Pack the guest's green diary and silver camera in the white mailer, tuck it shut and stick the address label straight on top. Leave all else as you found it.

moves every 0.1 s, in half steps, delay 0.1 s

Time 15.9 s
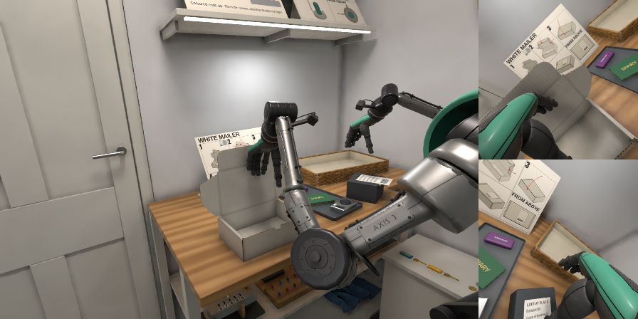C515 R613559489500600500468500595096t515488623i521606624m504606625r487607622l472604602e696543444 L519562426500600500532500405096t515512623i521394624m504394625r487393622l472396602e533570341

hold
R500496500 L500494500
R500486498e493498495 L500486498e498484496
R500472498e491490489 L500474498e499470490
R502460498e491476485 L502462498e501456490
R502456498502500500500e491468485 L502456498502500500500e501450490
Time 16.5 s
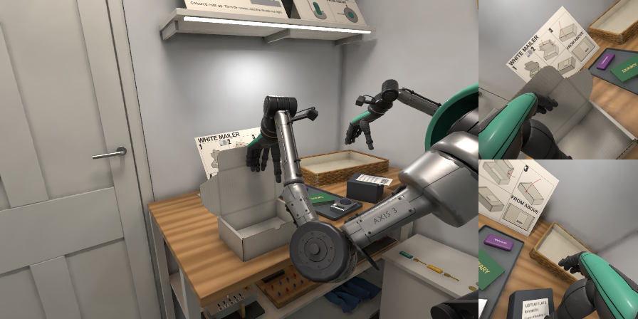C515 R613554489500600500468501595096t515488623i521606624m504606625r487607622l472604602e695542443 L519558426500600500532500405096t515512623i521394624m504394625r487393622l472396602e533566341

R500448498e489464485 L502448500e499446494
R500450500e489462487 L500448500e498446496
R500454500e493462487 L500454500e500450496
R500460500e495464488 L500460500e501454494
R502460500e495462488 L500460500e502454496
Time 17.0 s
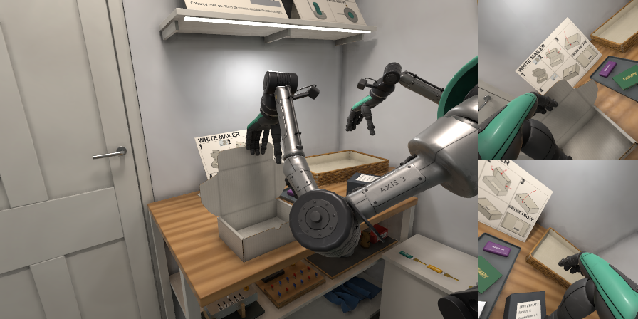C515 R613541488500600500467500595096t515488623i521606624m504606625r487607622l472604602e692532439 L519544425500600500532500405096t515512623i521394624m504394625r487393622l472396602e533552339

R500460500e495462488 L500458500e502454496
R500462500e495462488 L500460500e502456496
R500460500e495462490 L500462500e502456496
R500462500e495464490 L500464500e502456496
R500462500e495464490 L500462500e502456496
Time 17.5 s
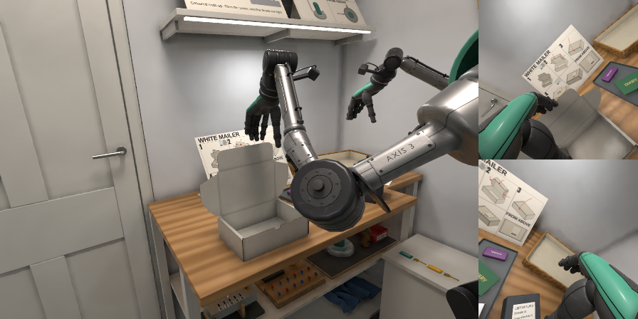C515 R613530488500600500468500595096t515488623i521606624m504606625r487607622l472604602e691522436 L519533426500600500532500405096t515512623i521394624m504394625r487393622l472396602e533540338

R500462500e495464490 L502460500e502456496
R500462500e495462490 L502460500e502454496
R500458500e493460491 L500458500e500452498
R500458500498500500500e493462493 L500458500e500452498
R500464500e493466493 L500462500e500456498
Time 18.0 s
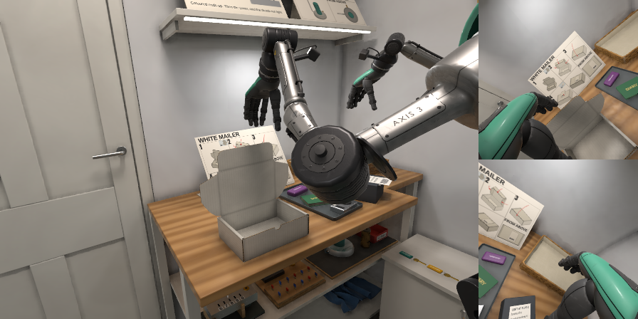C515 R613519489500600500467500595096t515488623i521606624m504606625r487607622l472604602e689511434 L519522426500600500532500405096t515512623i521394624m504394625r487393622l472396602e533527337

R500466500e493468493 L500464502498500500500e500458498
R500466500e493470491 L500466502e500458496
R500470500e495472490 L500470500e501460492
R500480500e495482490 L500482498e501470490
Re493498493 L500492500
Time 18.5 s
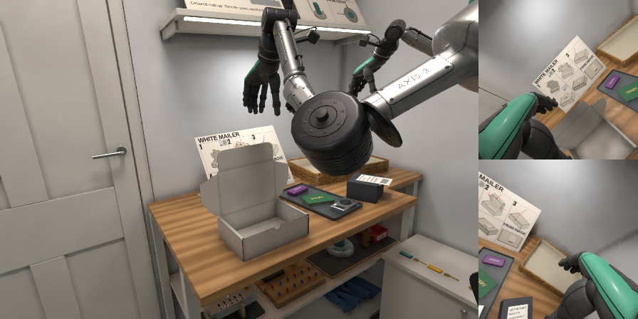C515 R613510489500600499468501595096t515488623i521606624m504606625r487607622l472604602e687502432 L519513426500600499532499405096t515512623i521394624m504394625r487393622l472396602e533515336

R500500500
hold
L500496500
hold
hold
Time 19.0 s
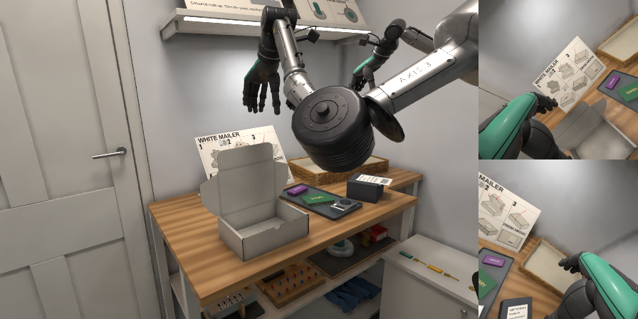C515 R613510489500600499468501595096t515488623i521606624m504606625r487607622l472604602e687502431 L519513426500600499532499405096t515512623i521394624m504394625r487393622l472396602e533514335

B500504502
B501512505
B502522509
B503531513
B503538517
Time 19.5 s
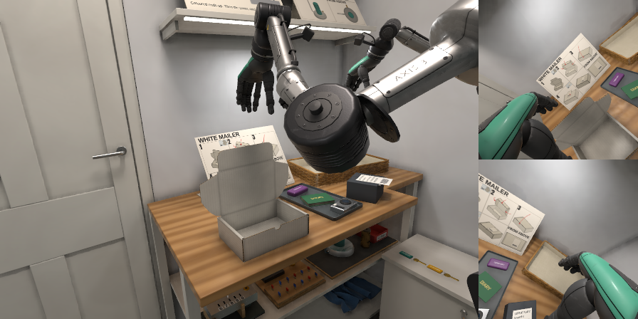C515 R605510487500600499466500594096t515488623i521606624m504606625r487607622l472604602e680502430 L512512422499600499534500406096t515512623i521394624m504394625r487393622l472396602e528514333

B503544520
B504549522
B504553523
B504554523
B504554523
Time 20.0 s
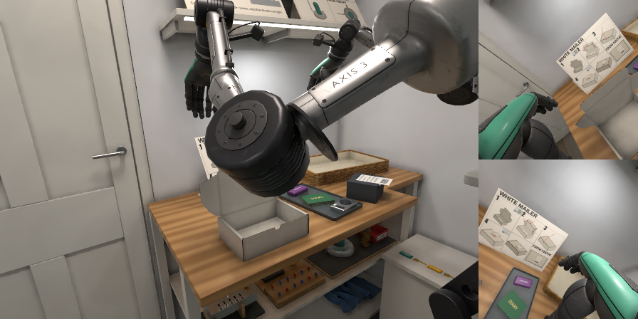C515 R567510475500600499458501591096t515488623i521606624m504606625r487607622l472604602e650502426 L480513403500600499542499409096t515512623i521394624m504394625r487393622l472396602e506514317

B504552523
B504548521
B503543519
B503537516
B503528512
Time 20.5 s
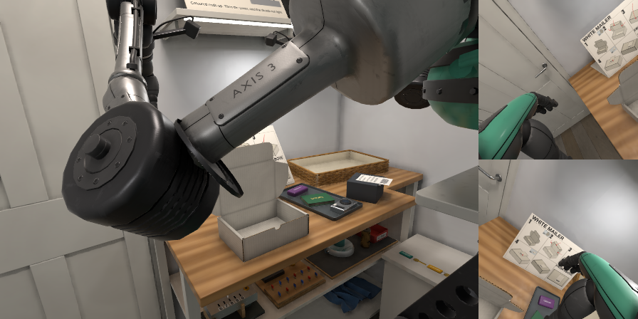C515 R531510461501600500451501587096t515488623i521606624m504606625r487607622l472604602e617502418 L450513382500600500549499413096t515512623i521394624m504394625r487393622l472396602e482514298

B502519508
B500510505
hold
hold
hold
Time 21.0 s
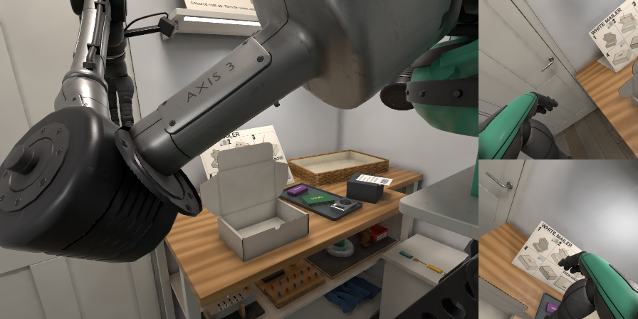C515 R522510457501600500449501586096t515488623i521606624m504606625r487607622l472604602e606502415 L443513376500600500551499414096t515512623i521394624m504394625r487393622l472396602e475514291

hold
hold
hold
hold
hold
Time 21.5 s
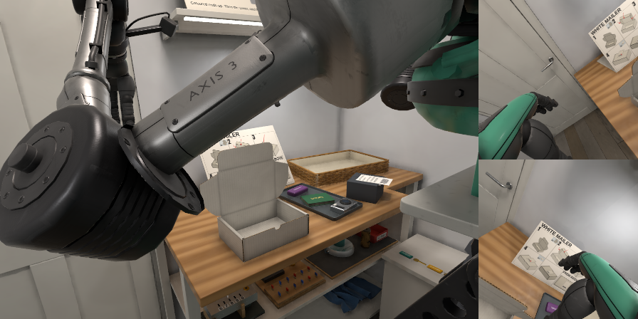C515 R522510457500600500449501586096t515488623i521606624m504606625r487607622l472604602e606502415 L443513376500600499551499414096t515512623i521394624m504394625r487393622l472396602e475514291

R508504501 L506502499
R532532503500506502500t500505501i500495501m500495500r500495500l500497502 L514518499509500505500
R561562506498512502500 L526534498517500510500
R575576507498512504500t500504501i500495501m500495500r500495500l500497502 L534540497519500512500
R579578507498512504500t500505501m500499500l500498501 L536540497521500510500
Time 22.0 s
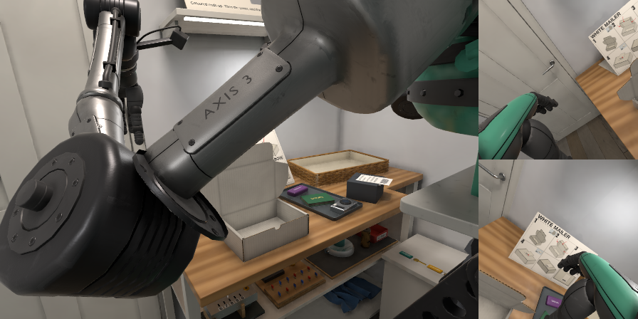C515 R531519458499600499454500589094t515493624i521601625m504602625r488602622l472602604e613508414 L447518377495600508550509414096t515512623i521394624m504394625r487393622l472396602e479518286

R577578507498514502500t500509502i500496501m500499500l500498501 L536542497521500510500
R575578509498514502500t500502500i500499500r500499500 L534542495519500512500
R573578509498512502500t500498499m500498500 L530544495519500512500
R575578507498512502500i500502499 L532544497519500510500
R575578507498514502500m500499500e580520470 L534544499519500510500
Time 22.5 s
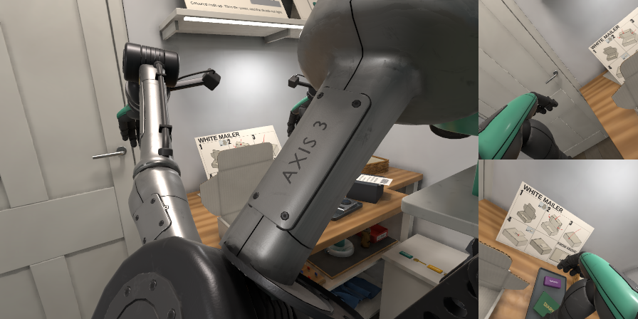C515 R552541460496600498465500594088t515496625i521598626m504600625r488600622l472600605e635521408 L456530376484595527548531418096t515512623i521394624m504394625r487393622l472396602e495530274

R577578507500514502500t500499500 L534542497519500512500
R577576509500512502500 L534542497519500512500
R573578509498512504500 L532544497519500510500
R564582516498512504500 L532544499519500510500
R549586527498510502500 L532544499519500512500
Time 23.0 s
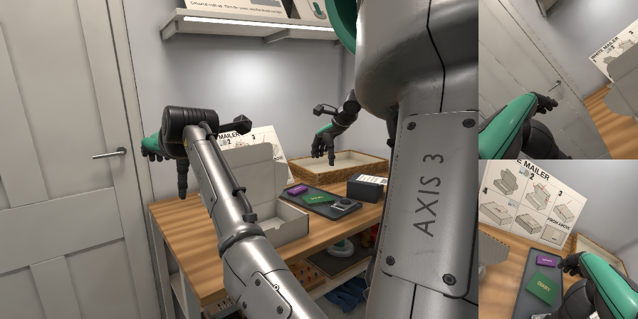C515 R572562462492600498477500597090t515494624i521599625m504599625r488600622l472600605e655525399 L465541376475586544543550425096t515512623i521394624m504394625r487393622l472396602e516537264

R520586544500508500500 L532546499519500512500
R491582557500506500500 L530546499519500512500
R470576565 L530546499521502510500
R462568564 L528542499519502510500
R474538539 L518526500511500507500
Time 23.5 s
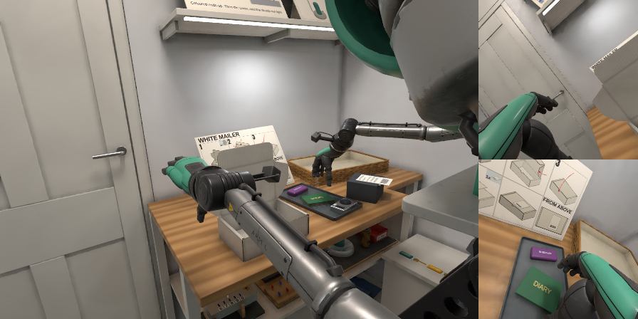C515 R573585476491600497482501598090t515495624i521599625m504599625r488600622l472600605e649529398 L473553376466573559536568436096t515512623i521394624m504394625r487393622l472396602e535537258

R489510513 L508508499504500502500
hold
hold
R498498498
hold
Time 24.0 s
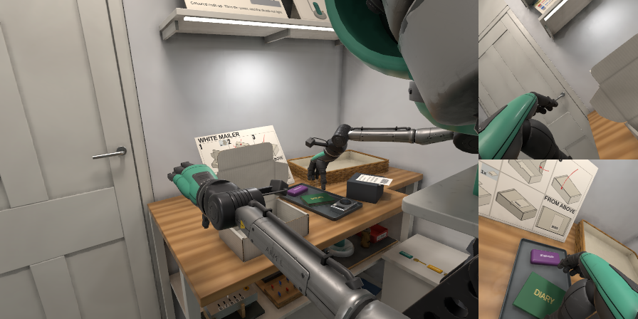C515 R571588479491600498482500598090t515495624i521600625m504599625r488600622l472600605e643529400 L475554376465571561535571439096t515512623i521394624m504394625r487393622l472396602e539537258

R496500500 L498500502
L498498502
L498498500
hold
hold
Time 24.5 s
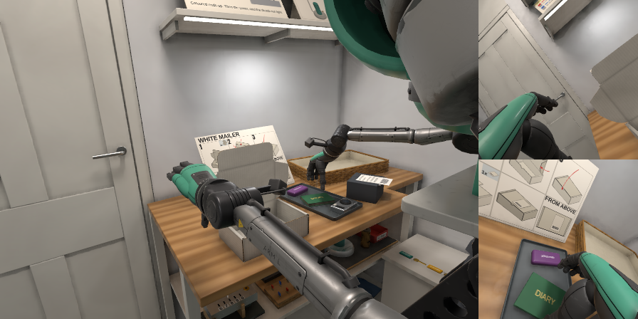C515 R570588479491600498482500598090t515495624i521600625m504599625r488600622l472600605e642529400 L475554376465571561535571439096t515512623i521394624m504394625r487393622l472396602e539537258

hold
R500522500t500499500
R500546500
R502556500
R502554498
R500542498
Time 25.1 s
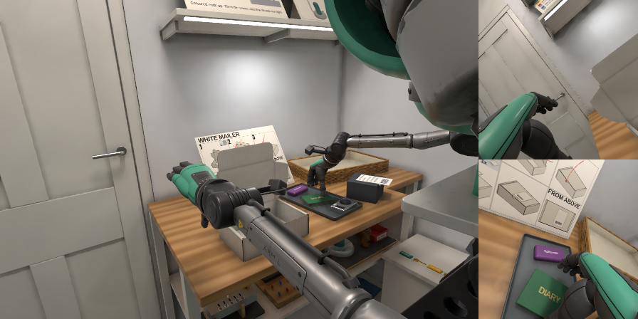C515 R570596479491600498482500598091t515494624i521600625m504599625r488600622l472600605e640530399 L475554376465571561535571439096t515512623i521394624m504394625r487393622l472396602e539537258

R500530500
R500524500
R500522500
R500512500
Rm500501500
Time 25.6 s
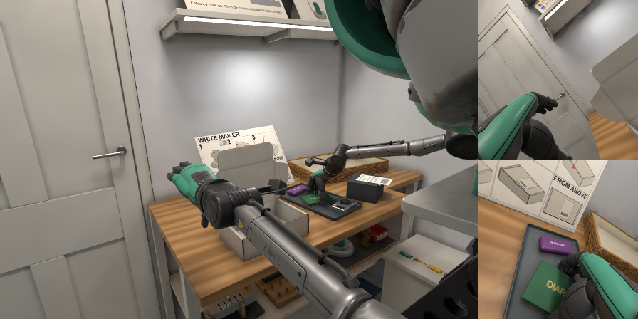C515 R571604479491600498482500598090t515494624i521600625m504599625r488600622l472600605e636532398 L475554376465571561535571439096t515512623i521394624m504394625r487393622l472396602e539537258

hold
hold
Rt500506500i500493500m500494500r500495500l500498501
Rt500512500i500488500m500488500r500489500l500493503
Rt500512500i500488500m500487501r500488500l501493503
Rt500504500i500494500m500494501r500495500l501493503
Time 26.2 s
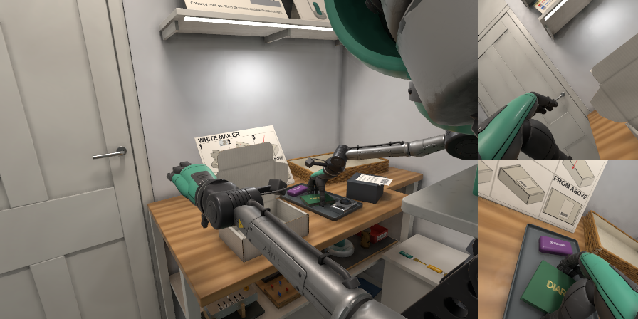C515 R571605480491600499482499598079t515500625i521592625m504595624r488594622l472597606e636532397 L475554376465571561535571439096t515512623i521394624m504394625r487393622l472396602e539537258

Rt500501500i500498500m500499501r499500500l500494502
Rt500508500i500496500m500499500r500499500l500494501
Rt500515500i500493500m500497500
Rt500519500i500491500m500495500r500498500
R500486498t500517500i500490500
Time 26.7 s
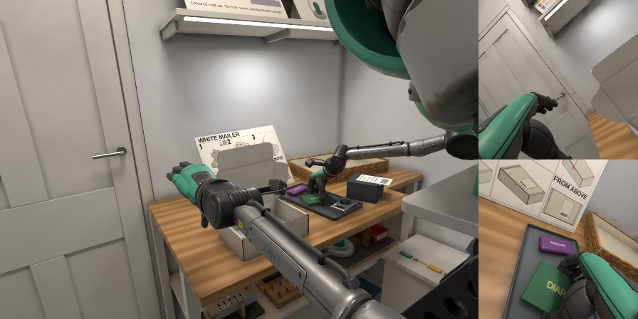C515 R571605480491600499482499598072t515503624i521590625m504591625r487590622l473586609e636532397 L475554376465571561535571439096t515512623i521394624m504394625r487393622l472396602e539537258

R502454498t500518500i500489500m500494500r500497500l500499500e525492510
R507428491500498500500
R519424470500494500500
R529428449498488500500
R536432434498486500500
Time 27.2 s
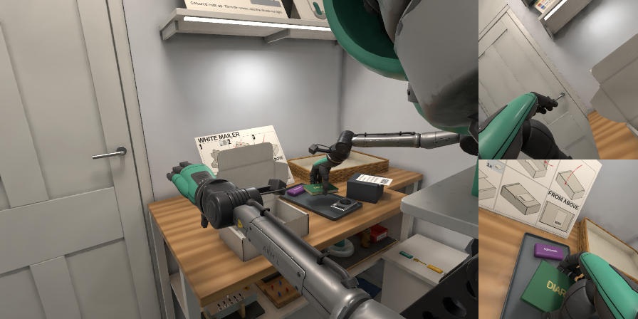C515 R573590475491600499479499598071t515503624i521589625m504590625r487590622l473585609e645530398 L475554376465571561535571439096t515512623i521394624m504394625r487393622l472396602e539537258

R523442425498484500500
R494454418498484500500
R459468424498486500500
R429484434500488500500e472514499
R412496444500490500500e448520503
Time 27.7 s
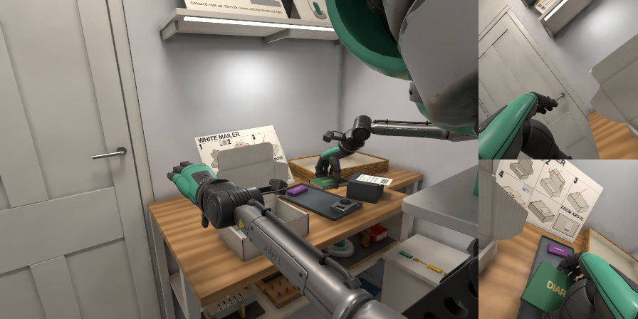C515 R571578455491600497466500594071t515503624i521589625m504590625r487590622l473585609e660529393 L475554376465571561535571439096t515512623i521394624m504394625r487393622l472396602e539537258

R407500449498492498500
R407500451498492500500
R409500450500492500500
R411502450500492500500
R409500450500492500500
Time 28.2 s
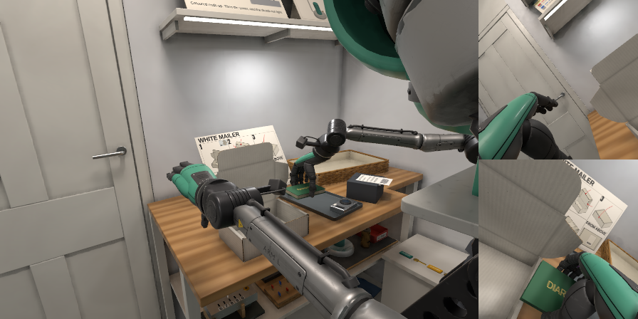C515 R546579441492600496459500591071t515503624i521589625m504590625r487590622l473585609e643535392 L475554376465571561535571439096t515512623i521394624m504394625r487393622l472396602e539537258

R409500450500492502500
R409500450500492502500 L500500500
R409502448500492500500e425498493
R409502450500492500500e423492491
R430500462502494500500e441494490
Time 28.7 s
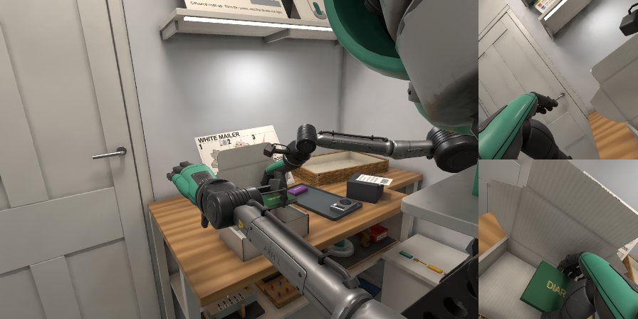C515 R521580427493600495452501588071t515503624i521589625m504590625r487590622l473585609e622536390 L475554376465571561535571439096t515512623i521394624m504394625r487393622l472396602e539537258

R466498481
hold
hold
hold
hold
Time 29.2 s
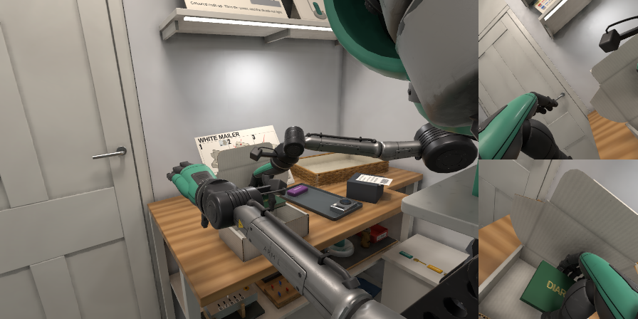C515 R514580424493600496451500587071t515503624i521589625m504590625r487590622l473585609e614536388 L475554376465571561535571439096t515512623i521394624m504394625r487393622l472396602e539537258

hold
R502498500
hold
R502500500
hold
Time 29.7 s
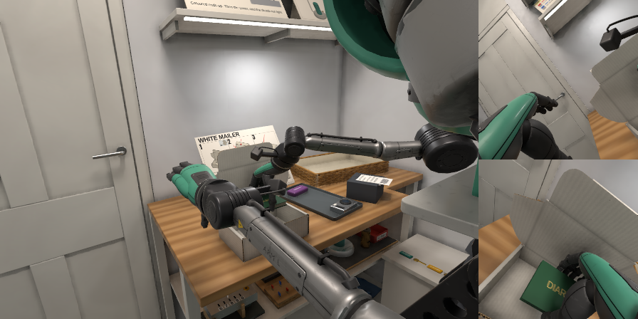C515 R515580424493600496451500587071t515503624i521589625m504590625r487590622l473585609e614536388 L475554376465571561535571439096t515512623i521394624m504394625r487393622l472396602e539537258

hold
R500524500
R498548500
R498560500
R500560498
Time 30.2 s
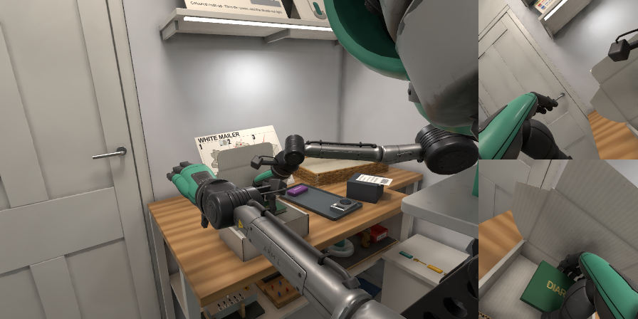C515 R514587424493600496450500587071t515503624i521589625m504590625r487590622l473585609e614536387 L475554376465571561535571439096t515512623i521394624m504394625r487393622l472396602e539537258

R500560500
R500556500
R500544500
R500532500
R500524500
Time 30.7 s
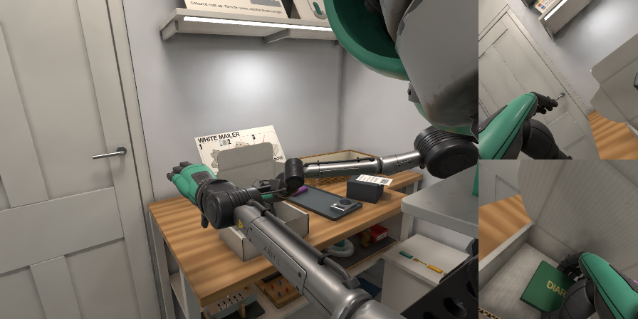C515 R514602424493600496450500587071t515503624i521589625m504590625r487590622l473585609e612537384 L475554376465571561535571439096t515512623i521394624m504394625r487393622l472396602e539537258

R500520500
R500512500
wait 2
Rt501509500i500494500m500497500r500498500
Rt500499500i500499500m500499500r500500501
Ri500501500m500501500r500501500l500501500
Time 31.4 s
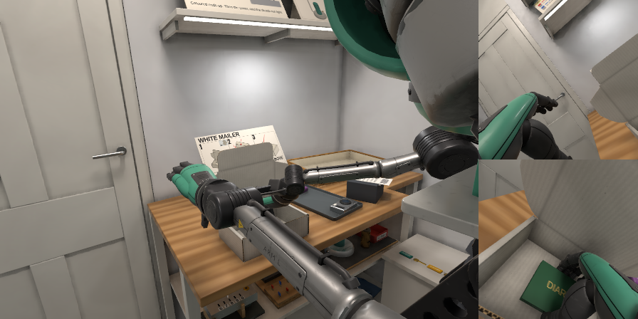C515 R514605424492600496451500587072t516503624i521589625m504590625r487590622l473585609e611537383 L475554376465571561535571439096t515512623i521394624m504394625r487393622l472396602e539537258

Rt500499500i500502500m500502500r500502500l500502500
Rt500499500i500503500m500503500r500503499l501501500
Rt500498500i500503500m500504500r500504500l500502500
Rt500495500i500507500m500508500r500506500l500509497
Rt500496500i500505500m500508500l499511497
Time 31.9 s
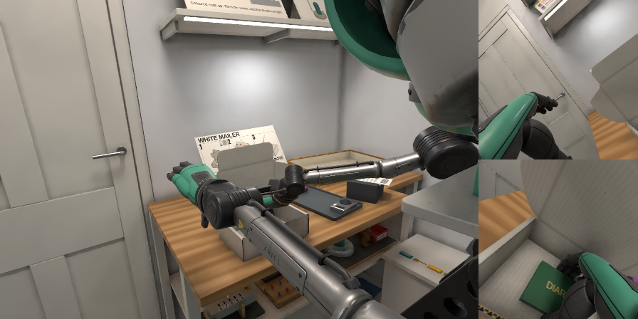C515 R514605424493600496451500587079t515499624i521593625m504593625r487594622l473588609e611537383 L475554376465571561535571439096t515512623i521394624m504394625r487393622l472396602e539537258

Rt500498500m500507500
Rm500505500
R500482500
R500448500m500501501e515496515
R502422500m500497500
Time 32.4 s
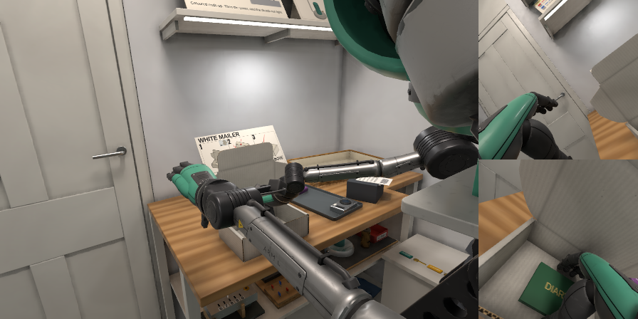C515 R514602424493600496451500587088t515496624i521597625m504602625r487598622l472598606e611537383 L475554376465571561535571439096t515512623i521394624m504394625r487393622l472396602e539537258

R502414500m500496500
R515422507500498500500
R538432518
R563452530498496500500
R582476538498496500500e577496525
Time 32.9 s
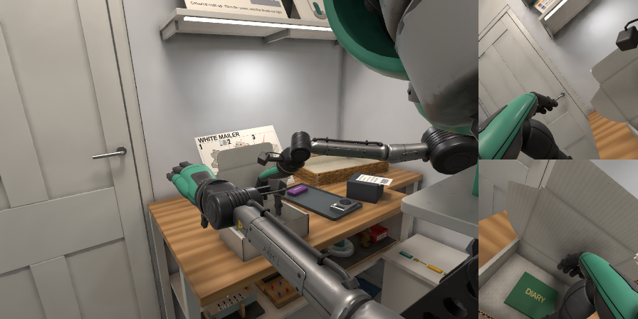C515 R520582426492600496450499586086t515496624i521597625m504598625r487598622l472598606e618537388 L475554376465571561535571439096t515512623i521394624m504394625r487393622l472396602e539537258

R590494542500494500500e584492522
R592498541500494500500e586488516
R592500541498496500500e584484512
R590500542500496498500e582480512
R590500542500494498500
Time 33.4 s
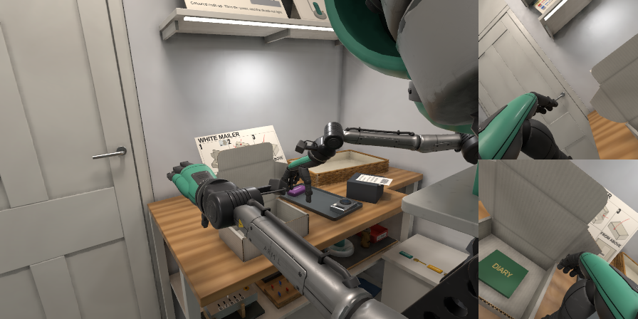C515 R545580438492600495446500584086t515496624i521597625m504598625r487598622l472598606e641534393 L475554376465571561535571439096t515512623i521394624m504394625r487393622l472396602e539537258

R590498542500494500500
R590498542500494500500
R592500541
R592504541498494500500
R588508542498492500500
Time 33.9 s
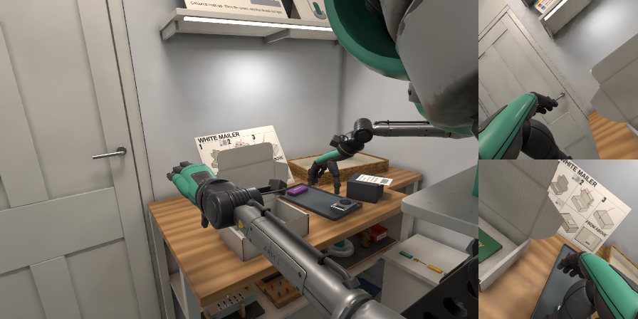C515 R569580449493600495441499581086t515496624i521597625m504598625r487598622l472598606e662526395 L475554376465571561535571439096t515512623i521394624m504394625r487393622l472396602e539537258

R585522544500490500500
R580538543500486500500
R560534535500488500500
R528516517
R506504503
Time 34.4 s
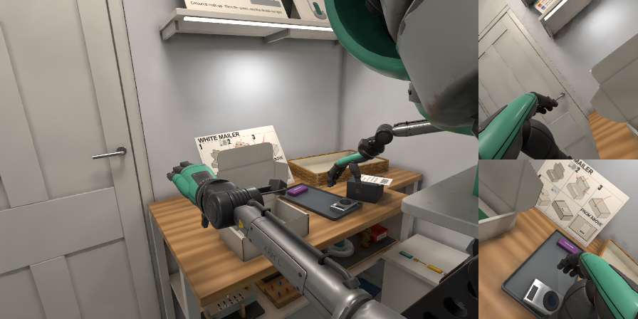C515 R589587459493600494434500575086t515496624i521597625m504598625r487598622l472598606e674516396 L475554376465571561535571439096t515512623i521394624m504394625r487393622l472396602e539537258

hold
hold
R498528498t500506500i500493500m500494500r500494500l500499501
R498554500t500511500m500489500r500489500l500494503
R498556500t500505500i500493500m500495500r500495500l500492503
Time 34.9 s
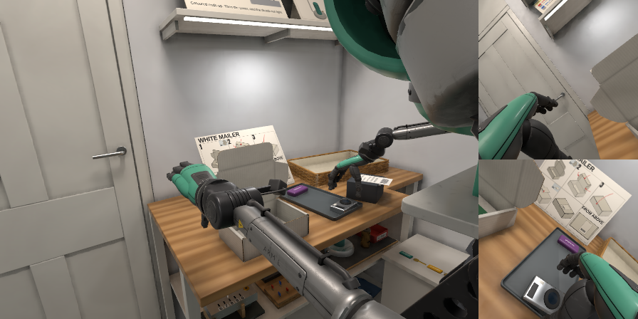C515 R589591459493600494434500575079t515500624i521593625m504594625r487594622l472597606e673517395 L475554376465571561535571439096t515512623i521394624m504394625r487393622l472396602e539537258

R500542500t500505500i500495500m500495500r500495500l500496502
R500534498t500504500m500499500l500497501
R500528498t500509500i500495500m500497500
R500516500t500501500i500498500m500499500
Ri500500501m500498500
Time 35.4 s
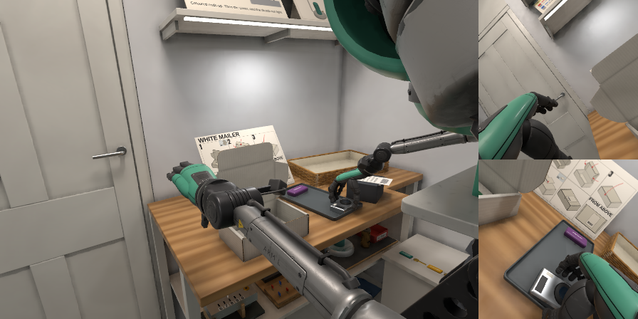C515 R589601459493600494434500575061t515510624i521585625m504588625r487587622l472590609e669522394 L475554376465571561535571439096t515512623i521394624m504394625r487393622l472396602e539537258

Rm500499500
Ri500501500
Rt500503500i500498500m500497500r500497500l500497500
Rt500509500i500492500m500492500r500492500l500491500
Rt500512500i500489500m500488500r500488500l500489500
Rt500502500i500500499m500501500r500496500l500497500
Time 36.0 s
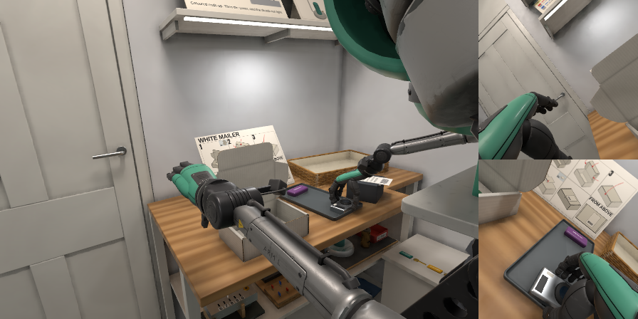C515 R589602459493600494434500575054t515513624i521582626m504582625r487581622l472582609e669522394 L475554376465571561535571439096t515512623i521394624m504394625r487393622l472396602e539537258

Rt500505500i500500499m500503500
Rt500512499i500497500m500501500r500502500
R500494500t500514498i500494500m500498499r500499500
R500466500t500515497i500490499m500494499r501497500
R496436500t500514498i500488499m500493499r501496499l500496500
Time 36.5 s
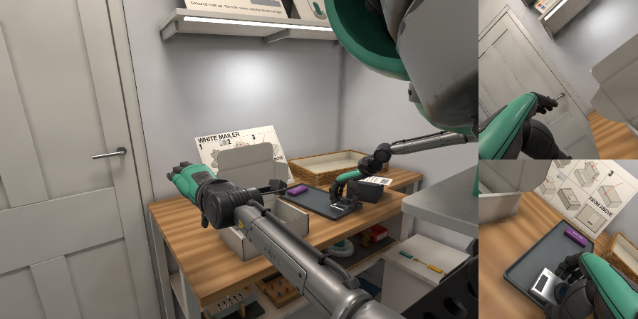C515 R589601459493600494434500575052t516516624i521583625m504582625r487581622l472582609e669522394 L475554376465571561535571439096t515512623i521394624m504394625r487393622l472396602e539537258

R483420492500504500500
R466422479500508500500t501515498e509484507
R445434469500510500500t501516498i499491500m500496500
R426446463500510500500
R414464458500510500500
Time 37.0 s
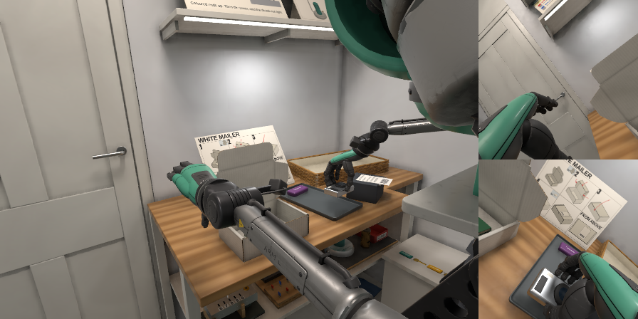C515 R580582454493600495438499579051t516514624i521581626m504580625r488579621l472578609e672518395 L475554376465571561535571439096t515512623i521394624m504394625r487393622l472396602e539537258

R409480456500508498500
R407492457500506500500
R405498457500506500500
R405502457500506500500
R405502457500504500500
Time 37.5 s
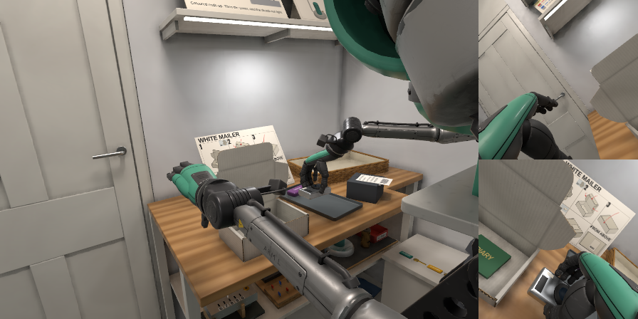C515 R555578442493600495444500583051t516515624i521581626m504581626r488579621l472578609e654530395 L475554376465571561535571439096t515512623i521394624m504394625r487393622l472396602e539537258

R407502457500504500500
R405500457500504500500e417516492
R405500455500506500500e415510492
R407502457500506500500
R407502457500504502500
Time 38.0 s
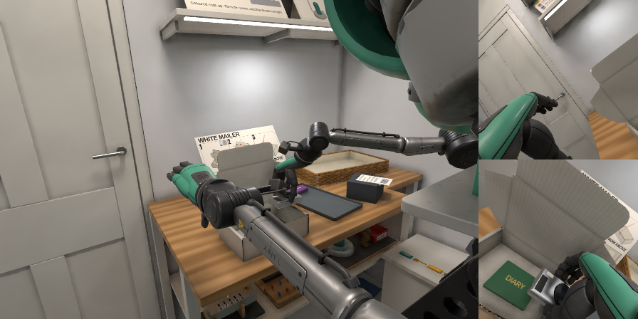C515 R529579431493600495448501586051t516515624i521581626m504581626r488579621l472578609e631536392 L475554376465571561535571439096t515512623i521394624m504394625r487393622l472396602e539537258

R414500458502504502500
R445498473
hold
hold
hold
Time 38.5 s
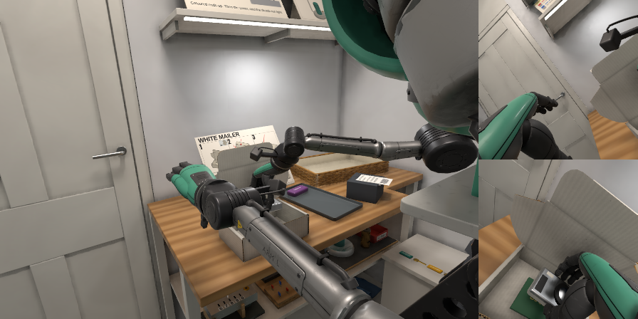C515 R514580424492600496451500587051t516515624i521581626m504581626r488579621l472578609e614536388 L474554376465571561535571439096t515512623i521394624m504394625r487393622l472396602e539537258

hold
Ri501490499r499498500
R498512500
R498538500
R500556498
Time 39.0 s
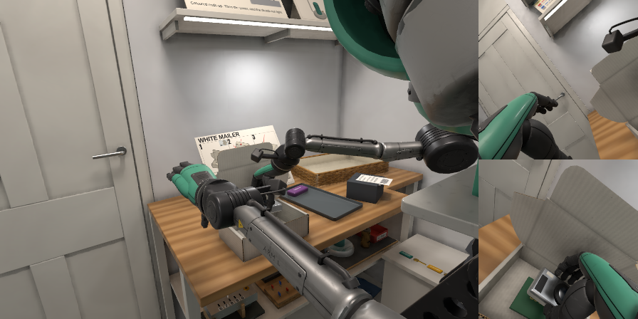C515 R514582424492600496450500587051t516515624i522581626m504581626r487579621l472578609e615536388 L475554376465571561535571439096t515512623i521394624m504394625r487393622l472396602e539537258

R500560498
R500552500
R500540500
R500530500
R500524500
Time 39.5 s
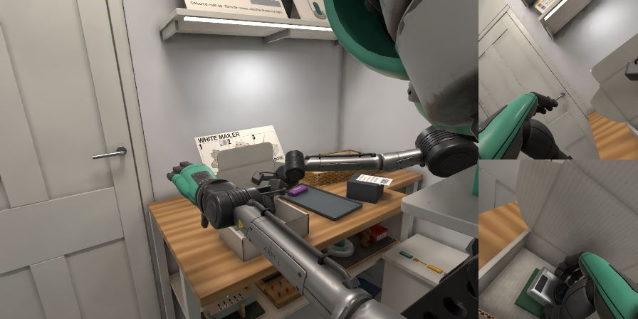C515 R514596424492600496450500587051t516515624i522581626m504581626r487578621l472578609e613537385 L475554376465571561535571439096t515512623i521394624m504394625r487393622l472396602e539537258

R500516500
hold
hold
hold
R502504500t500512498i499493499m500497499r500499500
Rt500504500i500498500m500499500
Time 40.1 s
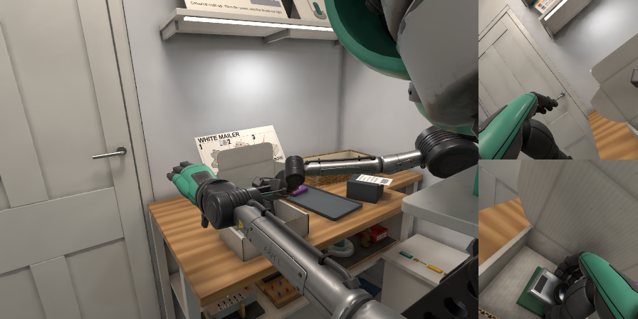C515 R514599424492600496450499587051t516514624i522581626m504580625r487579621l472578609e612537384 L475554376465571561535571439096t515512623i521394624m504394625r487393622l472396602e539537258

Rt500499500i500501500m500501500r500501500l500501500
Rt500499500i500501500m500502500r500501500l500502500
Rt500499500i500502500m500502500r500502500l500503500
Rt500498500i500502500m500503500r500503500l500503500
Rt500494500i500506500m500505500r500506500l500507500
Ri500504500r500506500
Rt499496500i500502500r501504500l501504500
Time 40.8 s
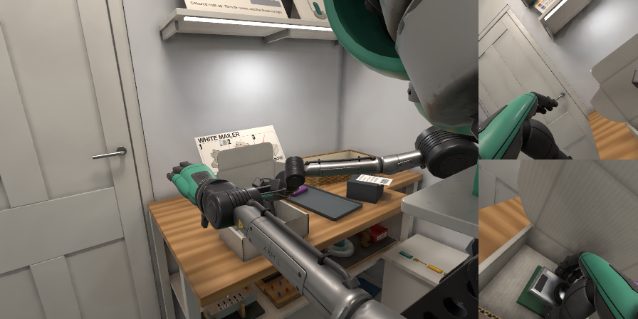C515 R514599424492600496450500587059t516510625i522585626m504585625r487583621l472583610e612537384 L475554376465571561535571439096t515512623i521394624m504394625r487393622l472396602e539537258

hold
R500492500l500502500
R500462500e505494514
R502430502
R510416503498500502500
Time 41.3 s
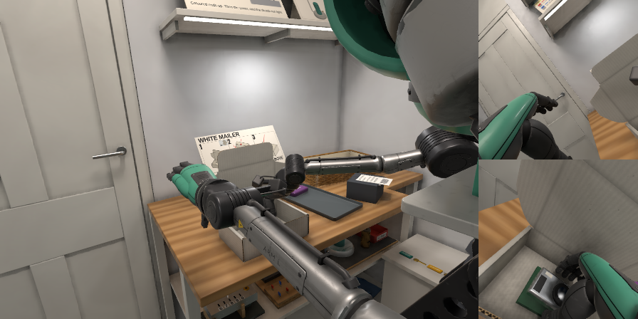C515 R514596424492600496451500587066t515506625i522587626m504587625r488587621l472589609e613537385 L475554376465571561535571439096t515512623i521394624m504394625r487393622l472396602e539537258

R525418508496500502500
R546424514495500507500
R560432518495500511500
R543460512 Le489498495
R516486504 L500498500e479494488
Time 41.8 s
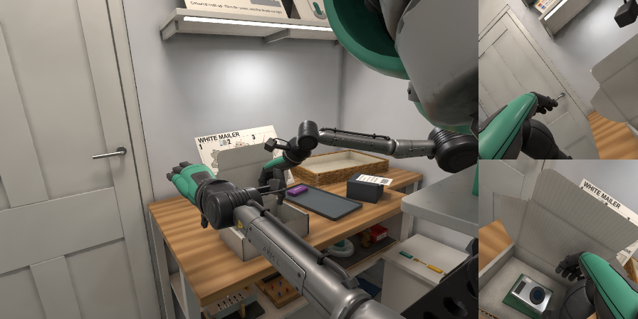C515 R523575426487599493451499587066t515506625i522587626m504587625r488587621l472589609e625537390 L475554376465571561535571439096t515512623i521394624m504394625r487393622l472396602e539537258

Le475492486
R498500500498500500500 L496500498500498500500e473490487
Le471490487
L500498500e471488487
L500496500e467486487
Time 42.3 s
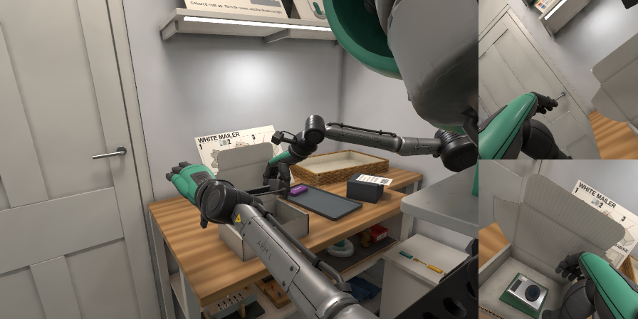C515 R525573427486599492451500587066t515506625i522587626m504587625r488587621l472589609e627537390 L475555376465571561535570438096t515512623i521394624m504394625r487393622l472396602e532535254

L500496500502500500500e465484487
Le461484488
R512490503498500502500 L505496516502500502500e466494501
R546468514497500506500e551494513 L521488550509500505500e491524537
R577450525493500513500 L536480581513500507500
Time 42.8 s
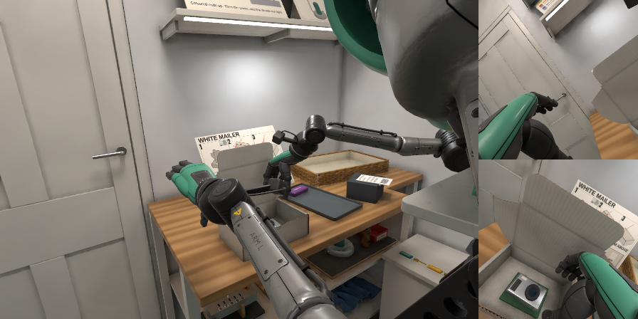C515 R526572427485599492451500587066t515506625i522587626m504587625r488587621l472589609e628537390 L475554377465570562535571439096t515512623i521394624m504394625r487393622l472396602e523532252

R587444532491500515500 L543478594513500507500
R580446541488500517500 L545476596513500509500
R562454560486498523500 L541476593515500509500e539540591
R538462579485498528500 L539476591515500507500e520528584
R515472593481500530500 L539478593515500507500e502518582
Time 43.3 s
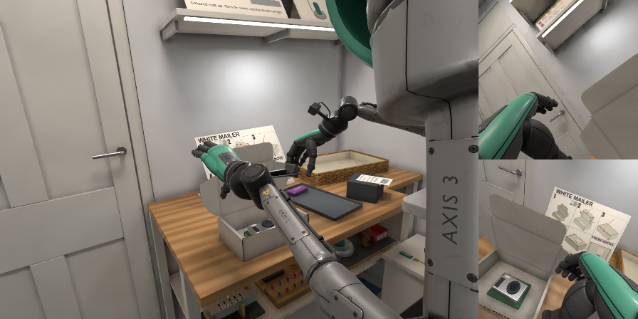C515 R545559437470594483451500587066t515506625i522587626m504587625r488587621l472589609e649532394 L486548402460559570529580448096t515512623i521394624m504394625r487393622l472396602e531544274

R502480600481500532500 L541480595515500507500e483512580
R498486603483500532500 L543484594513502507500e463504580
R496490587485502528500 L547490588511502505500e451498575
R498492546492502517500 L545502574506500503500e454492569
R499498510 L542516562502500502500e464488564
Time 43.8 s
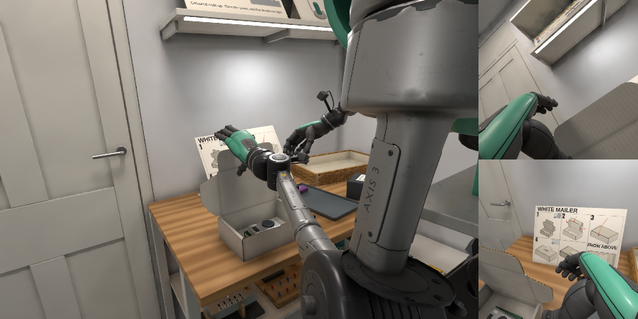C515 R545552462446578469450500587066t515506625i522587626m504587625r488587621l472589609e646528400 L497544428457548576524587458096t515512623i521394624m504394625r487393622l472396602e525547296

L544522558502502502500e472486563
L539520547e481486554
L520512524e491492529
L505504508
R500500500
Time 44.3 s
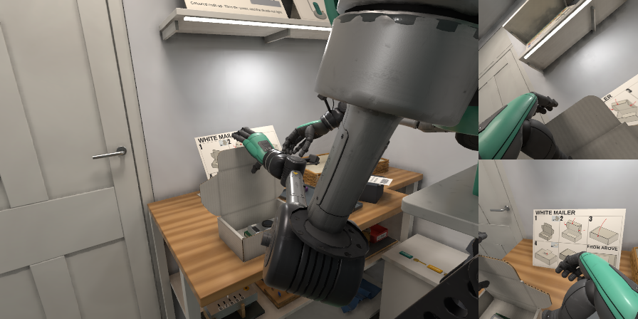C515 R545552463444576468451500587066t515506625i522587626m504587625r488587621l472589609e646528400 L506549441456546577523589460096t515512623i521394624m504394625r487393622l472396602e518544311

hold
L500498498
hold
hold
L500500498
hold
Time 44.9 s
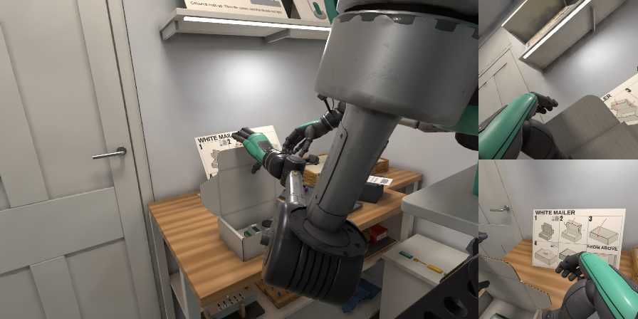C515 R545552464444576468451500587066t515506625i522587626m504587625r488587621l472589609e646528400 L506549441456547577523588459096t515512623i521394624m504394625r487393622l472396602e518544311

hold
hold
R498498500t500504500i499497500m500495500r500495500l500498500 L504514496e490498499
R496496502500498500500t500510500i499492500m500490500r500490500l500492500 L507526489e480496498
Rt500511500i500490500m500488500r500488500l500490500 L509528485e485498493
Rt500511500i500489500m500488500r500488500l500490499 L508526481e497502488
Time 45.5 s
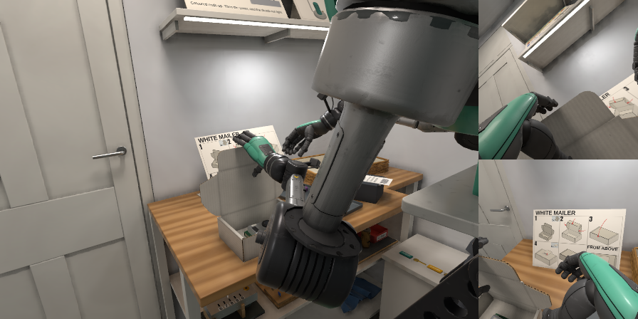C515 R545552464444576468450500587058t515510625i521584626m504582626r488582621l473585610e645528401 L507552439456547577523588459096t515512623i521394624m504394625r487393622l472396602e516543310

Rt500510500i500488500m500489500r500490500l500490500 L514520477e502504482
Rt500509500i500494500m500494500r500496500l500496500 L515514472e502504478
Rt500503500i500494500m500497500r500497500l500495500 L515514470i500503501e504504476
L515518470i500505502e504504476
Rt500504499i500495499m500498499 L517526470i500507503e504504478
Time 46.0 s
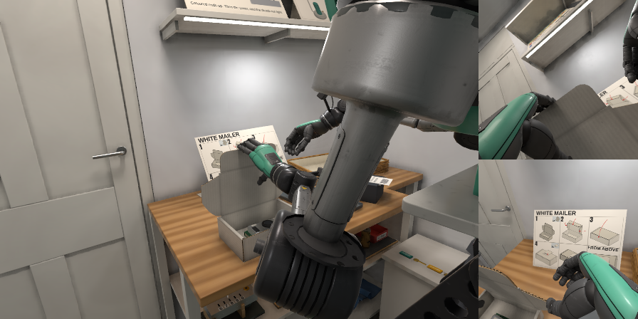C515 R545552464444576468450500587029t515525625i521570626m504568626r488569621l473572609e645528401 L510556433456546577523589460096t515512623i521390622m504394625r487393622l472396602e516544305

Rt500502500i500499500m500499500 L517534470e504504478
L515548470i499512505e504504482
Ri500501500 L514560477i499515506e505504487
L509572485i499519507r500503501e506502497
L502576496i500521508l500502502
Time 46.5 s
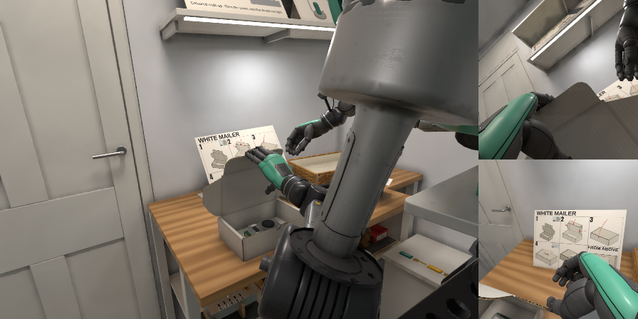C515 R545551463444576468450499587026t515526625i521567626m504567626r488568621l473570609e645528401 L516562424456544578522590461096t515512623i521384620m504394625r487391621l472394601e517545299

L497560506i500515505
L495554511498500498500
L497536506l500499500
Li500507502
Li500505501
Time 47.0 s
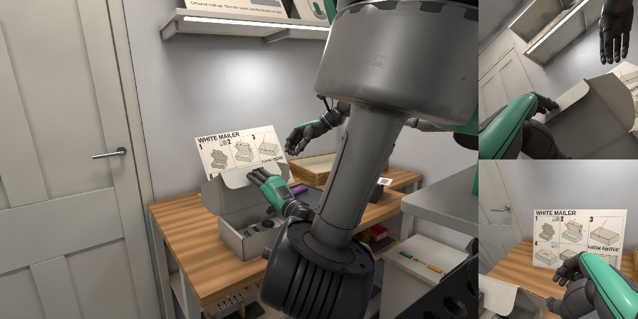C515 R545552464444576468450500587026t515526625i521567625m504567626r488568621l473570609e645528401 L515576424456545577523589461096t515512623i521400626m504393625r487393622l472396602e518545303

Li500502501
Li500501500
Li501499500
Li501500500
hold
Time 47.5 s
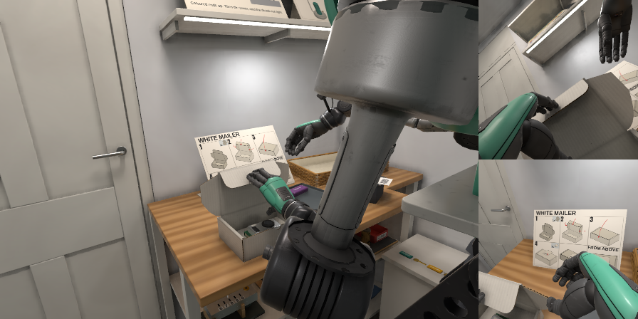C515 R545552464444576468450500587026t515526625i521567625m504567626r488568621l473570609e645528401 L515577424456546577523589460096t515512623i521397625m504393625r487393622l472397603e518545303

Li500502501
L503492488t500495501i500506500m500506500r500506500l500505503
L506474461t500489501i500511500m500512500r500511500l500509505
L502458442496500496500t500488501i500514500m500513500r500512500l500510505
L494452434493502493500t500487500i500499500m500512500r500512500l500510504
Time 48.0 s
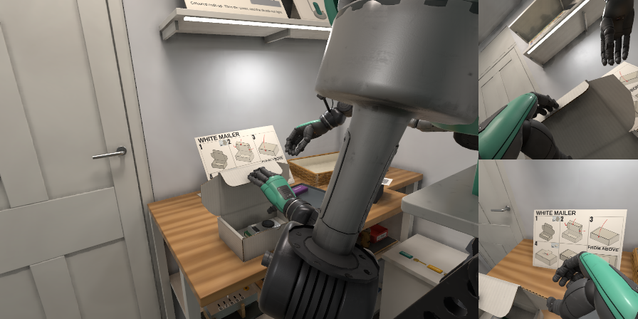C515 R545552464444576468450500587026t515526625i521567625m504567626r488568621l473570609e645528401 L516574421456547577523588459092t515507624i521401625m504399625r488400622l472402606e517545298

L476454442491506487500t500488500m500512500r500512500l500510502
L456462456486510477500t500487500m500512500r500512500l500512501
L445470469481514474500t500487500m500512500r500512500l500510500
L443474475479516472500t500489500m500512500r500512500l500510499
L446474477479516472500t500490500m500512500r500512500l500510500e424448465
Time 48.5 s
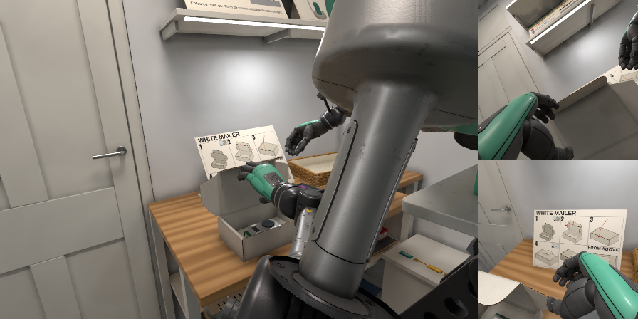C515 R545552464444576468450500587026t515526625i521567625m504567626r488568621l473570609e645528401 L509564407471562573533578447063t515487624i522400625m504419625r488419622l473420610e507539279

L447474475481516472500t500491500m500510500r500505500l500504500e411434472
L447476475481516472500t500497500m500505500r500505500l500504500e408420479
L448476477479516472500t500498500m500503500l500502500
L447478487479516470500t500501500i499503501m499500500r500493500l500492500
L446486501479514470500t500492498i499508501m500502499r500491500
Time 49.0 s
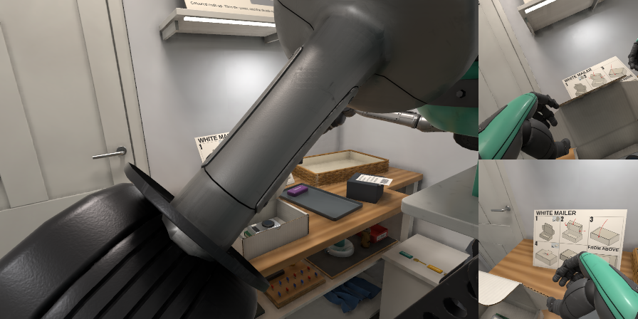C515 R545552464444576468450500587026t515526625i521567625m504567626r488568621l473570609e645528401 L495557400499578562542557429046t515476624i522400625m504432625r488431622l473430609e484520272

L443492515481510468500t500499500i500503500m500501500r500502500l500502500
L443498530481508468500t500499500i500506499r500506500l500503500
L447500537481506470500i500509500l500504500
L453498537483504473500i500512500r500503500l500503500
L461500532486506475500i500513500e475454553
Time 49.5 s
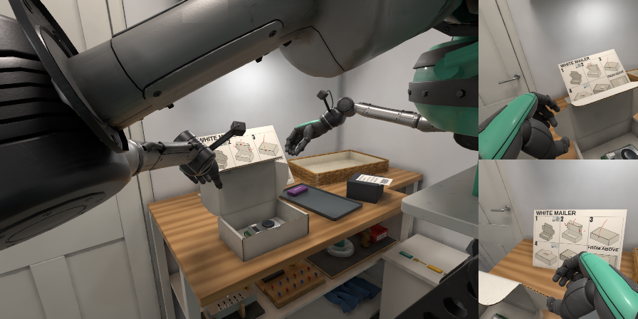C515 R545552464444576468450500587026t515526625i521567625m504567626r488568621l473570609e645528401 L480555404528584547549530418037t515474624i521410625m504433625r488430622l473426610e470502280

L463500530488506477500i500511500e479456552
L460496528488502479500i500512500e488474547
L464498527488502479500t500498500i500503500e498500542
R496506496 L475504531490504479500t501484496i500506499m500504499e506520540
R481528488 L491524535492504481500t500501500i500503500m500499500e511534549
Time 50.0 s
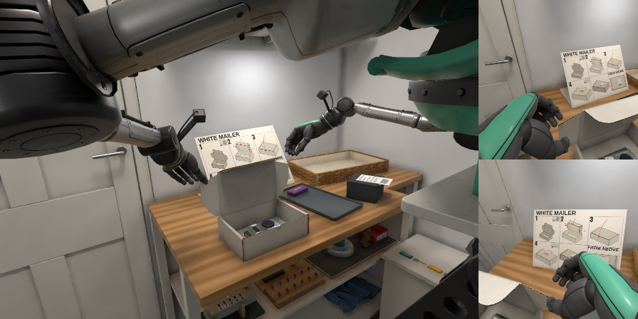C515 R545552464444576468450500587026t515526625i521567625m504567626r488568621l473570609e645527401 L469555412546581537551510415028t515473624i521428625m504433625r488432622l473429610e466494294

R468544481 L508540537493504485500t500504501i500504500e515536553
R464548479 L521546530i500501501e514528541
R468544481 L528544521i500502500
R472536481 L530538515
R479528486 L525530512
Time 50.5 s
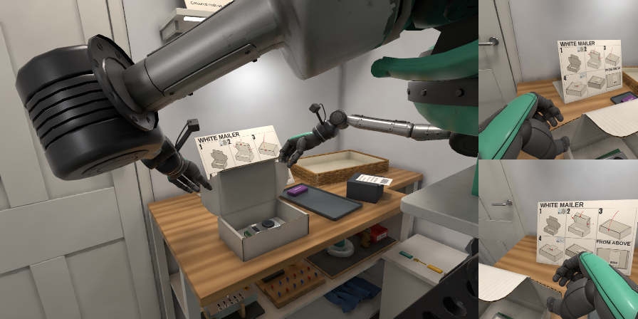C515 R537562459444576467450500587026t515526625i521567625m504567626r488568621l473570609e640531398 L472565420556577532549500413026t515473624i521431626m504432625r488432622l473429610e470502305

R489514493 L513516507
R498504498
hold
hold
Rt500505500i500496500m500496500r500497500l500496500 Lt500496500i500504500m500504500r500505500l500504500
Rt500506500i500495500m500494500r500496500l500495500 Lt500495500i500505500m500505500r500506500l500505500
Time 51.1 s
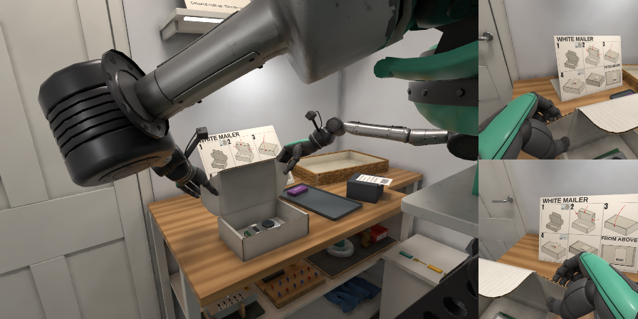C515 R535566458444576468450500587026t515526625i521567625m504567626r488568621l473570609e638532397 L475569422555577532550500413026t515473624i521432625m504432625r488432622l473429610e471504307

Rt500506500i500495500r500496500l500495500 Lt500495500i500505500m500505500r500506500l500505500
Rt500506500i500495500m500494500r500496500l500495500 Lt500496500i500505500m500505500r500506500l500506500
Rt500505500i500495500m500494500r500496500l500495500 Lt500496500i500505500m500505500r500506500l500506500
Rt500505500i500494500m500494500r500496500l500495500 Lt500496500i500505500m500505500r500506500l500506500
Rt500505500i500494500m500494500r500496500l500495500 Lt499496500i500505500m500505500r500506500l500506500
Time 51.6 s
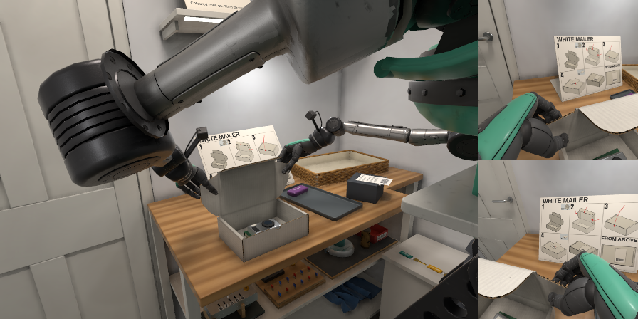C515 R535566458444576468450500587009t515535625i521559626m504558626r488562621l472562609e638532397 L475569422555577532550500413012t516467624i521440625m504440625r488442622l473438610e471504307

Rt500505500i500494500m500494500r500496500l500495500 Lt499495500i500505500m500505500r500501499l500506500
Rt500506500i500495500r500496500l500495500 Lt500495500i500506500m500505500l500505499
Rt500506498i500497499m500498499r500492500l500493500 Lt500495500i500506500m500505500
Rt501513494i500495497m500497497r500491500 Lt500498499i500503499m500501499l500504500
Rt502519492i499493496m501495497 Lt501491496i500505497m500502498
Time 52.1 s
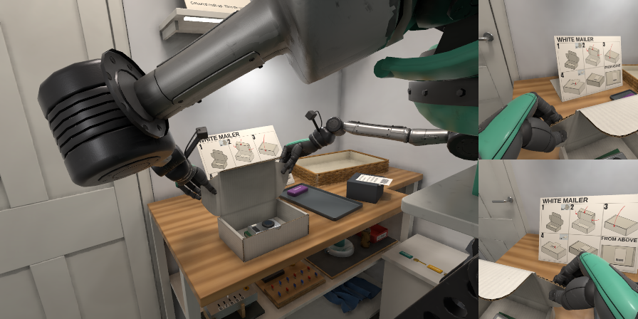C515 R535566458444576468450500587000t515538626i521553626m504553627r488555622l472554609e638532397 L475569422555577532550500413000t515461625i521446626m504446626r487444621l473446609e471504307

Rm501496497r500497499 Lt502484493i499507496m500503497r500501500
Ri499492497m500495498r501497499l500499500 Lt502483493i499509496m501504498
Rm500495498 Li499510496
Ri500491497 Lr500501500
R502500498498504498500r500497498 L498498498498496498500m500505498
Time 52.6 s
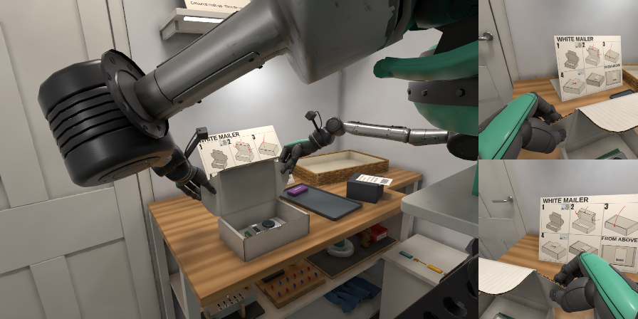C515 R534566458444576468450500587000t515539624i521553625m504552626r488551622l472550609e638532397 L475569422555577532550500413000t515459624i521446625m505446625r487445621l473449610e471504307

R503500494496518496500 L493494495496482496500t501486495r500501500
R505500487492530497500 L489490489494470497500
R507500487490534497500 L493488487491464495500t501485494r500502499l501502499
R509500489490536497500 L495490486493462493500
R509500489492536497500 L499494488493462493500
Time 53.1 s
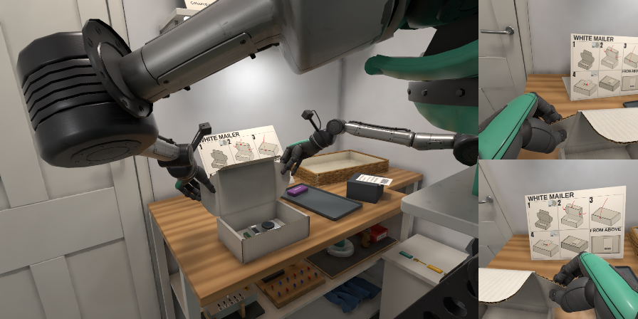C515 R535566455440576475469506595000t516539625i522552625m504552626r487552622l472549609e639535392 L475568421551576539567493426000t515460624i521447625m504446625r487445621l472450609e468499305

R507498489490536499500 L499498490493462493500i500507498
R505500491490536499500 L503498492495464492500
R503500490490536499500t501519493i499494498 L505498491497464492500
R503500488490536501500 L507496491497464490500t501482493i499505498m500504498l502501500
R501500486488536501500e477512472 L509496493497464490500m500503498
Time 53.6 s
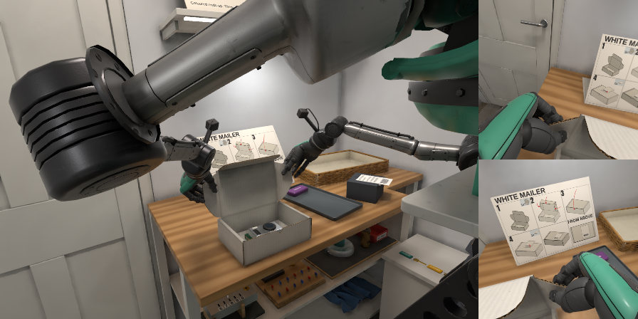C515 R535566453434575490502515599000t515538625i521550625m504552626r487554623l472549609e634541383 L476568419542575551586485452000t515462624i521449625m504447625r487445621l472449609e470505301

R499502486488536503500e482506484 L512498495499464490500i499504498
R497502488490534505500i499496498m500496498r502494497e487504491 L514498497501464488500t502481493l503502499
R495502486490534505500e485502495 L514498499501464488500
R493502487490536505500t503520492i500497498e484500498 L514498501501464488500t502482493
R491502487491536507500r501496498e482500500 L514500501503464488500m500504498r501502499
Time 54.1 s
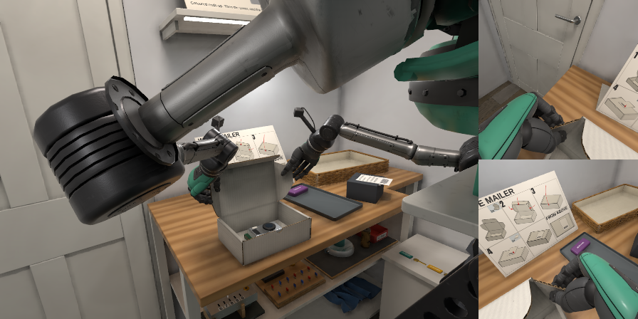C515 R535566450431573506533524591000t514537625i520550625m504552626r488554622l472549609e630543378 L479567418529573561596476482000t514461624i521448625m504446625r487445621l471450609e473510302

R489502489491534507500e480498502 L514500501505464487500m500505498l504500499
R489500489491534509500e478498504 L516500500505466489500
R487500487493534509500e478496506 L516498504505466489500
R487500487493534509500e476496506 L516500504505466489500r500502499l504499500
R487500489493534509500e473494507 L518500504505466489500
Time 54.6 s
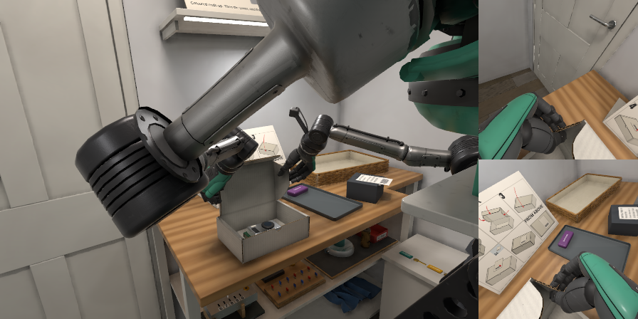C515 R533566447432569524559532574000t515538625i521551625m504553626r488554621l472549609e625542379 L481567418513570571594468513000t514462624i521448625m503445625r488444621l472448609e477516306

R485500489495534511500e471492509 L519500506507466489500e533532525
R485500489497530510500e475492508 L517500508507470491500e534534523
R487500491497516506500m501493497r500496498e484496504 L513500505505482493500e521520512
R491500495496504504500 Lt505482494m501508497r500504499l504501499e508508503
hold
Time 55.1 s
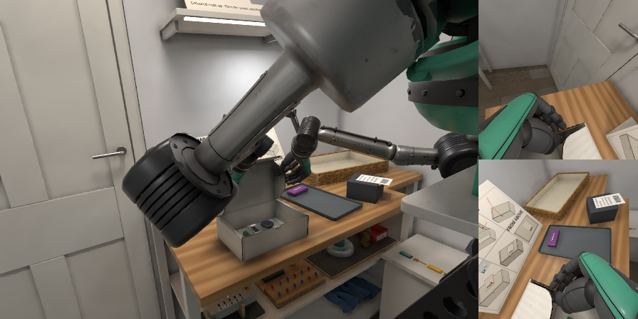C515 R531567446437567539574536557000t514538624i521552625m504555626r488555622l472549609e619541381 L483568419498567574587464535001t513462624i521448625m504443626r487442622l472446610e484523312

hold
Rt503513496i499497499m500495498r500497499 Lt503488496i500503499m500505498r500503499l502500499
Rt501503500i500499500m500499500r500499500 Lt501497499i500501499m500501499r500501500l500501500
Rt500499500i500501500m500501500r500501500l500501500 Lt500501500i500499500m500499500r500499500l500499500
Rt500499500i500501500m500501500r500501500l500502500 Lt500502500i500499500m500499500r500499500l499499501
Rt500499500i500502500m500502500r500502500l500503500 Lt500502500i500499500m500498500r500498500l500498500
Rt500498500i500502500m500503500r500503500l500503500 Lt500503500i500499500m500498500r500498500l501497500
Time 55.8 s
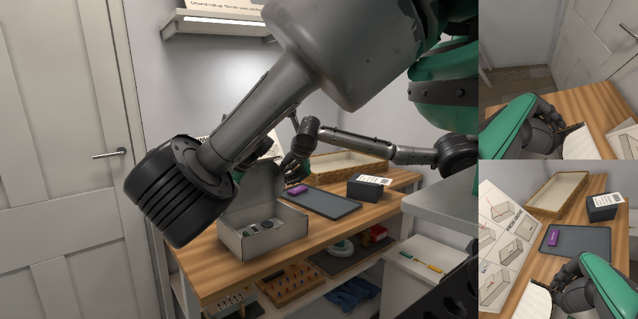C515 R531566446436567539573537557004t514536625i521554625m504556626r487557622l472550609e619541380 L483567419498566575586463535005t513463624i521445626m504441626r487439622l471445609e485523312

Rt501494499i500508499m500508499r500505499l500507500 Lt501506500i500492500m500495499r500495499l501491500
Rt501488499i500514499m500514499r500512500l500515500 L504500502500502498500t501511500i500487499m500490499r500488499l501488500
Rt501485500i500519500m500515499r500518499l499520500 L502500502t502515500i499479498m500488498r500483498l501484500
Rt500489500i500513501m500510500r501516499l500516500 Lt501511500i500487500m500486498r501486498l501485499
Rr501512499l501510500 Lt501506500i500495500m500492499r501493499l500491500
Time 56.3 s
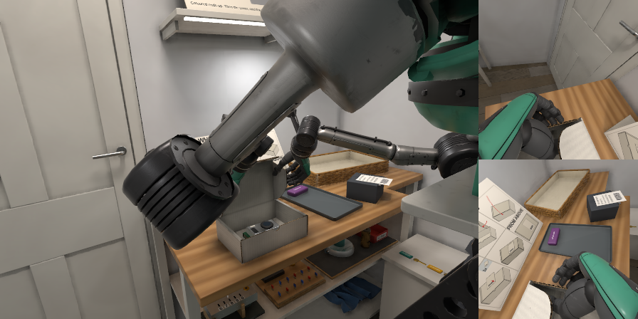C515 R531566446435566538573538557029t515525624i521568625m504571625r487571621l472566610e619541380 L484567419500566575586462534030t514475624i521431625m504429625r487425621l472431610e485523312

Rm500501500l501505500 Lm500499501r500502501l501493499
Rr500502500 Lm500504501
Lr500506501
R502498502500496500500r499499500 L502500500500504500500r500505500l500502500
R506496503502482498500r499498501 L500500496498518504500r500505500l499504501
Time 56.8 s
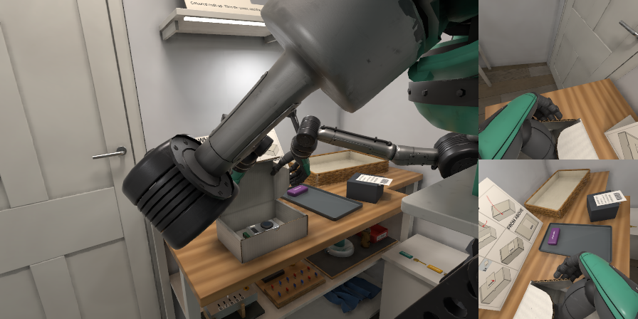C515 R531567446435566538573538557041t515519624i521574625m504575625r488583620l473577610e619541380 L484567419500566575586462534041t515481624i521425625m504425625r487420622l473419608e484523312

R513494505503470494500r499497501e547494528 L497498490495530507500
R520492504503466492500r499496501e555490533 L493492487495534507500r500504500
R525486506505464491500r500495500 L488484483497536508500
R529478507505464493500r500496500 L484480479497536508500r500502500
R533472509507466493500r500497500 L477476474497534508500r500501500
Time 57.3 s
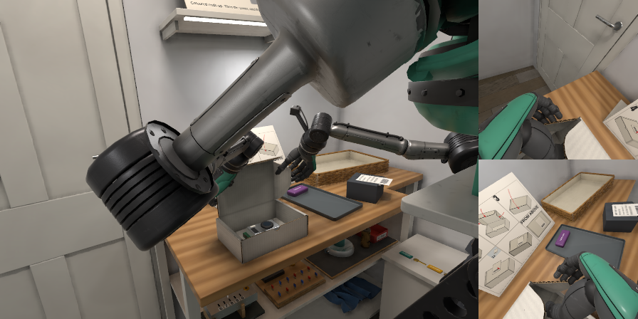C515 R534565447432569523558533575041t515519624i521574625m504575625r487579622l473577610e630539386 L483566417515569571594468512040t515481624i521425625m504426625r487425622l472423609e479518305

R539466510507466493500r500498500 L471466473497534510500r500499500
R541464512507464493500 L469462471497536512500r500498500
R538464515509466493500 L469464475499534512500r500499500
R530470515514468495500e555468525 L472470483501532514500r500501500
R515482515520470494500 L479484494504530520500r500501500
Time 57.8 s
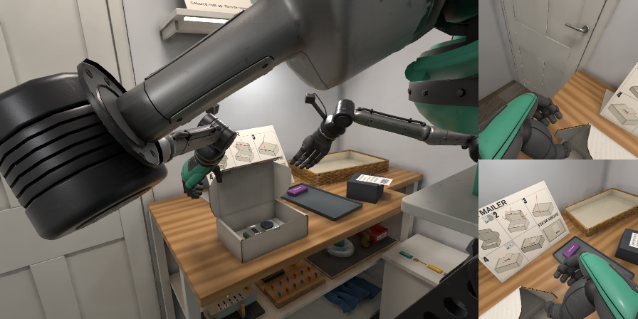C515 R544556449432573505532523592041t515519624i521574625m504575625r487575621l473577610e647534392 L476558409530573562596477481040t515481624i521425625m504426625r487424622l472423609e471507292

R505496514524472494500 L486496503504528524500
R499502514524474494500 L489502507506526524500
R499502512524474494500 L489500507506524524500e495490494
R499500512524474494500 L489502507506524524500e496490496
R499500512524476494500 L489500507508526523500
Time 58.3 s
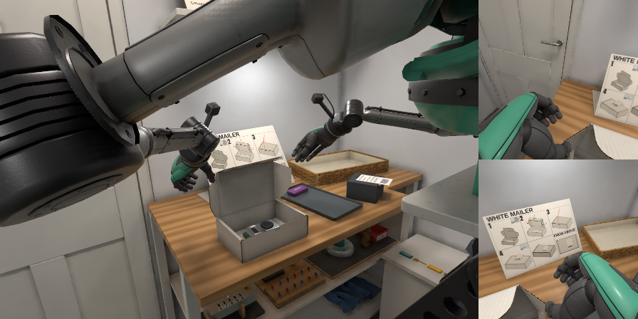C515 R546554453435576503507502600041t515519624i521574625m504575625r487575621l473577610e655528396 L472556409530577557590498456040t515481624i521425625m504426625r487425622l472423609e469503288

R499500512524474494500 L491500507506526524500
R499500512526474494500 L491502507506526526500
R499500514526474494500 L491500509506526526500
R499502512524474494500 L489500507506524524500
R499502512524474494500 L489500507506526524500
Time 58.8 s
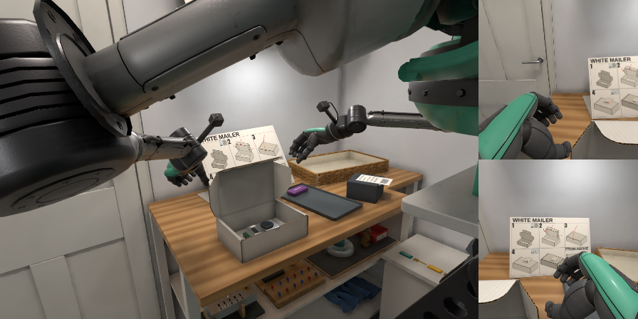C515 R546555456440580505481479596041t515519624i521574625m504575625r487575621l473577610e659524399 L469556411526580555574520435040t515481624i521425625m504426625r487425622l472423609e469501288

R499500512524474494500 L489502507506526524500
R501500512524474494500 L489500507508526523500
R499500512524474496500 L491500509508526523500
R499502512524474494500 L491500509506524524500
R499502512524474494500 L491502507506524524500
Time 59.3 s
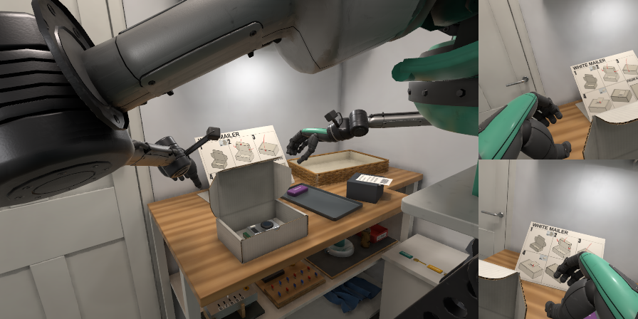C515 R546555460443581509457461581041t515519624i521574625m504575625r487575621l473577610e662518403 L466557413521581554549539422040t515481624i521425625m504426625r487425622l472423609e468500289

R499502512524474494500 L491502507506526524500
R499502510522478494500 L491500507506524522500
R501498506512488497500 L494500503503512512500
R500498502
L500498500500500500500
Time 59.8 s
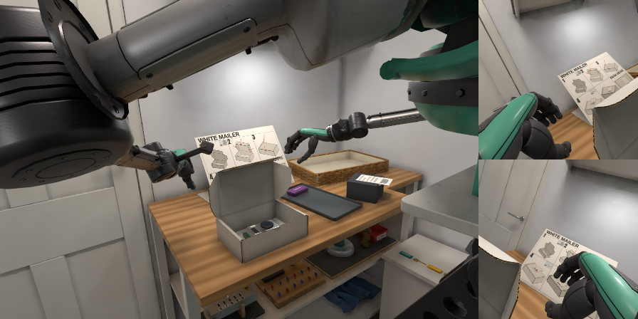C515 R546556463445582513440450562041t515519624i521574625m504575625r487575621l473577610e662511408 L463557415517582554524550417040t515481624i521425625m504426625r487425622l472423609e468499292

hold
hold
R500500500
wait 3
R481506486 L521508510
R461514474 L540516518
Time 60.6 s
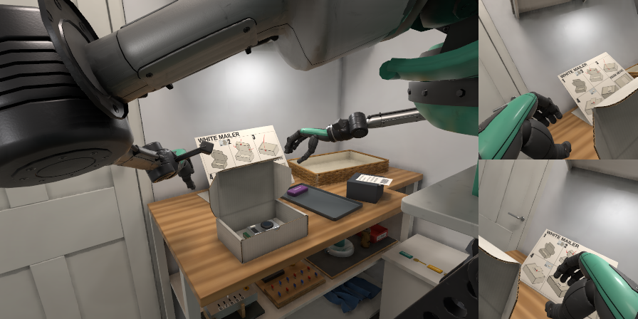C515 R546556463445582513440450563041t515519624i521574625m504575625r487575621l473577610e662511408 L463557415517582554524550417040t515481624i521425625m504426625r487425622l472423609e467499292

R453518470 L546518518
R457514472 L544514514
R463512469e475528488 L541510512502500500500
R469506469502502502500e479526486 L539506508
R475506466e484526481 L540504502502500502500
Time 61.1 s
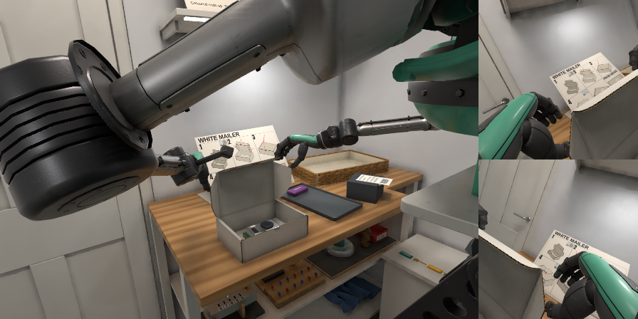C515 R535560455445582513440450562041t515519624i521574625m504575625r487575621l473577610e654520405 L474561419517582554524550417040t515481624i521425625m504426625r487425622l472423609e471506294

R478506464502500502500 L540504496504500502500
R484508459502500504500 L541508490506500501500
R492508457505500506500t502500500 L540512480506500501500t503501500
R506514453507500507500 L535520469510500501500t504501500
R518522452509500509500t503501500 L530526461512500501500
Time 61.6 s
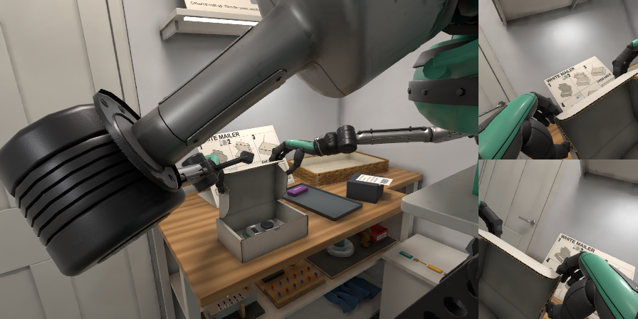C515 R530562445443581515442447561041t513519624i521574625m504575625r487575621l473577610e652528398 L485563417515581557522554419039t512480624i521425625m504426625r487425622l472423609e476514290

R522532452509500511500t504501500 L526532457514498503500t505501501
R522536456509500511500t504500501 L522538460515498505500
R520542460509500511500t504499501 L519544464512500503500
R519546466511500509500t504499501i499499500 L515546468512500503500t503501500
R513544473509500507500 L512544475510500503500i500501501
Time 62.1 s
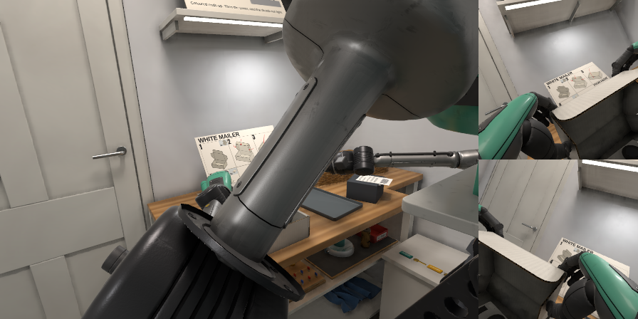C515 R535569434436573522447437556040t514520624i521575625m504575625r487575621l473577610e656539377 L492571407513573566521564426040t515480625i521425625m504426625r487425622l472423609e493530277

R510540479507500507500 L508540481510500503500
R508540483507500507500t503499500i500498500 L509538485510500503500
R509538485507502507500 L507536487508498501500
R505524491t503499500 L505522493t501501500i500501499
L502508500502500500500
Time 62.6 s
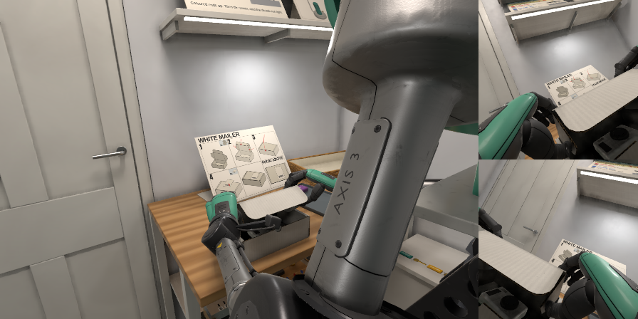C515 R538580429431567527452429551041t515519625i521575626m504575625r487575621l473577610e650545357 L494581402511567573519571432041t516481624i521425626m504426625r487425622l472423609e511540275

Ri500497499m500499500 Li501501499
hold
R500502500502498500500t502498499i500499499m500501500r500502500l500502500 L500496500496500500500t501504500i500498500m500496500r500497500l500497500
R502502500512488495500t502498500m500502500 L499486494486498499500t501510500i500491500m500491500r500491500l500492500
R502500502521478492500t502498500i500499500 L497476490474496496500t501517499i500485500m500486500r500486500l500488499
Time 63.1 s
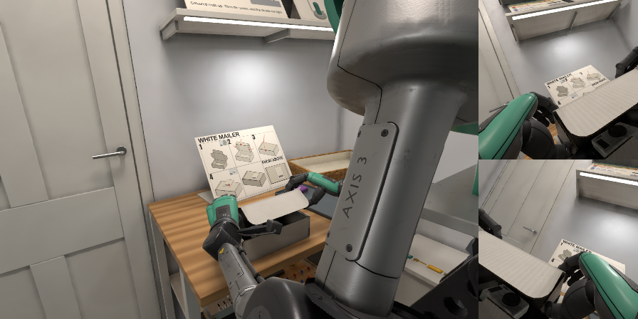C515 R538581428430566528452428550041t516518624i521575625m504575625r487576621l473577610e649545356 L494582402511567573519571432043t516483624i521425625m504425625r487425622l472422610e511540275

R502500502525476490500t501498500i500499500 L499472490467494495500t501522499i500483500m500484500r500484500l501487498
R502502502523476490500 L499472490467494495500t502519498
R502502502514484495500i500498500 L503474492468494497500t501510499e390408523
Rt499501500i500499500r500498500l500499500 L508478495466492497500t499497500i500499500l500498499
Rt499506500i500497500m500499500r500495500l500495500 L512480499466490497500t499493501
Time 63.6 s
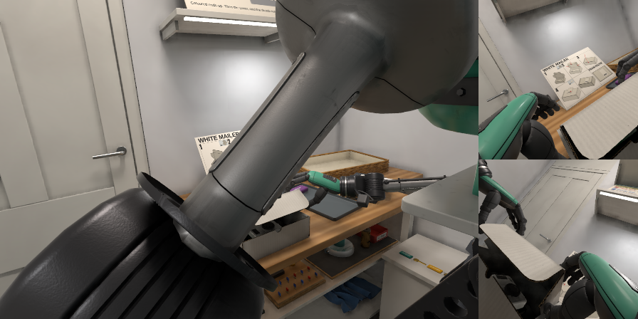C515 R539581429430566527439425526046t517516624i521577625m504577625r487577621l473579610e654543366 L494576399510585552525549416088t517509623i521406625m504406625r487406622l473406607e485521275

Rt499511499i500495500m500498500 L522480504466490497500t499494501l499498499
Rt500512499i500494500m500497500 L527480507466490497500t499497501
Rt501507499i500495500m500499500 L527478509466488499500
Rt501503500i500494500m500498500r500497500l500497500 L529478513468488499500t503498501
Rt501500500i500495500 L536480517470488497500t505496501
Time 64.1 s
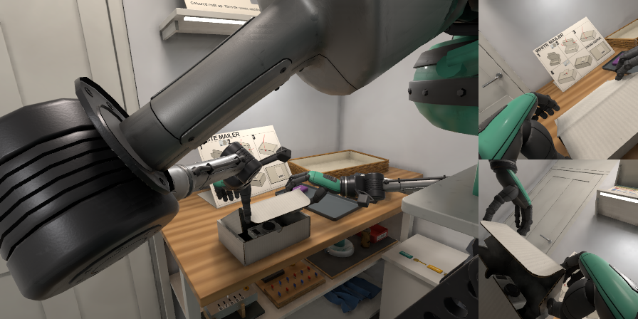C515 R539581429430566527439425526036t514524624i520577626m504574625r487572621l473574610e654543367 L498572399508597524536520409083t511504624i521406625m504406625r487406622l473407608e475513287

Rt501499500i501497499m500499500 L548490522474488498500
Rt501498500i500497499 L561500528480488500500t501499500e525532576
Rt501498500m500501500 L567506532486488501500
Rt501498500i500498500 L567508530490490501500t500501500
L557514527494492501500
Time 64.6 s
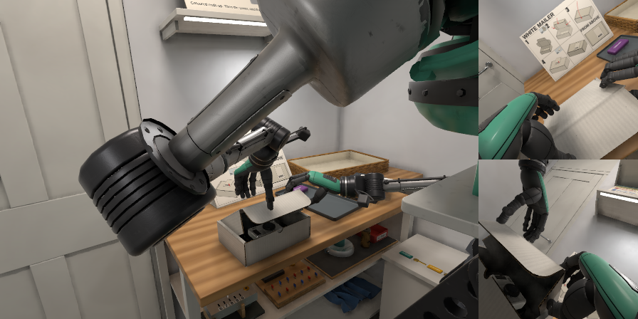C515 R539581429430566527439425526037t514522624i521576625m504573625r487569621l473571610e654543367 L512570404507600503546499411080t515500625i521406625m504406625r487406622l473407608e480520306

Rt501498501 L544520520494494503500
L525526512496496500500
L509528505500498500500
Rt501499500 L500520500
hold
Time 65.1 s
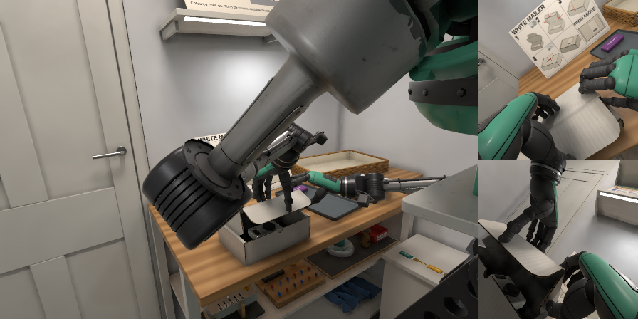C515 R539581429430566527439425526040t514520624i521576625m504574625r487569621l473571610e654543367 L522576409506600499551496414081t515501625i521406625m504405625r487406622l473407608e488526315

Rt501501500i500498500m500499500r500499500l500499500
Lm500501500
R502496502 L498504500502500500500t500498500i500504500r500502500l500504501
R513486507 L494510501511500507500t500492500i500510500r500507500l500509501
R525476514t501498500i500501500m500503500r500508500l500508500 L490514501521500512500t500489500i500513500r500511500l500512501
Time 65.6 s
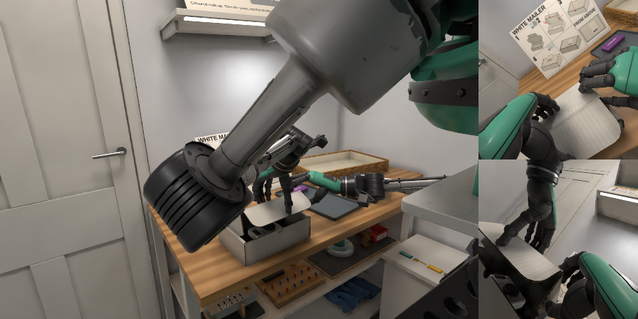C515 R540581429430566527439425526039t514520624i521574625m504573625r487569621l473570610e654543367 L522577409505600501551498414079t515501625i521408625m504405625r487407622l473411609e488526314

R534470517500504498500 L492514501525500514500t499500500i499501500r500505500l499503500
R538470515498508498500i500502500 L496512500523500514500t500496500i499502500m500502500l499494499
R541472508492518497500 L496510500519498512500
R543476504487526495500 L496506502517498508500t500493500i500504500m500505500r500502500l500499500
R542478500487528493500 L496506504515500509500t500494500i500505500m500505500r500504500l500503500e501502492
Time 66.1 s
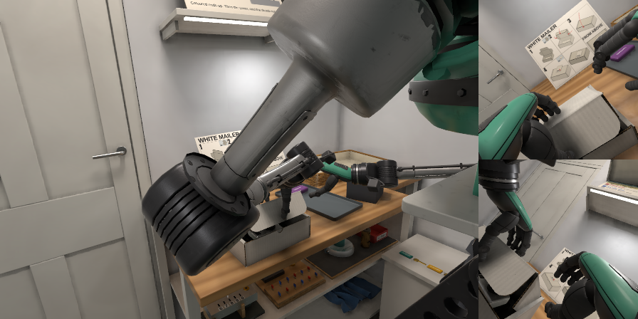C515 R550573433435569531440428535043t515518624i521576625m504576625r487576621l473578610e664539368 L521580410493598521550521416069t516494624i521414625m504408625r487414622l472412609e489529309

R540480498487528493500 L496504504515500509500t500493500i500505500m500505500r500505500l500504500
R540480500487530493500e528488479 L496504504513500507500t500493500i500504500m500504500r500504500l500503500
R540482500487530493500 L496504504511500505500t500493500i500504500m500504500r500504500l500503500
R538480500489530493500 L496504504511500507500t500494500i500505500m500504500r500504500l500503500
R536480501489526493500 L496502504511500507500t500494500i500505500m500503500r500501500l500503500
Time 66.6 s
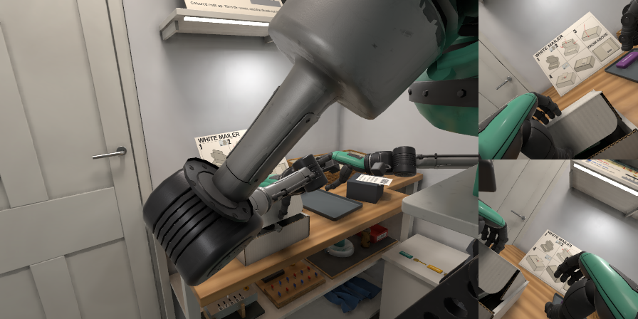C515 R562568433449577538449437559043t515518624i521576625m504576625r487577621l473578610e672535362 L520581412487594532548534419058t515490624i521419625m504415625r487420622l472418609e490530307

R522488500493516495500 L496504504513500507500t500493500i500505500m500503500r500501500l500503500
R506498501498506498500 L496504504513500507500r500501500l500503500
Lt500494500i500505500m500503500l500503500
L498502502502500502500t500494500i500505500m500503500l500503500
L500508500506500503500t500494499i500506499r500501500
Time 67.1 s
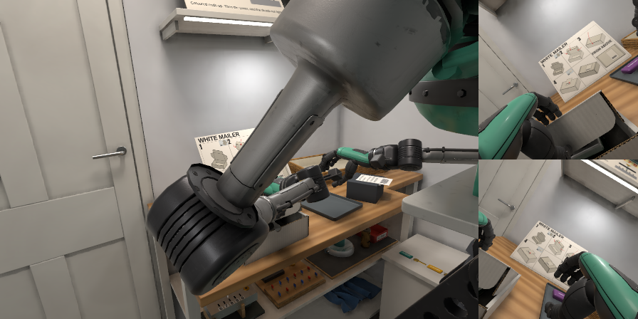C515 R566566433455580540453441566043t515518624i521576625m504576625r487577621l473578610e674534359 L519581413483590540545543422050t515486625i521422625m504419625r487422622l472423609e491531305

L502514496511500505500t500493499m500502500l500502500
L503518494513498507500i500506500m500502500r500501499l500502500
L503520494513498509500
L503520494513500509500r500501500
L504520496513500507500
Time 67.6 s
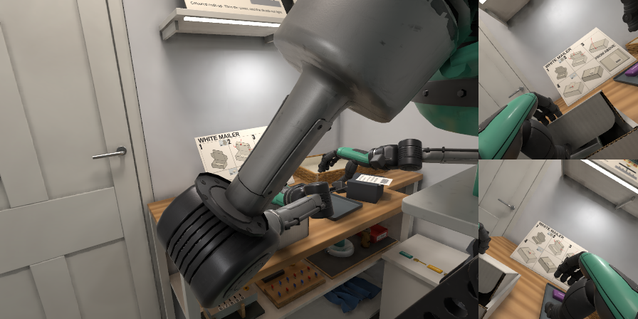C515 R566566433455580540453441566043t515518624i521576625m504576625r487577621l473578610e674534359 L519584412477584549543554427047t515484624i521423626m504421625r487423621l472426609e494533303

L502514498508500503500
Lr500501500
L500504500
Lt501494500
R506500503t500504500i500497500m500498500r500497500l500499500 L500504498496500498500t501496500i500504500
R531506511502498502500t500506500i500495500m500495500r500495500l500497500 L501508492487498493500t500499500i500501500
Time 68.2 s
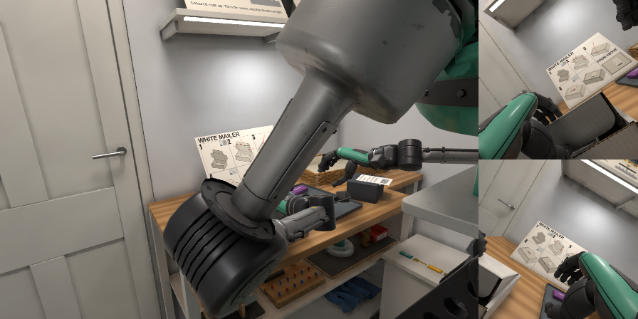C515 R566566433455580540453441566043t515518624i521576625m504576625r487577621l473578610e674534359 L520586411475581553541559430047t515484624i521424626m504422625r487423622l472426609e495535303

R558512519506498503500t500506500i500495500r500495500 L503512488477496486500t500501500i500499500m500499500r500499500l500499500
R571516523509498505500t500504500i500495500m500495500r500495500l500497500 L505512485470498483500t500501500m500499500r500498500l500498500e489490507
R571516523509496505500t500503500i500498500m500499500l500495500 L505510487468500483500t500502500i500499500m500499500r500498500l500497500
R571516523508496503500t501511498i500494499m500498500 L503508492470500483500t500503500i500499500m500499500r500498500l500497500
R571516523508498503500t500502500i500499500m500499500 L505508493472500483500t500506500i500494500m500497500r500494500l500493500
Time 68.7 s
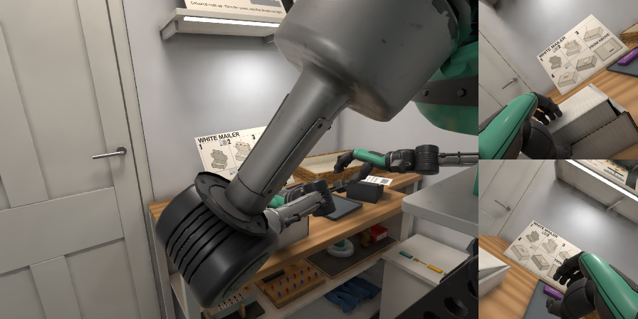C515 R580569438451576543454436561030t515525625i521569625m504570625r487570621l473574610e679530351 L521589408484592536548539421052t515486625i522420626m504417626r487421622l472424609e493533303

R572516521508498503500t500507498i500495499m500497499 L503514494479500486500t500504500i499494499m500498499l500490500
R572516521509496505500t499495500i500502500m500499500 L504520496487500493500i499496499
R571516523509496505500 L502520498494500497500i499500500l501496500
R571516523508498503500t500494501e484510483 L502518500498500498500i500501500
R571516523508498503500 L500514500m500504500
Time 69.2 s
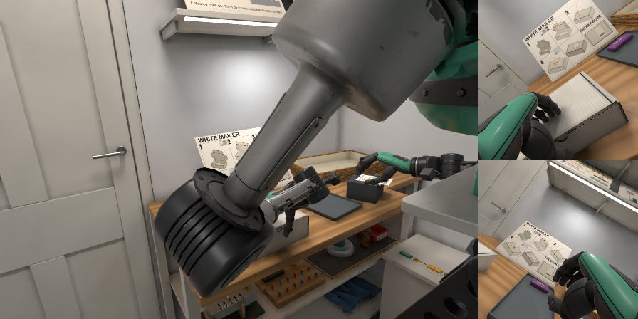C515 R599573444446570547455429554025t515528623i521568625m504568625r487569621l473571610e678531342 L522592406493598520551521417063t515490625i521414625m504411625r487416622l472413609e493532305

R571516523509496505500 L500512498
R571516525509496505500 Lm500504501
R569516526508498503500 L500506498m500505501
R569516526506498503500 L496476498m500506502
R569516526506496503500 L487446495500504500500m500507501e471478495
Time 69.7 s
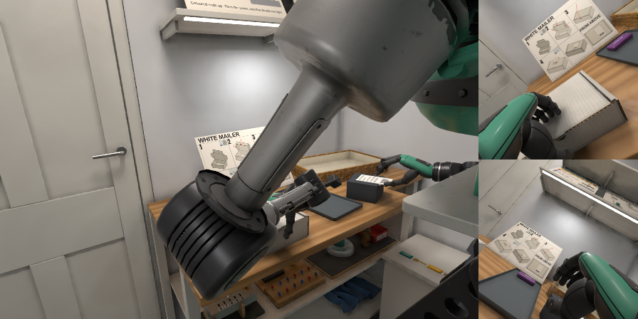C515 R619576451442564551456423547028t515525624i521569625m504568625r487569621l473571610e675533342 L522593406493597521551522417063t515491625i521415625m504411625r487416622l473413609e493533305

R571514523509496505500 L463438491506510503500m500502500
R570514521509496505500 L438456486509516507500
R569514524508496503500 L426470483511520509500m500498500
R569516524508498503500 L422474481511522511500
R569518526506498503500 L420476482513522511500
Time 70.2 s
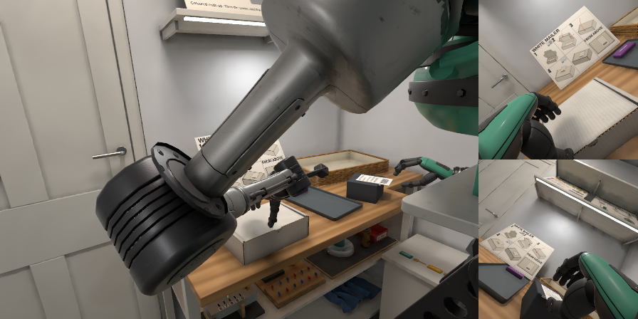C515 R638580458437557553458418539028t515525624i521569625m504568625r487569621l473571610e675534353 L510581403491596527540529413060t515491625i521415625m504417625r487415622l473413609e482524297

R565516524506496503500 L426478483511520509500
R540508514 L457488488507512505500e479464474
R515504505
R502502500
L500500500
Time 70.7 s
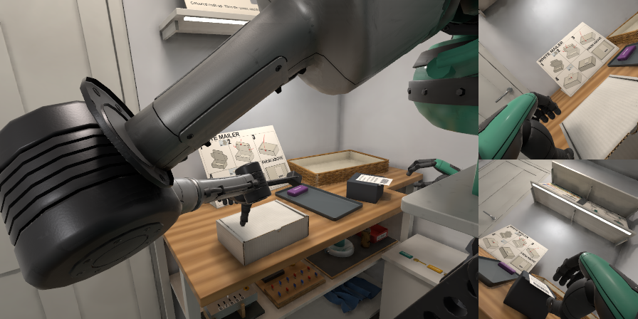C515 R651583462435552555460415534028t515525624i521569625m504568625r487569621l473571610e674533365 L496577400489593536526537411060t515491625i521415625m504416626r487415622l473413609e475513288

hold
hold
R485510513 L500500500
R470522527
R463526534
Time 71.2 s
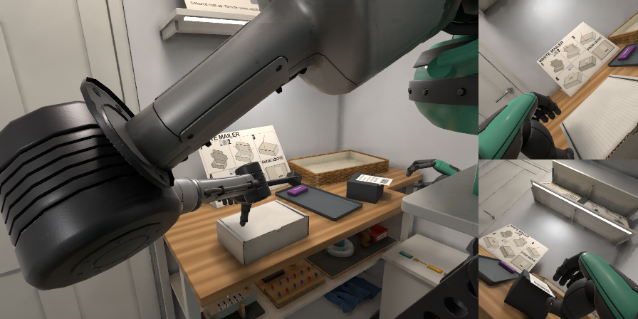C515 R650584463435553555460415534028t515525624i521569625m504568625r487569621l473571610e673533367 L496577400489593536526537411060t515491625i521415625m504416626r487415622l473413609e475513288

R463524534
R470516527
R478508520
R480504518
R480502518
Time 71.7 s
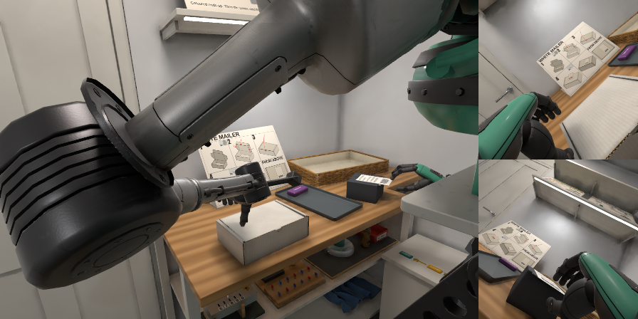C515 R642589471435553555460415534028t515525624i521569625m504568625r487569621l473571610e665534377 L496577400489593536526537411060t515491625i521415625m504416626r487415622l473413609e475513288

R479502516
R481502516
R487502511
hold
hold
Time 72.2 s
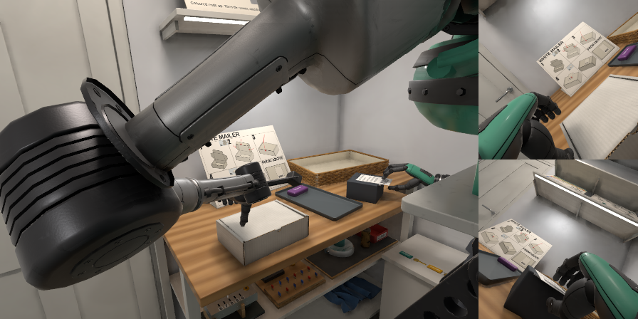C515 R637590475435553555460415534028t515525624i521569625m504568625r487569621l473571610e662534382 L496577400489593536526537411060t515491625i521415625m504416626r487415622l473413609e475513288

R502498498
hold
hold
Rt500502500i500499500m500498500r500498500l500498500
Rt500504500i500497500m500496500r500495500l500495500
Rt500504500m500495500
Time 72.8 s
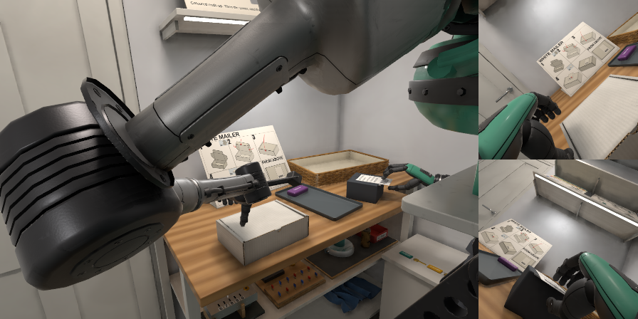C515 R637590475435553555460415534028t515525624i521569625m504568625r487568621l473571610e662534381 L496577400489593536526537411060t515491625i521415625m504416626r487415622l473413609e475513288

Rt500504500i500497500m500495500r500495500l500495500
Rt500503500i500497500m500495500r500495500l500494500
Rt499503500i500497500m500495500r500495500l500494500
Rt499503500i500496500m500495500r500495500l500494500
Rt500504500i500496500m500495500r500495500l500494500
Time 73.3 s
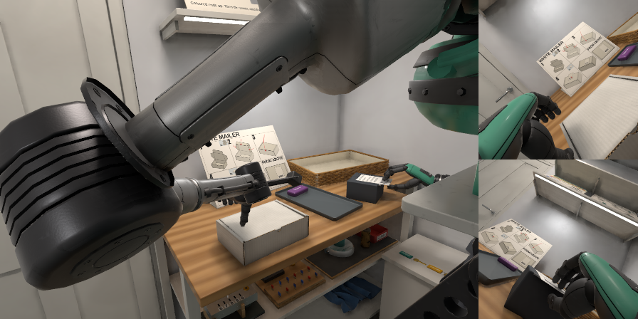C515 R637590475435553555460415534016t515531624i521564625m504560625r487560621l473562610e662534381 L496577400489593536526537411060t515491625i521415625m504416626r487415622l473413609e475513288

Rt500504500i500496500m499500500r500495500l500494500
Rt500504500i500496500r500495500l500495500
Rt500504500i500496500m500501499r500495500
Rt500504500i500496500r501500500
Rt500504500i500496500
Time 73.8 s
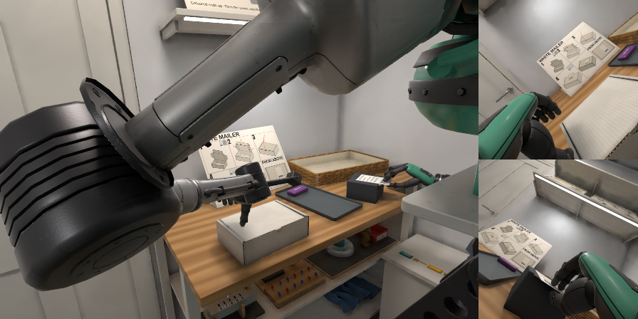C515 R637590475435553555460415534006t515537624i521558625m504559625r487555622l472554610e662534381 L496577400489593536526537411060t515491625i521415625m504416626r487415622l473413609e475513288

Rt500504500i500501500
Rt500504500
Rt500505498i500495498m500499500r500498499l500501500
Rt500506497i500493498
Ri499492498m500498499
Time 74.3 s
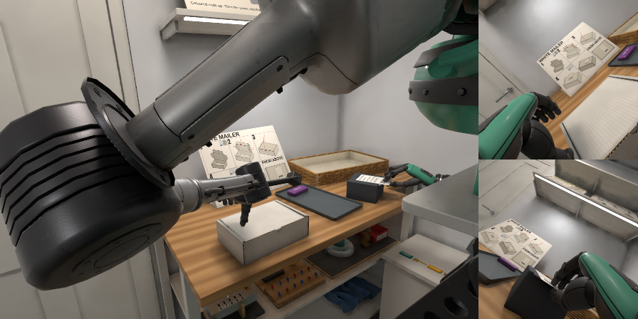C515 R637590475435553555460415534003t515540624i521558625m504559625r488556622l473554610e662534381 L496577400489593536526537411060t515491625i521415625m504416626r487415622l473413609e475513288

Rt500506498
hold
Rt501507498m500499500
Rt501508497i500493498r500498499
Rt501509497i500492498m500498500e492504501
Rt501510496i500491497
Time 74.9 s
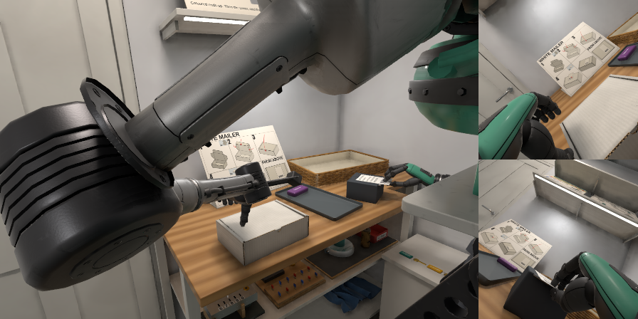C515 R637589475435553555460415534001t515542623i521557626m504558625r488555622l473554610e662534381 L496577400489593536526537411060t515491625i521415625m504416626r487415622l473413609e475513288

Rt501510496m500498499e490508499
R508488497t501511496i499490496m500498499 L498500504500504500500
R515470491t501512496m500497499r500498499 L499498510502510500500
R528452479t501512496i499489496r500497499 L499496512504514500500
R537440470 L499496510502516500500
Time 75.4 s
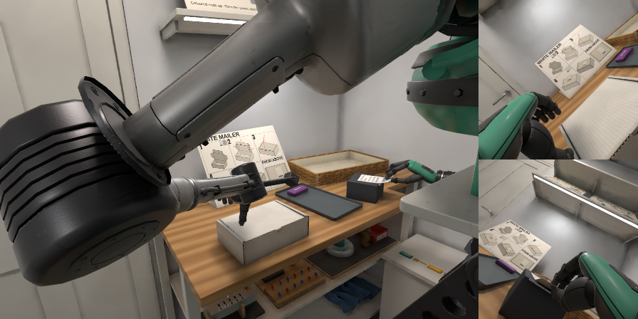C515 R638585474435553554459415534000t515544623i521555625m504557625r487554621l473554610e663536377 L496577402491592537522538410060t515491625i521415625m504416626r487415622l473413609e475513288

R533430467m500496498r500499500 L499496508502514500500
R521420468l500499500 L499496512504514500500
R487426465500504500500 L497500512502514500500
R446442459498508498500 L497500514502514500500
R419458455496510496500 L497498512502514500500
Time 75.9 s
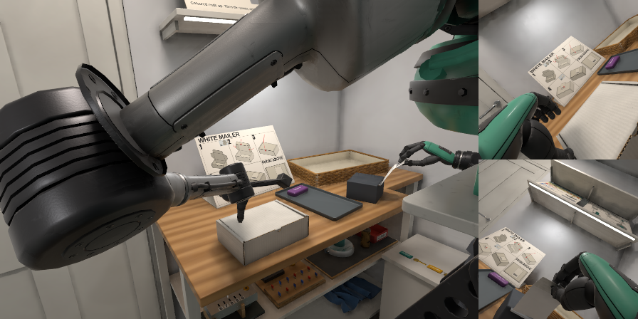C515 R641567465437554555459416536000t515544623i521554625m504557624r487553621l472553610e675533357 L496576405496592540510540409060t515491625i521415625m504416626r487415622l473413609e474511289

R409470456496512496500 L499498510502516500500
R406478459498512498500 L497498512502514500500
R404484461498510498500 L499498512502514500500
R404488461496510496500 L499498512502514500500
R404488459496510496500 L497496514504514500500
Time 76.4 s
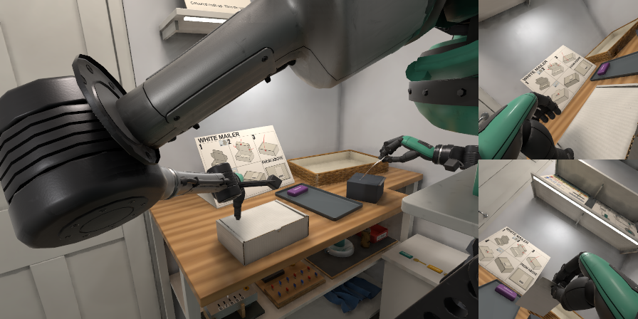C515 R616560453445559559461419544000t515544623i521554625m504557624r487553621l473553610e673533338 L495576408502591542497542409060t515491625i521415625m504416626r487415622l473413609e472509292

R402488459498510498500 L499498512502514500500
R402488461498510496500 L499498512502516500500
R402486461496510496500 L497498512502516500500
R404488461496510496500 L497498512502514500500
R404490463496510496500 L499498512502514498500
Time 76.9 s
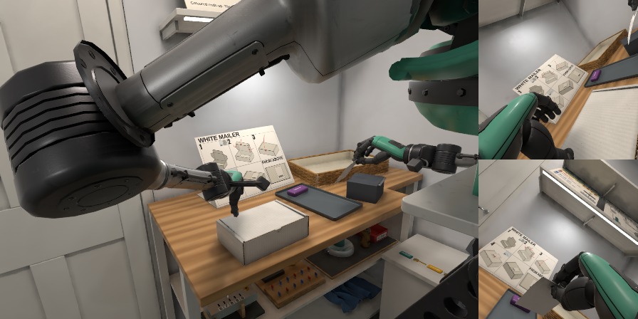C515 R590558442453563562463422551000t515544623i521554625m504557624r487553621l473553610e668535332 L495575412508590544485545412060t515491625i521415625m504416626r487415622l473413609e471506296

R402492463496510498500e465522507 L499498512502514500500
R400494465496508498500 L497498512502514500500
R399496469498506498500e461526530 L497498512502514500500
R397502474498504498500e462526546 L499496514502514500500
R399506475e461524558 L499496514502514500500
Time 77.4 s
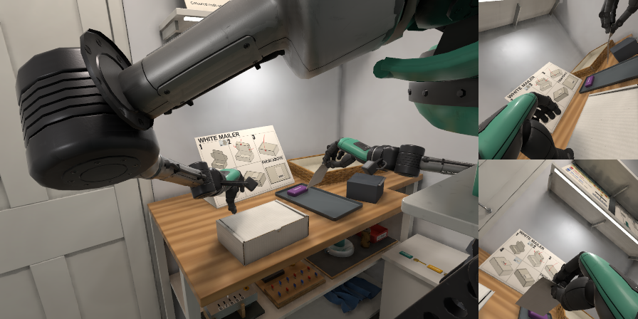C515 R562557433460566564465425556000t515544623i521554625m504557624r487553621l473553610e658541335 L494575415515588544473547416060t515491625i521415625m504416626r487415622l473413609e469503302

R399510477e458522566 L499498512502514500500
R398512482e451520573 L499498512502514500500
R398512482t502510496i499489496m501495498e443516576 L497498512504514500500
R398512482e437510576 L497498512502514500500
R398512482e429502575 L497498514502514500500
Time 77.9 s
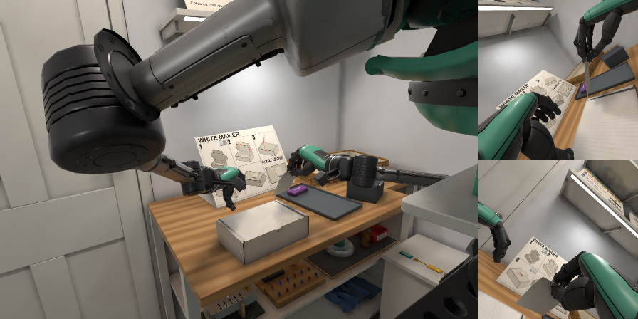C515 R535560427461566564465425557000t515544623i522554625m504556624r487553621l473553610e644547352 L494574418521587544463549421060t515491625i521415625m504416626r487415622l473413609e470502308

R402512483e423496560 L497498512502514500500
R435508488e445496531 L499498508502510500500
R475502494
R498500498
hold
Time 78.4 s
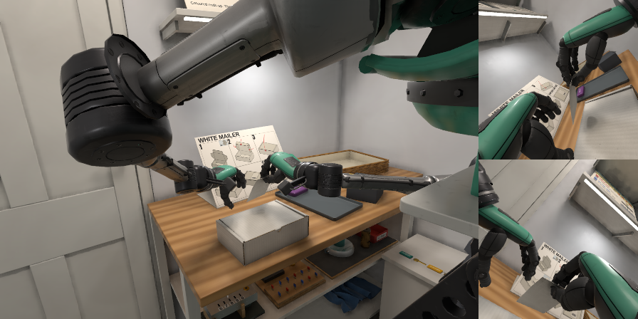C515 R518562425461567564465425557000t515544623i522553625m504556624r487553621l473553610e629547365 L494574421525587543456550425060t515491625i521415625m504416626r487415622l473413609e471501313

hold
hold
R496516500498504504500
R494532501497510506500
R496538498495512507500
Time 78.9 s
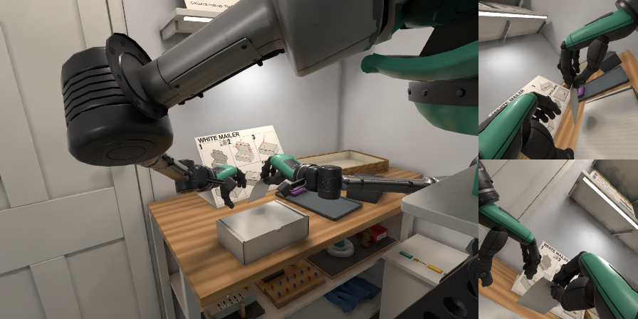C515 R517565425461567564468425558000t515544623i522553625m504556624r487553621l473553610e629547364 L494574421525587543456550425060t515491625i521415625m504416626r487415622l473413609e471501313

R500536496497510506500
R505530487498506504500
R510526479
R514526477
R514528479
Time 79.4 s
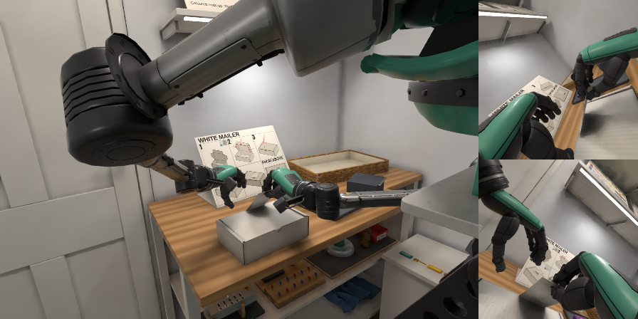C515 R518574422463567565474426562000t515544623i522553625m504556624r487553621l473553610e626547361 L494574421525587543456550425060t515491625i521415625m504416626r487415622l473413609e471501313

R512530479
R512532481
R510532483
R509530485
R505518491
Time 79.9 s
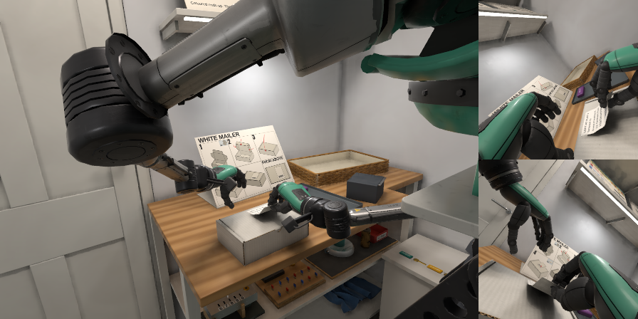C515 R522582416463567565474426562000t515544623i522553625m504556624r487553621l473553610e628547359 L494574421525587543456550425060t515491625i521415625m504416626r487415622l473413609e471501313

hold
hold
hold
Rt503510496i498489495 L529506527
L557512553
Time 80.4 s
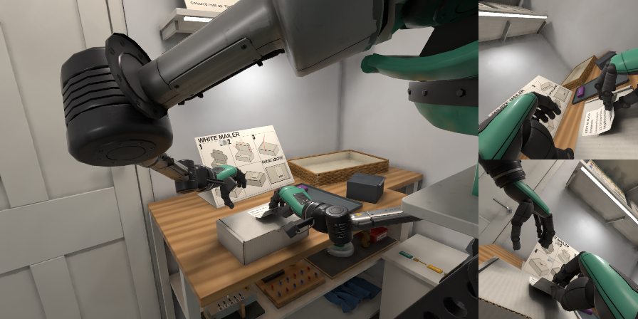C515 R522584416463567565474426562000t515544623i522553625m504556624r487553621l473553610e628547359 L494574421525587543456550425060t515491625i521415625m504416626r487415622l473413609e471501313

L568514564
L564516562
L555522549
L543526534
L528528519
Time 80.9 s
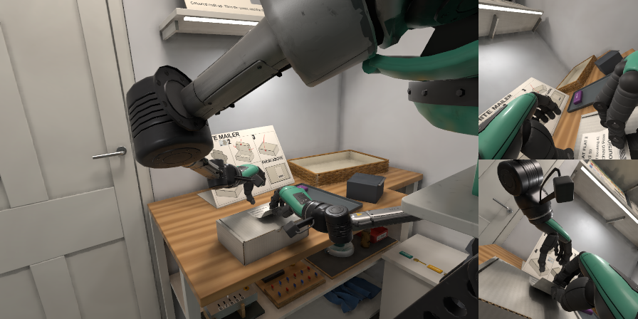C515 R522584416463567565474426562000t515543623i520553625m504556624r487553621l473553610e628547359 L511580437525587543456550425060t515491625i521415625m504416626r487415622l473413609e479507327

L515528511
L506524503
L504518500
L500510500
hold
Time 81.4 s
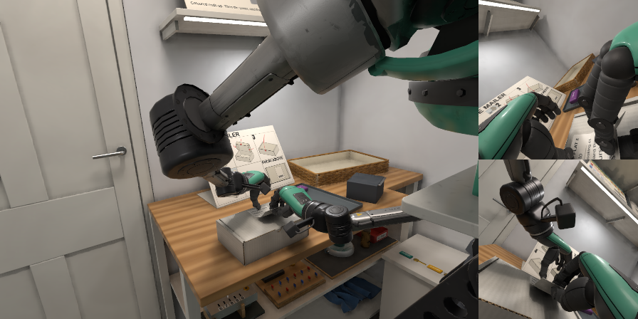C515 R522584416463567565474426562000t515543623i520553625m504556624r487553621l473553610e628547359 L514585439525587543456550425059t515489624i521415625m504416626r487415622l473413609e484512331

Lt500502500
Lt500503500
Rt502508497i500493497m500497498
R498498502t501503499i500498499m500499499 Lt500504500
R498496502t500499500i500501500m500501500r500501500l500501500
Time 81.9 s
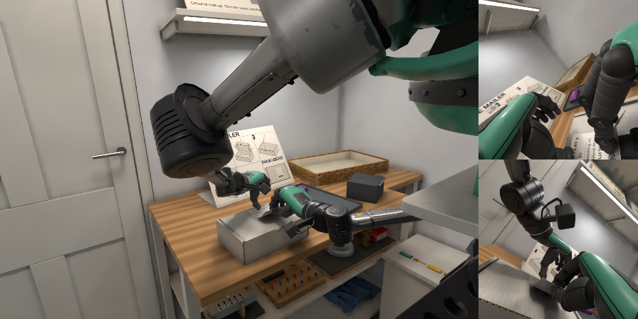C515 R522584416463567565474426562000t515543623i520553625m504556624r487553621l473553610e628547359 L514585439525587543456550425058t515489624i521415625m504416626r487415622l473413609e485512331

R498496504t500498500i500501500m500501500r500502500l500502500 Lt500505500
R498496504t500498500i500502500m500502500r500503500l500503500
R499496506t500497500i500502500m500503500r500503500l500503500 Lt500505500
R498496504t500493500i500507500m500506500r500507500l500506500
Rt500490501m500504501r500507501l500506500 Lt500506500
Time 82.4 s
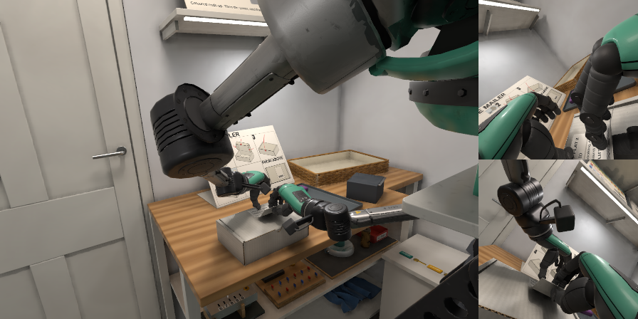C515 R522582417463567565474426562003t515540623i520556625m504559624r487556621l473557610e628547359 L514585439525587543456550425059t515489624i521415625m504416626r487415622l473413609e485512331

Rt500490501m500502501l500506500
R500500500t500492501l500505500
R502498498 Lt500506500
R504498496t501497500i501501500
R503498494t501499500 Lt500507500
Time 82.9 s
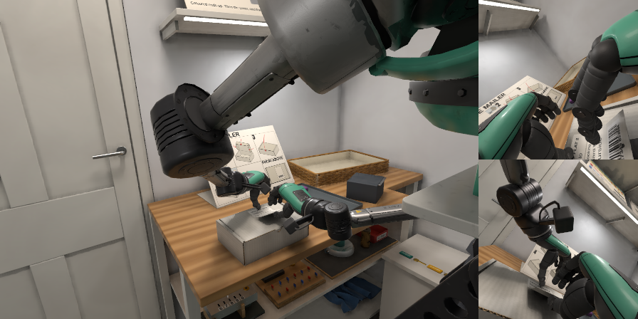C515 R522582416463567565474426562019t515528624i520562625m504562625r487562622l473565610e628547359 L514585439525587543456550425059t515490624i521415625m504416626r487415622l473413609e485512331

R503498492t501501500
R503496492 Lt499507500
R505496491t500502500
R505496489t500502500
R503496490t499503499 Lt498506500
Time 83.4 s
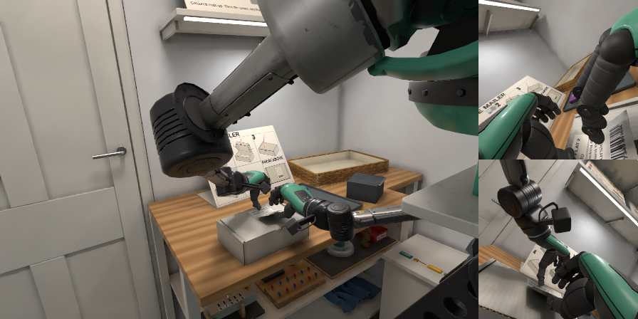C515 R523582415463566565474426562019t516528625i521563625m504562625r487562622l473565610e629547359 L514585439525587543456550425061t517491624i521415625m504416626r487415622l473413609e484512331

R503498492 Lt497506500
R503498492
R504498496t500501500 Lt496506500
R504498498
R504500498
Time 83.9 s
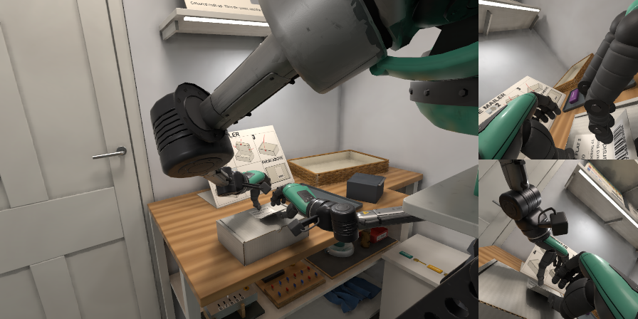C515 R524581413463567565474426562016t515531624i521563625m504562625r487562622l473565610e631547358 L514585439525587543456550425061t516491625i521415625m504416626r487415622l473413609e485512331

R502500498
Lt497505499
hold
Lt496505499
hold
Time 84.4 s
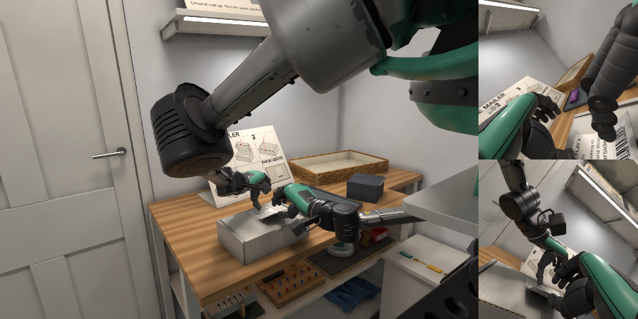C515 R525581412463567565474426562015t515532624i521563625m504562625r487562622l473565610e631547357 L514585439525587543456550425061t516491624i521415625m504416626r487415622l473413609e484512331

Lt496505500
R498502502
hold
hold
R498500502
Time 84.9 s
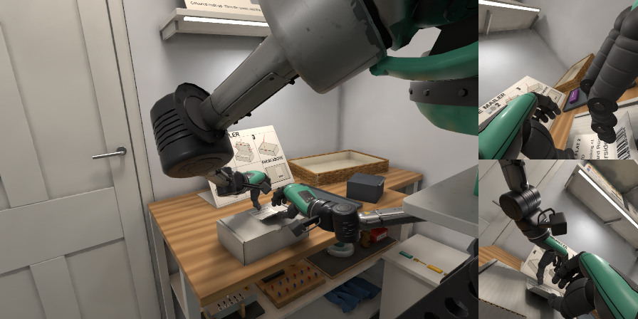C515 R524581412463567565474426562015t515532624i521563625m504562625r487562622l473565610e631547357 L514585438525587543456550425061t515491624i521415625m504416626r487415622l473413609e484512331

hold
hold
hold
R504500496t500493500i500506500m500507500r500507500l500506500
R509498487i500507500l500507500
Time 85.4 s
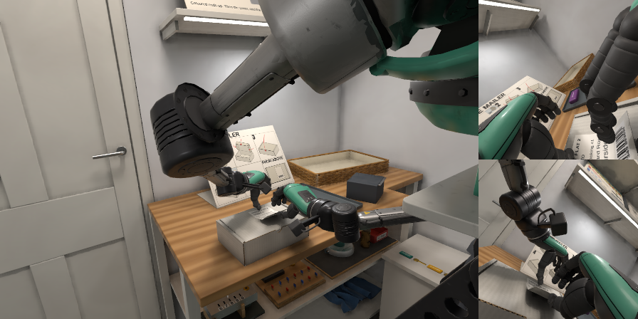C515 R524581412463567565474426562016t515531624i521563625m504562625r487563622l473565610e631547357 L514585438525587543456550425061t515491624i521415625m504416626r487415622l473413609e484512331

R512498481r500506500 Lt496504500
R514498479498498498500
R522512476491492491500
R532528475482484484500
R536534474478478480500 Lt495505500
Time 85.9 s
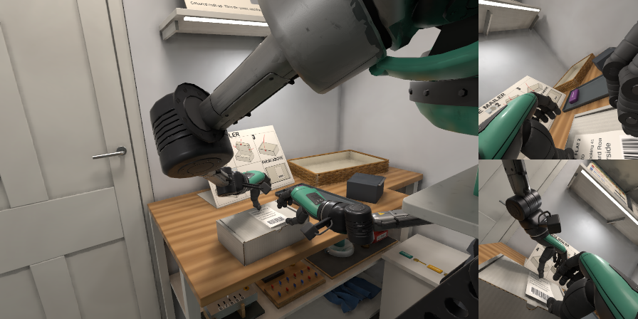C515 R529583406463571560468430564029t515525624i521569625m504569625r487570622l473572610e637547355 L514585438525587543456550425060t515491624i521415625m504416626r487415622l473413609e484512331

R534536477478478480500
R530546479480480482500
R523556486484482483500 L496508500
R506554501491488489500 L501510492
R493546513496496496500e488502517 L506510483
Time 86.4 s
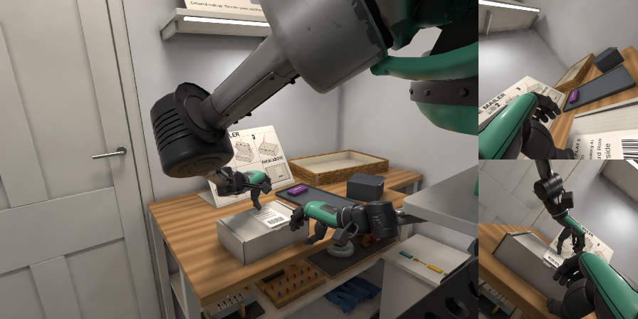C515 R538596400468586540446449566029t515525624i521569625m504569625r487570622l473572610e649546355 L514585438525587543456550425060t514490625i521415625m504416626r487415622l473413609e484512331

R493526511 L510508477t498506500
L512508475t502507500
L515508472t504508500
L515508472t506509500
L516508474t507509500
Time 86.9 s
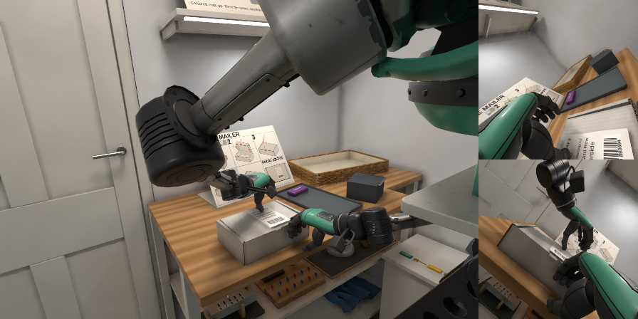C515 R537600401468586538445450567029t515525624i521569625m504569625r487570622l473572610e647546357 L518585433525587543456550425058t509488624i521415625m504416626r487415622l473413609e482513326

L516508474t507509500
L516508474t507509500
L516508474t508510500
L517510472t508511500
R500500500 L515510472t508511500
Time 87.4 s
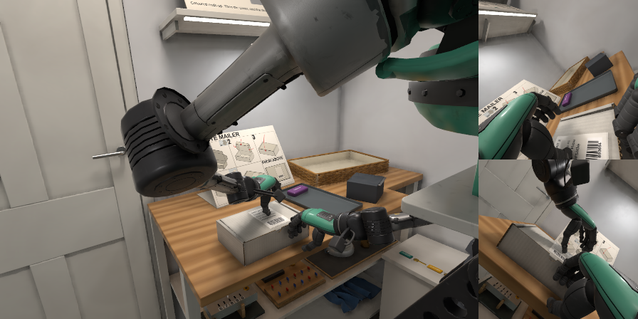C515 R537600401468587538445450567029t515525624i521569625m504569625r487570622l473572610e647546357 L522585427525587543456550425059t514489624i521415625m504416626r487415622l473413609e480513321

L515508472
L515510472t505510499
L514510475t503509499
L516510474
L516508474t501509500
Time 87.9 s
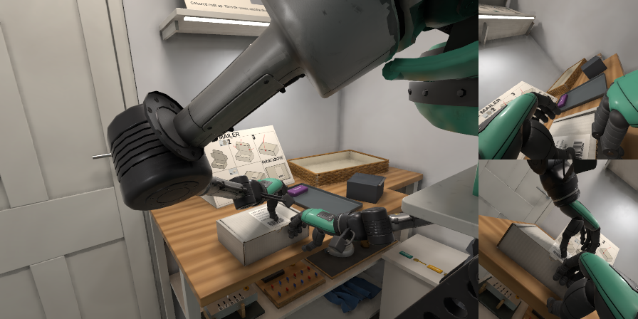C515 R537600401468587538445450567029t515525624i521569625m504569625r487570622l473572610e647546357 L525586421525587543456550425061t518491624i521415625m504416626r487415622l473413609e478515315

L514508475
L508508483t501509500
L503502492
L495472492t501509500
R504496502 L483438488
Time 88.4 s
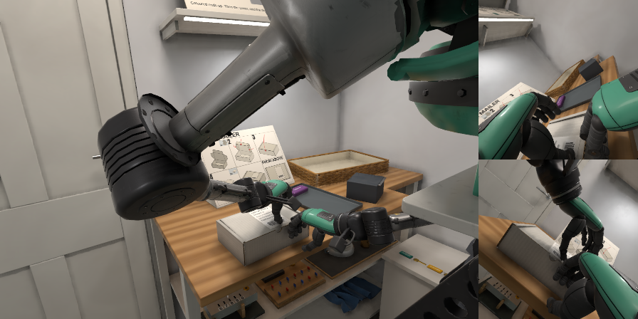C515 R537600401468587538445450567029t515525624i521569625m504569625r487570622l473572610e647546357 L528585416525587543456549425064t517495624i521415625m504416626r487415622l473413609e478515311

R535480507 L457436474t498497500
R568462514 L434454460t498493500
R577450527 L423466453t498493500
R572446537 L421470453t499495500
R568446542e572460535 L419474455
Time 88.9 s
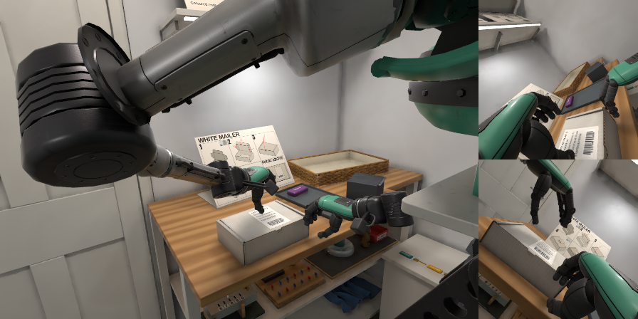C515 R550591406468586538445450567029t515525624i521569625m504569625r487570622l473572610e659542359 L513572407525587543456550425062t515492624i521415625m504415626r487415622l473413609e469502302

R568444544e570454540 L417474456t500499500
R568444544e568448538 L417474456
R564448538e562444534 L426476457
R538468522 L455486472
R513490509 L485496491
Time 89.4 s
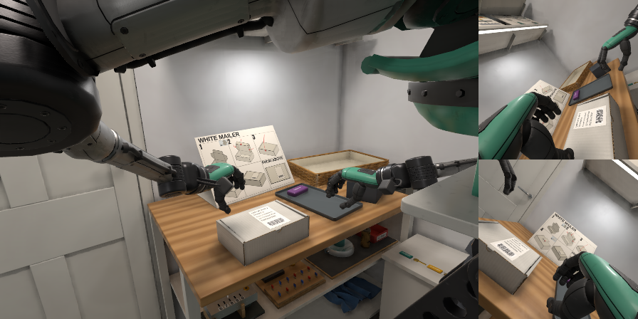C515 R568577417468587538445450567029t515525624i521569625m504569625r487570622l473572610e678529369 L492564395525586544457550425061t515491624i521415625m504415626r487415622l473413609e466492289

hold
L500500502
hold
hold
hold
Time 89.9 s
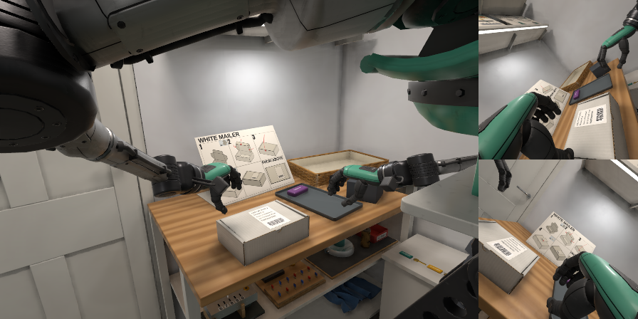C515 R568577417468587538445450567029t515525624i521569625m504569625r487570622l473572610e679527370 L491564395525587543456550425061t515491624i521415625m504415626r487415622l473413609e466491288

hold
hold
hold
hold
hold
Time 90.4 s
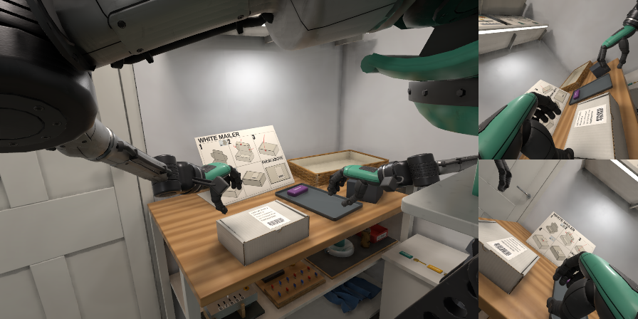C515 R568577417468587538445450567029t515525624i521569625m504569625r487570622l473572610e679527370 L491564395525587543456550425061t515491624i521415625m504415626r487415622l473413609e466491288

hold
hold
hold
hold
hold
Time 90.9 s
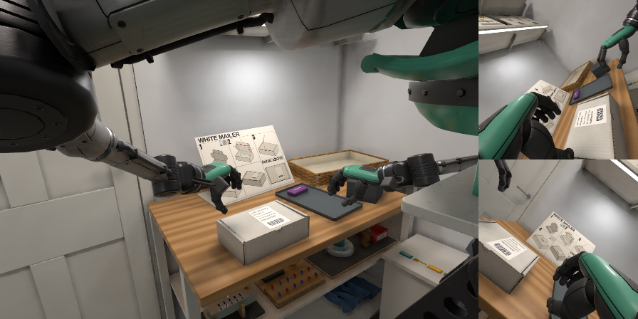C515 R568577417468587538445450567029t515525624i521569625m504569625r487570622l473572610e679527370 L491564395525587543456550425061t515491624i521415625m504415626r487415622l473413609e466491288

done
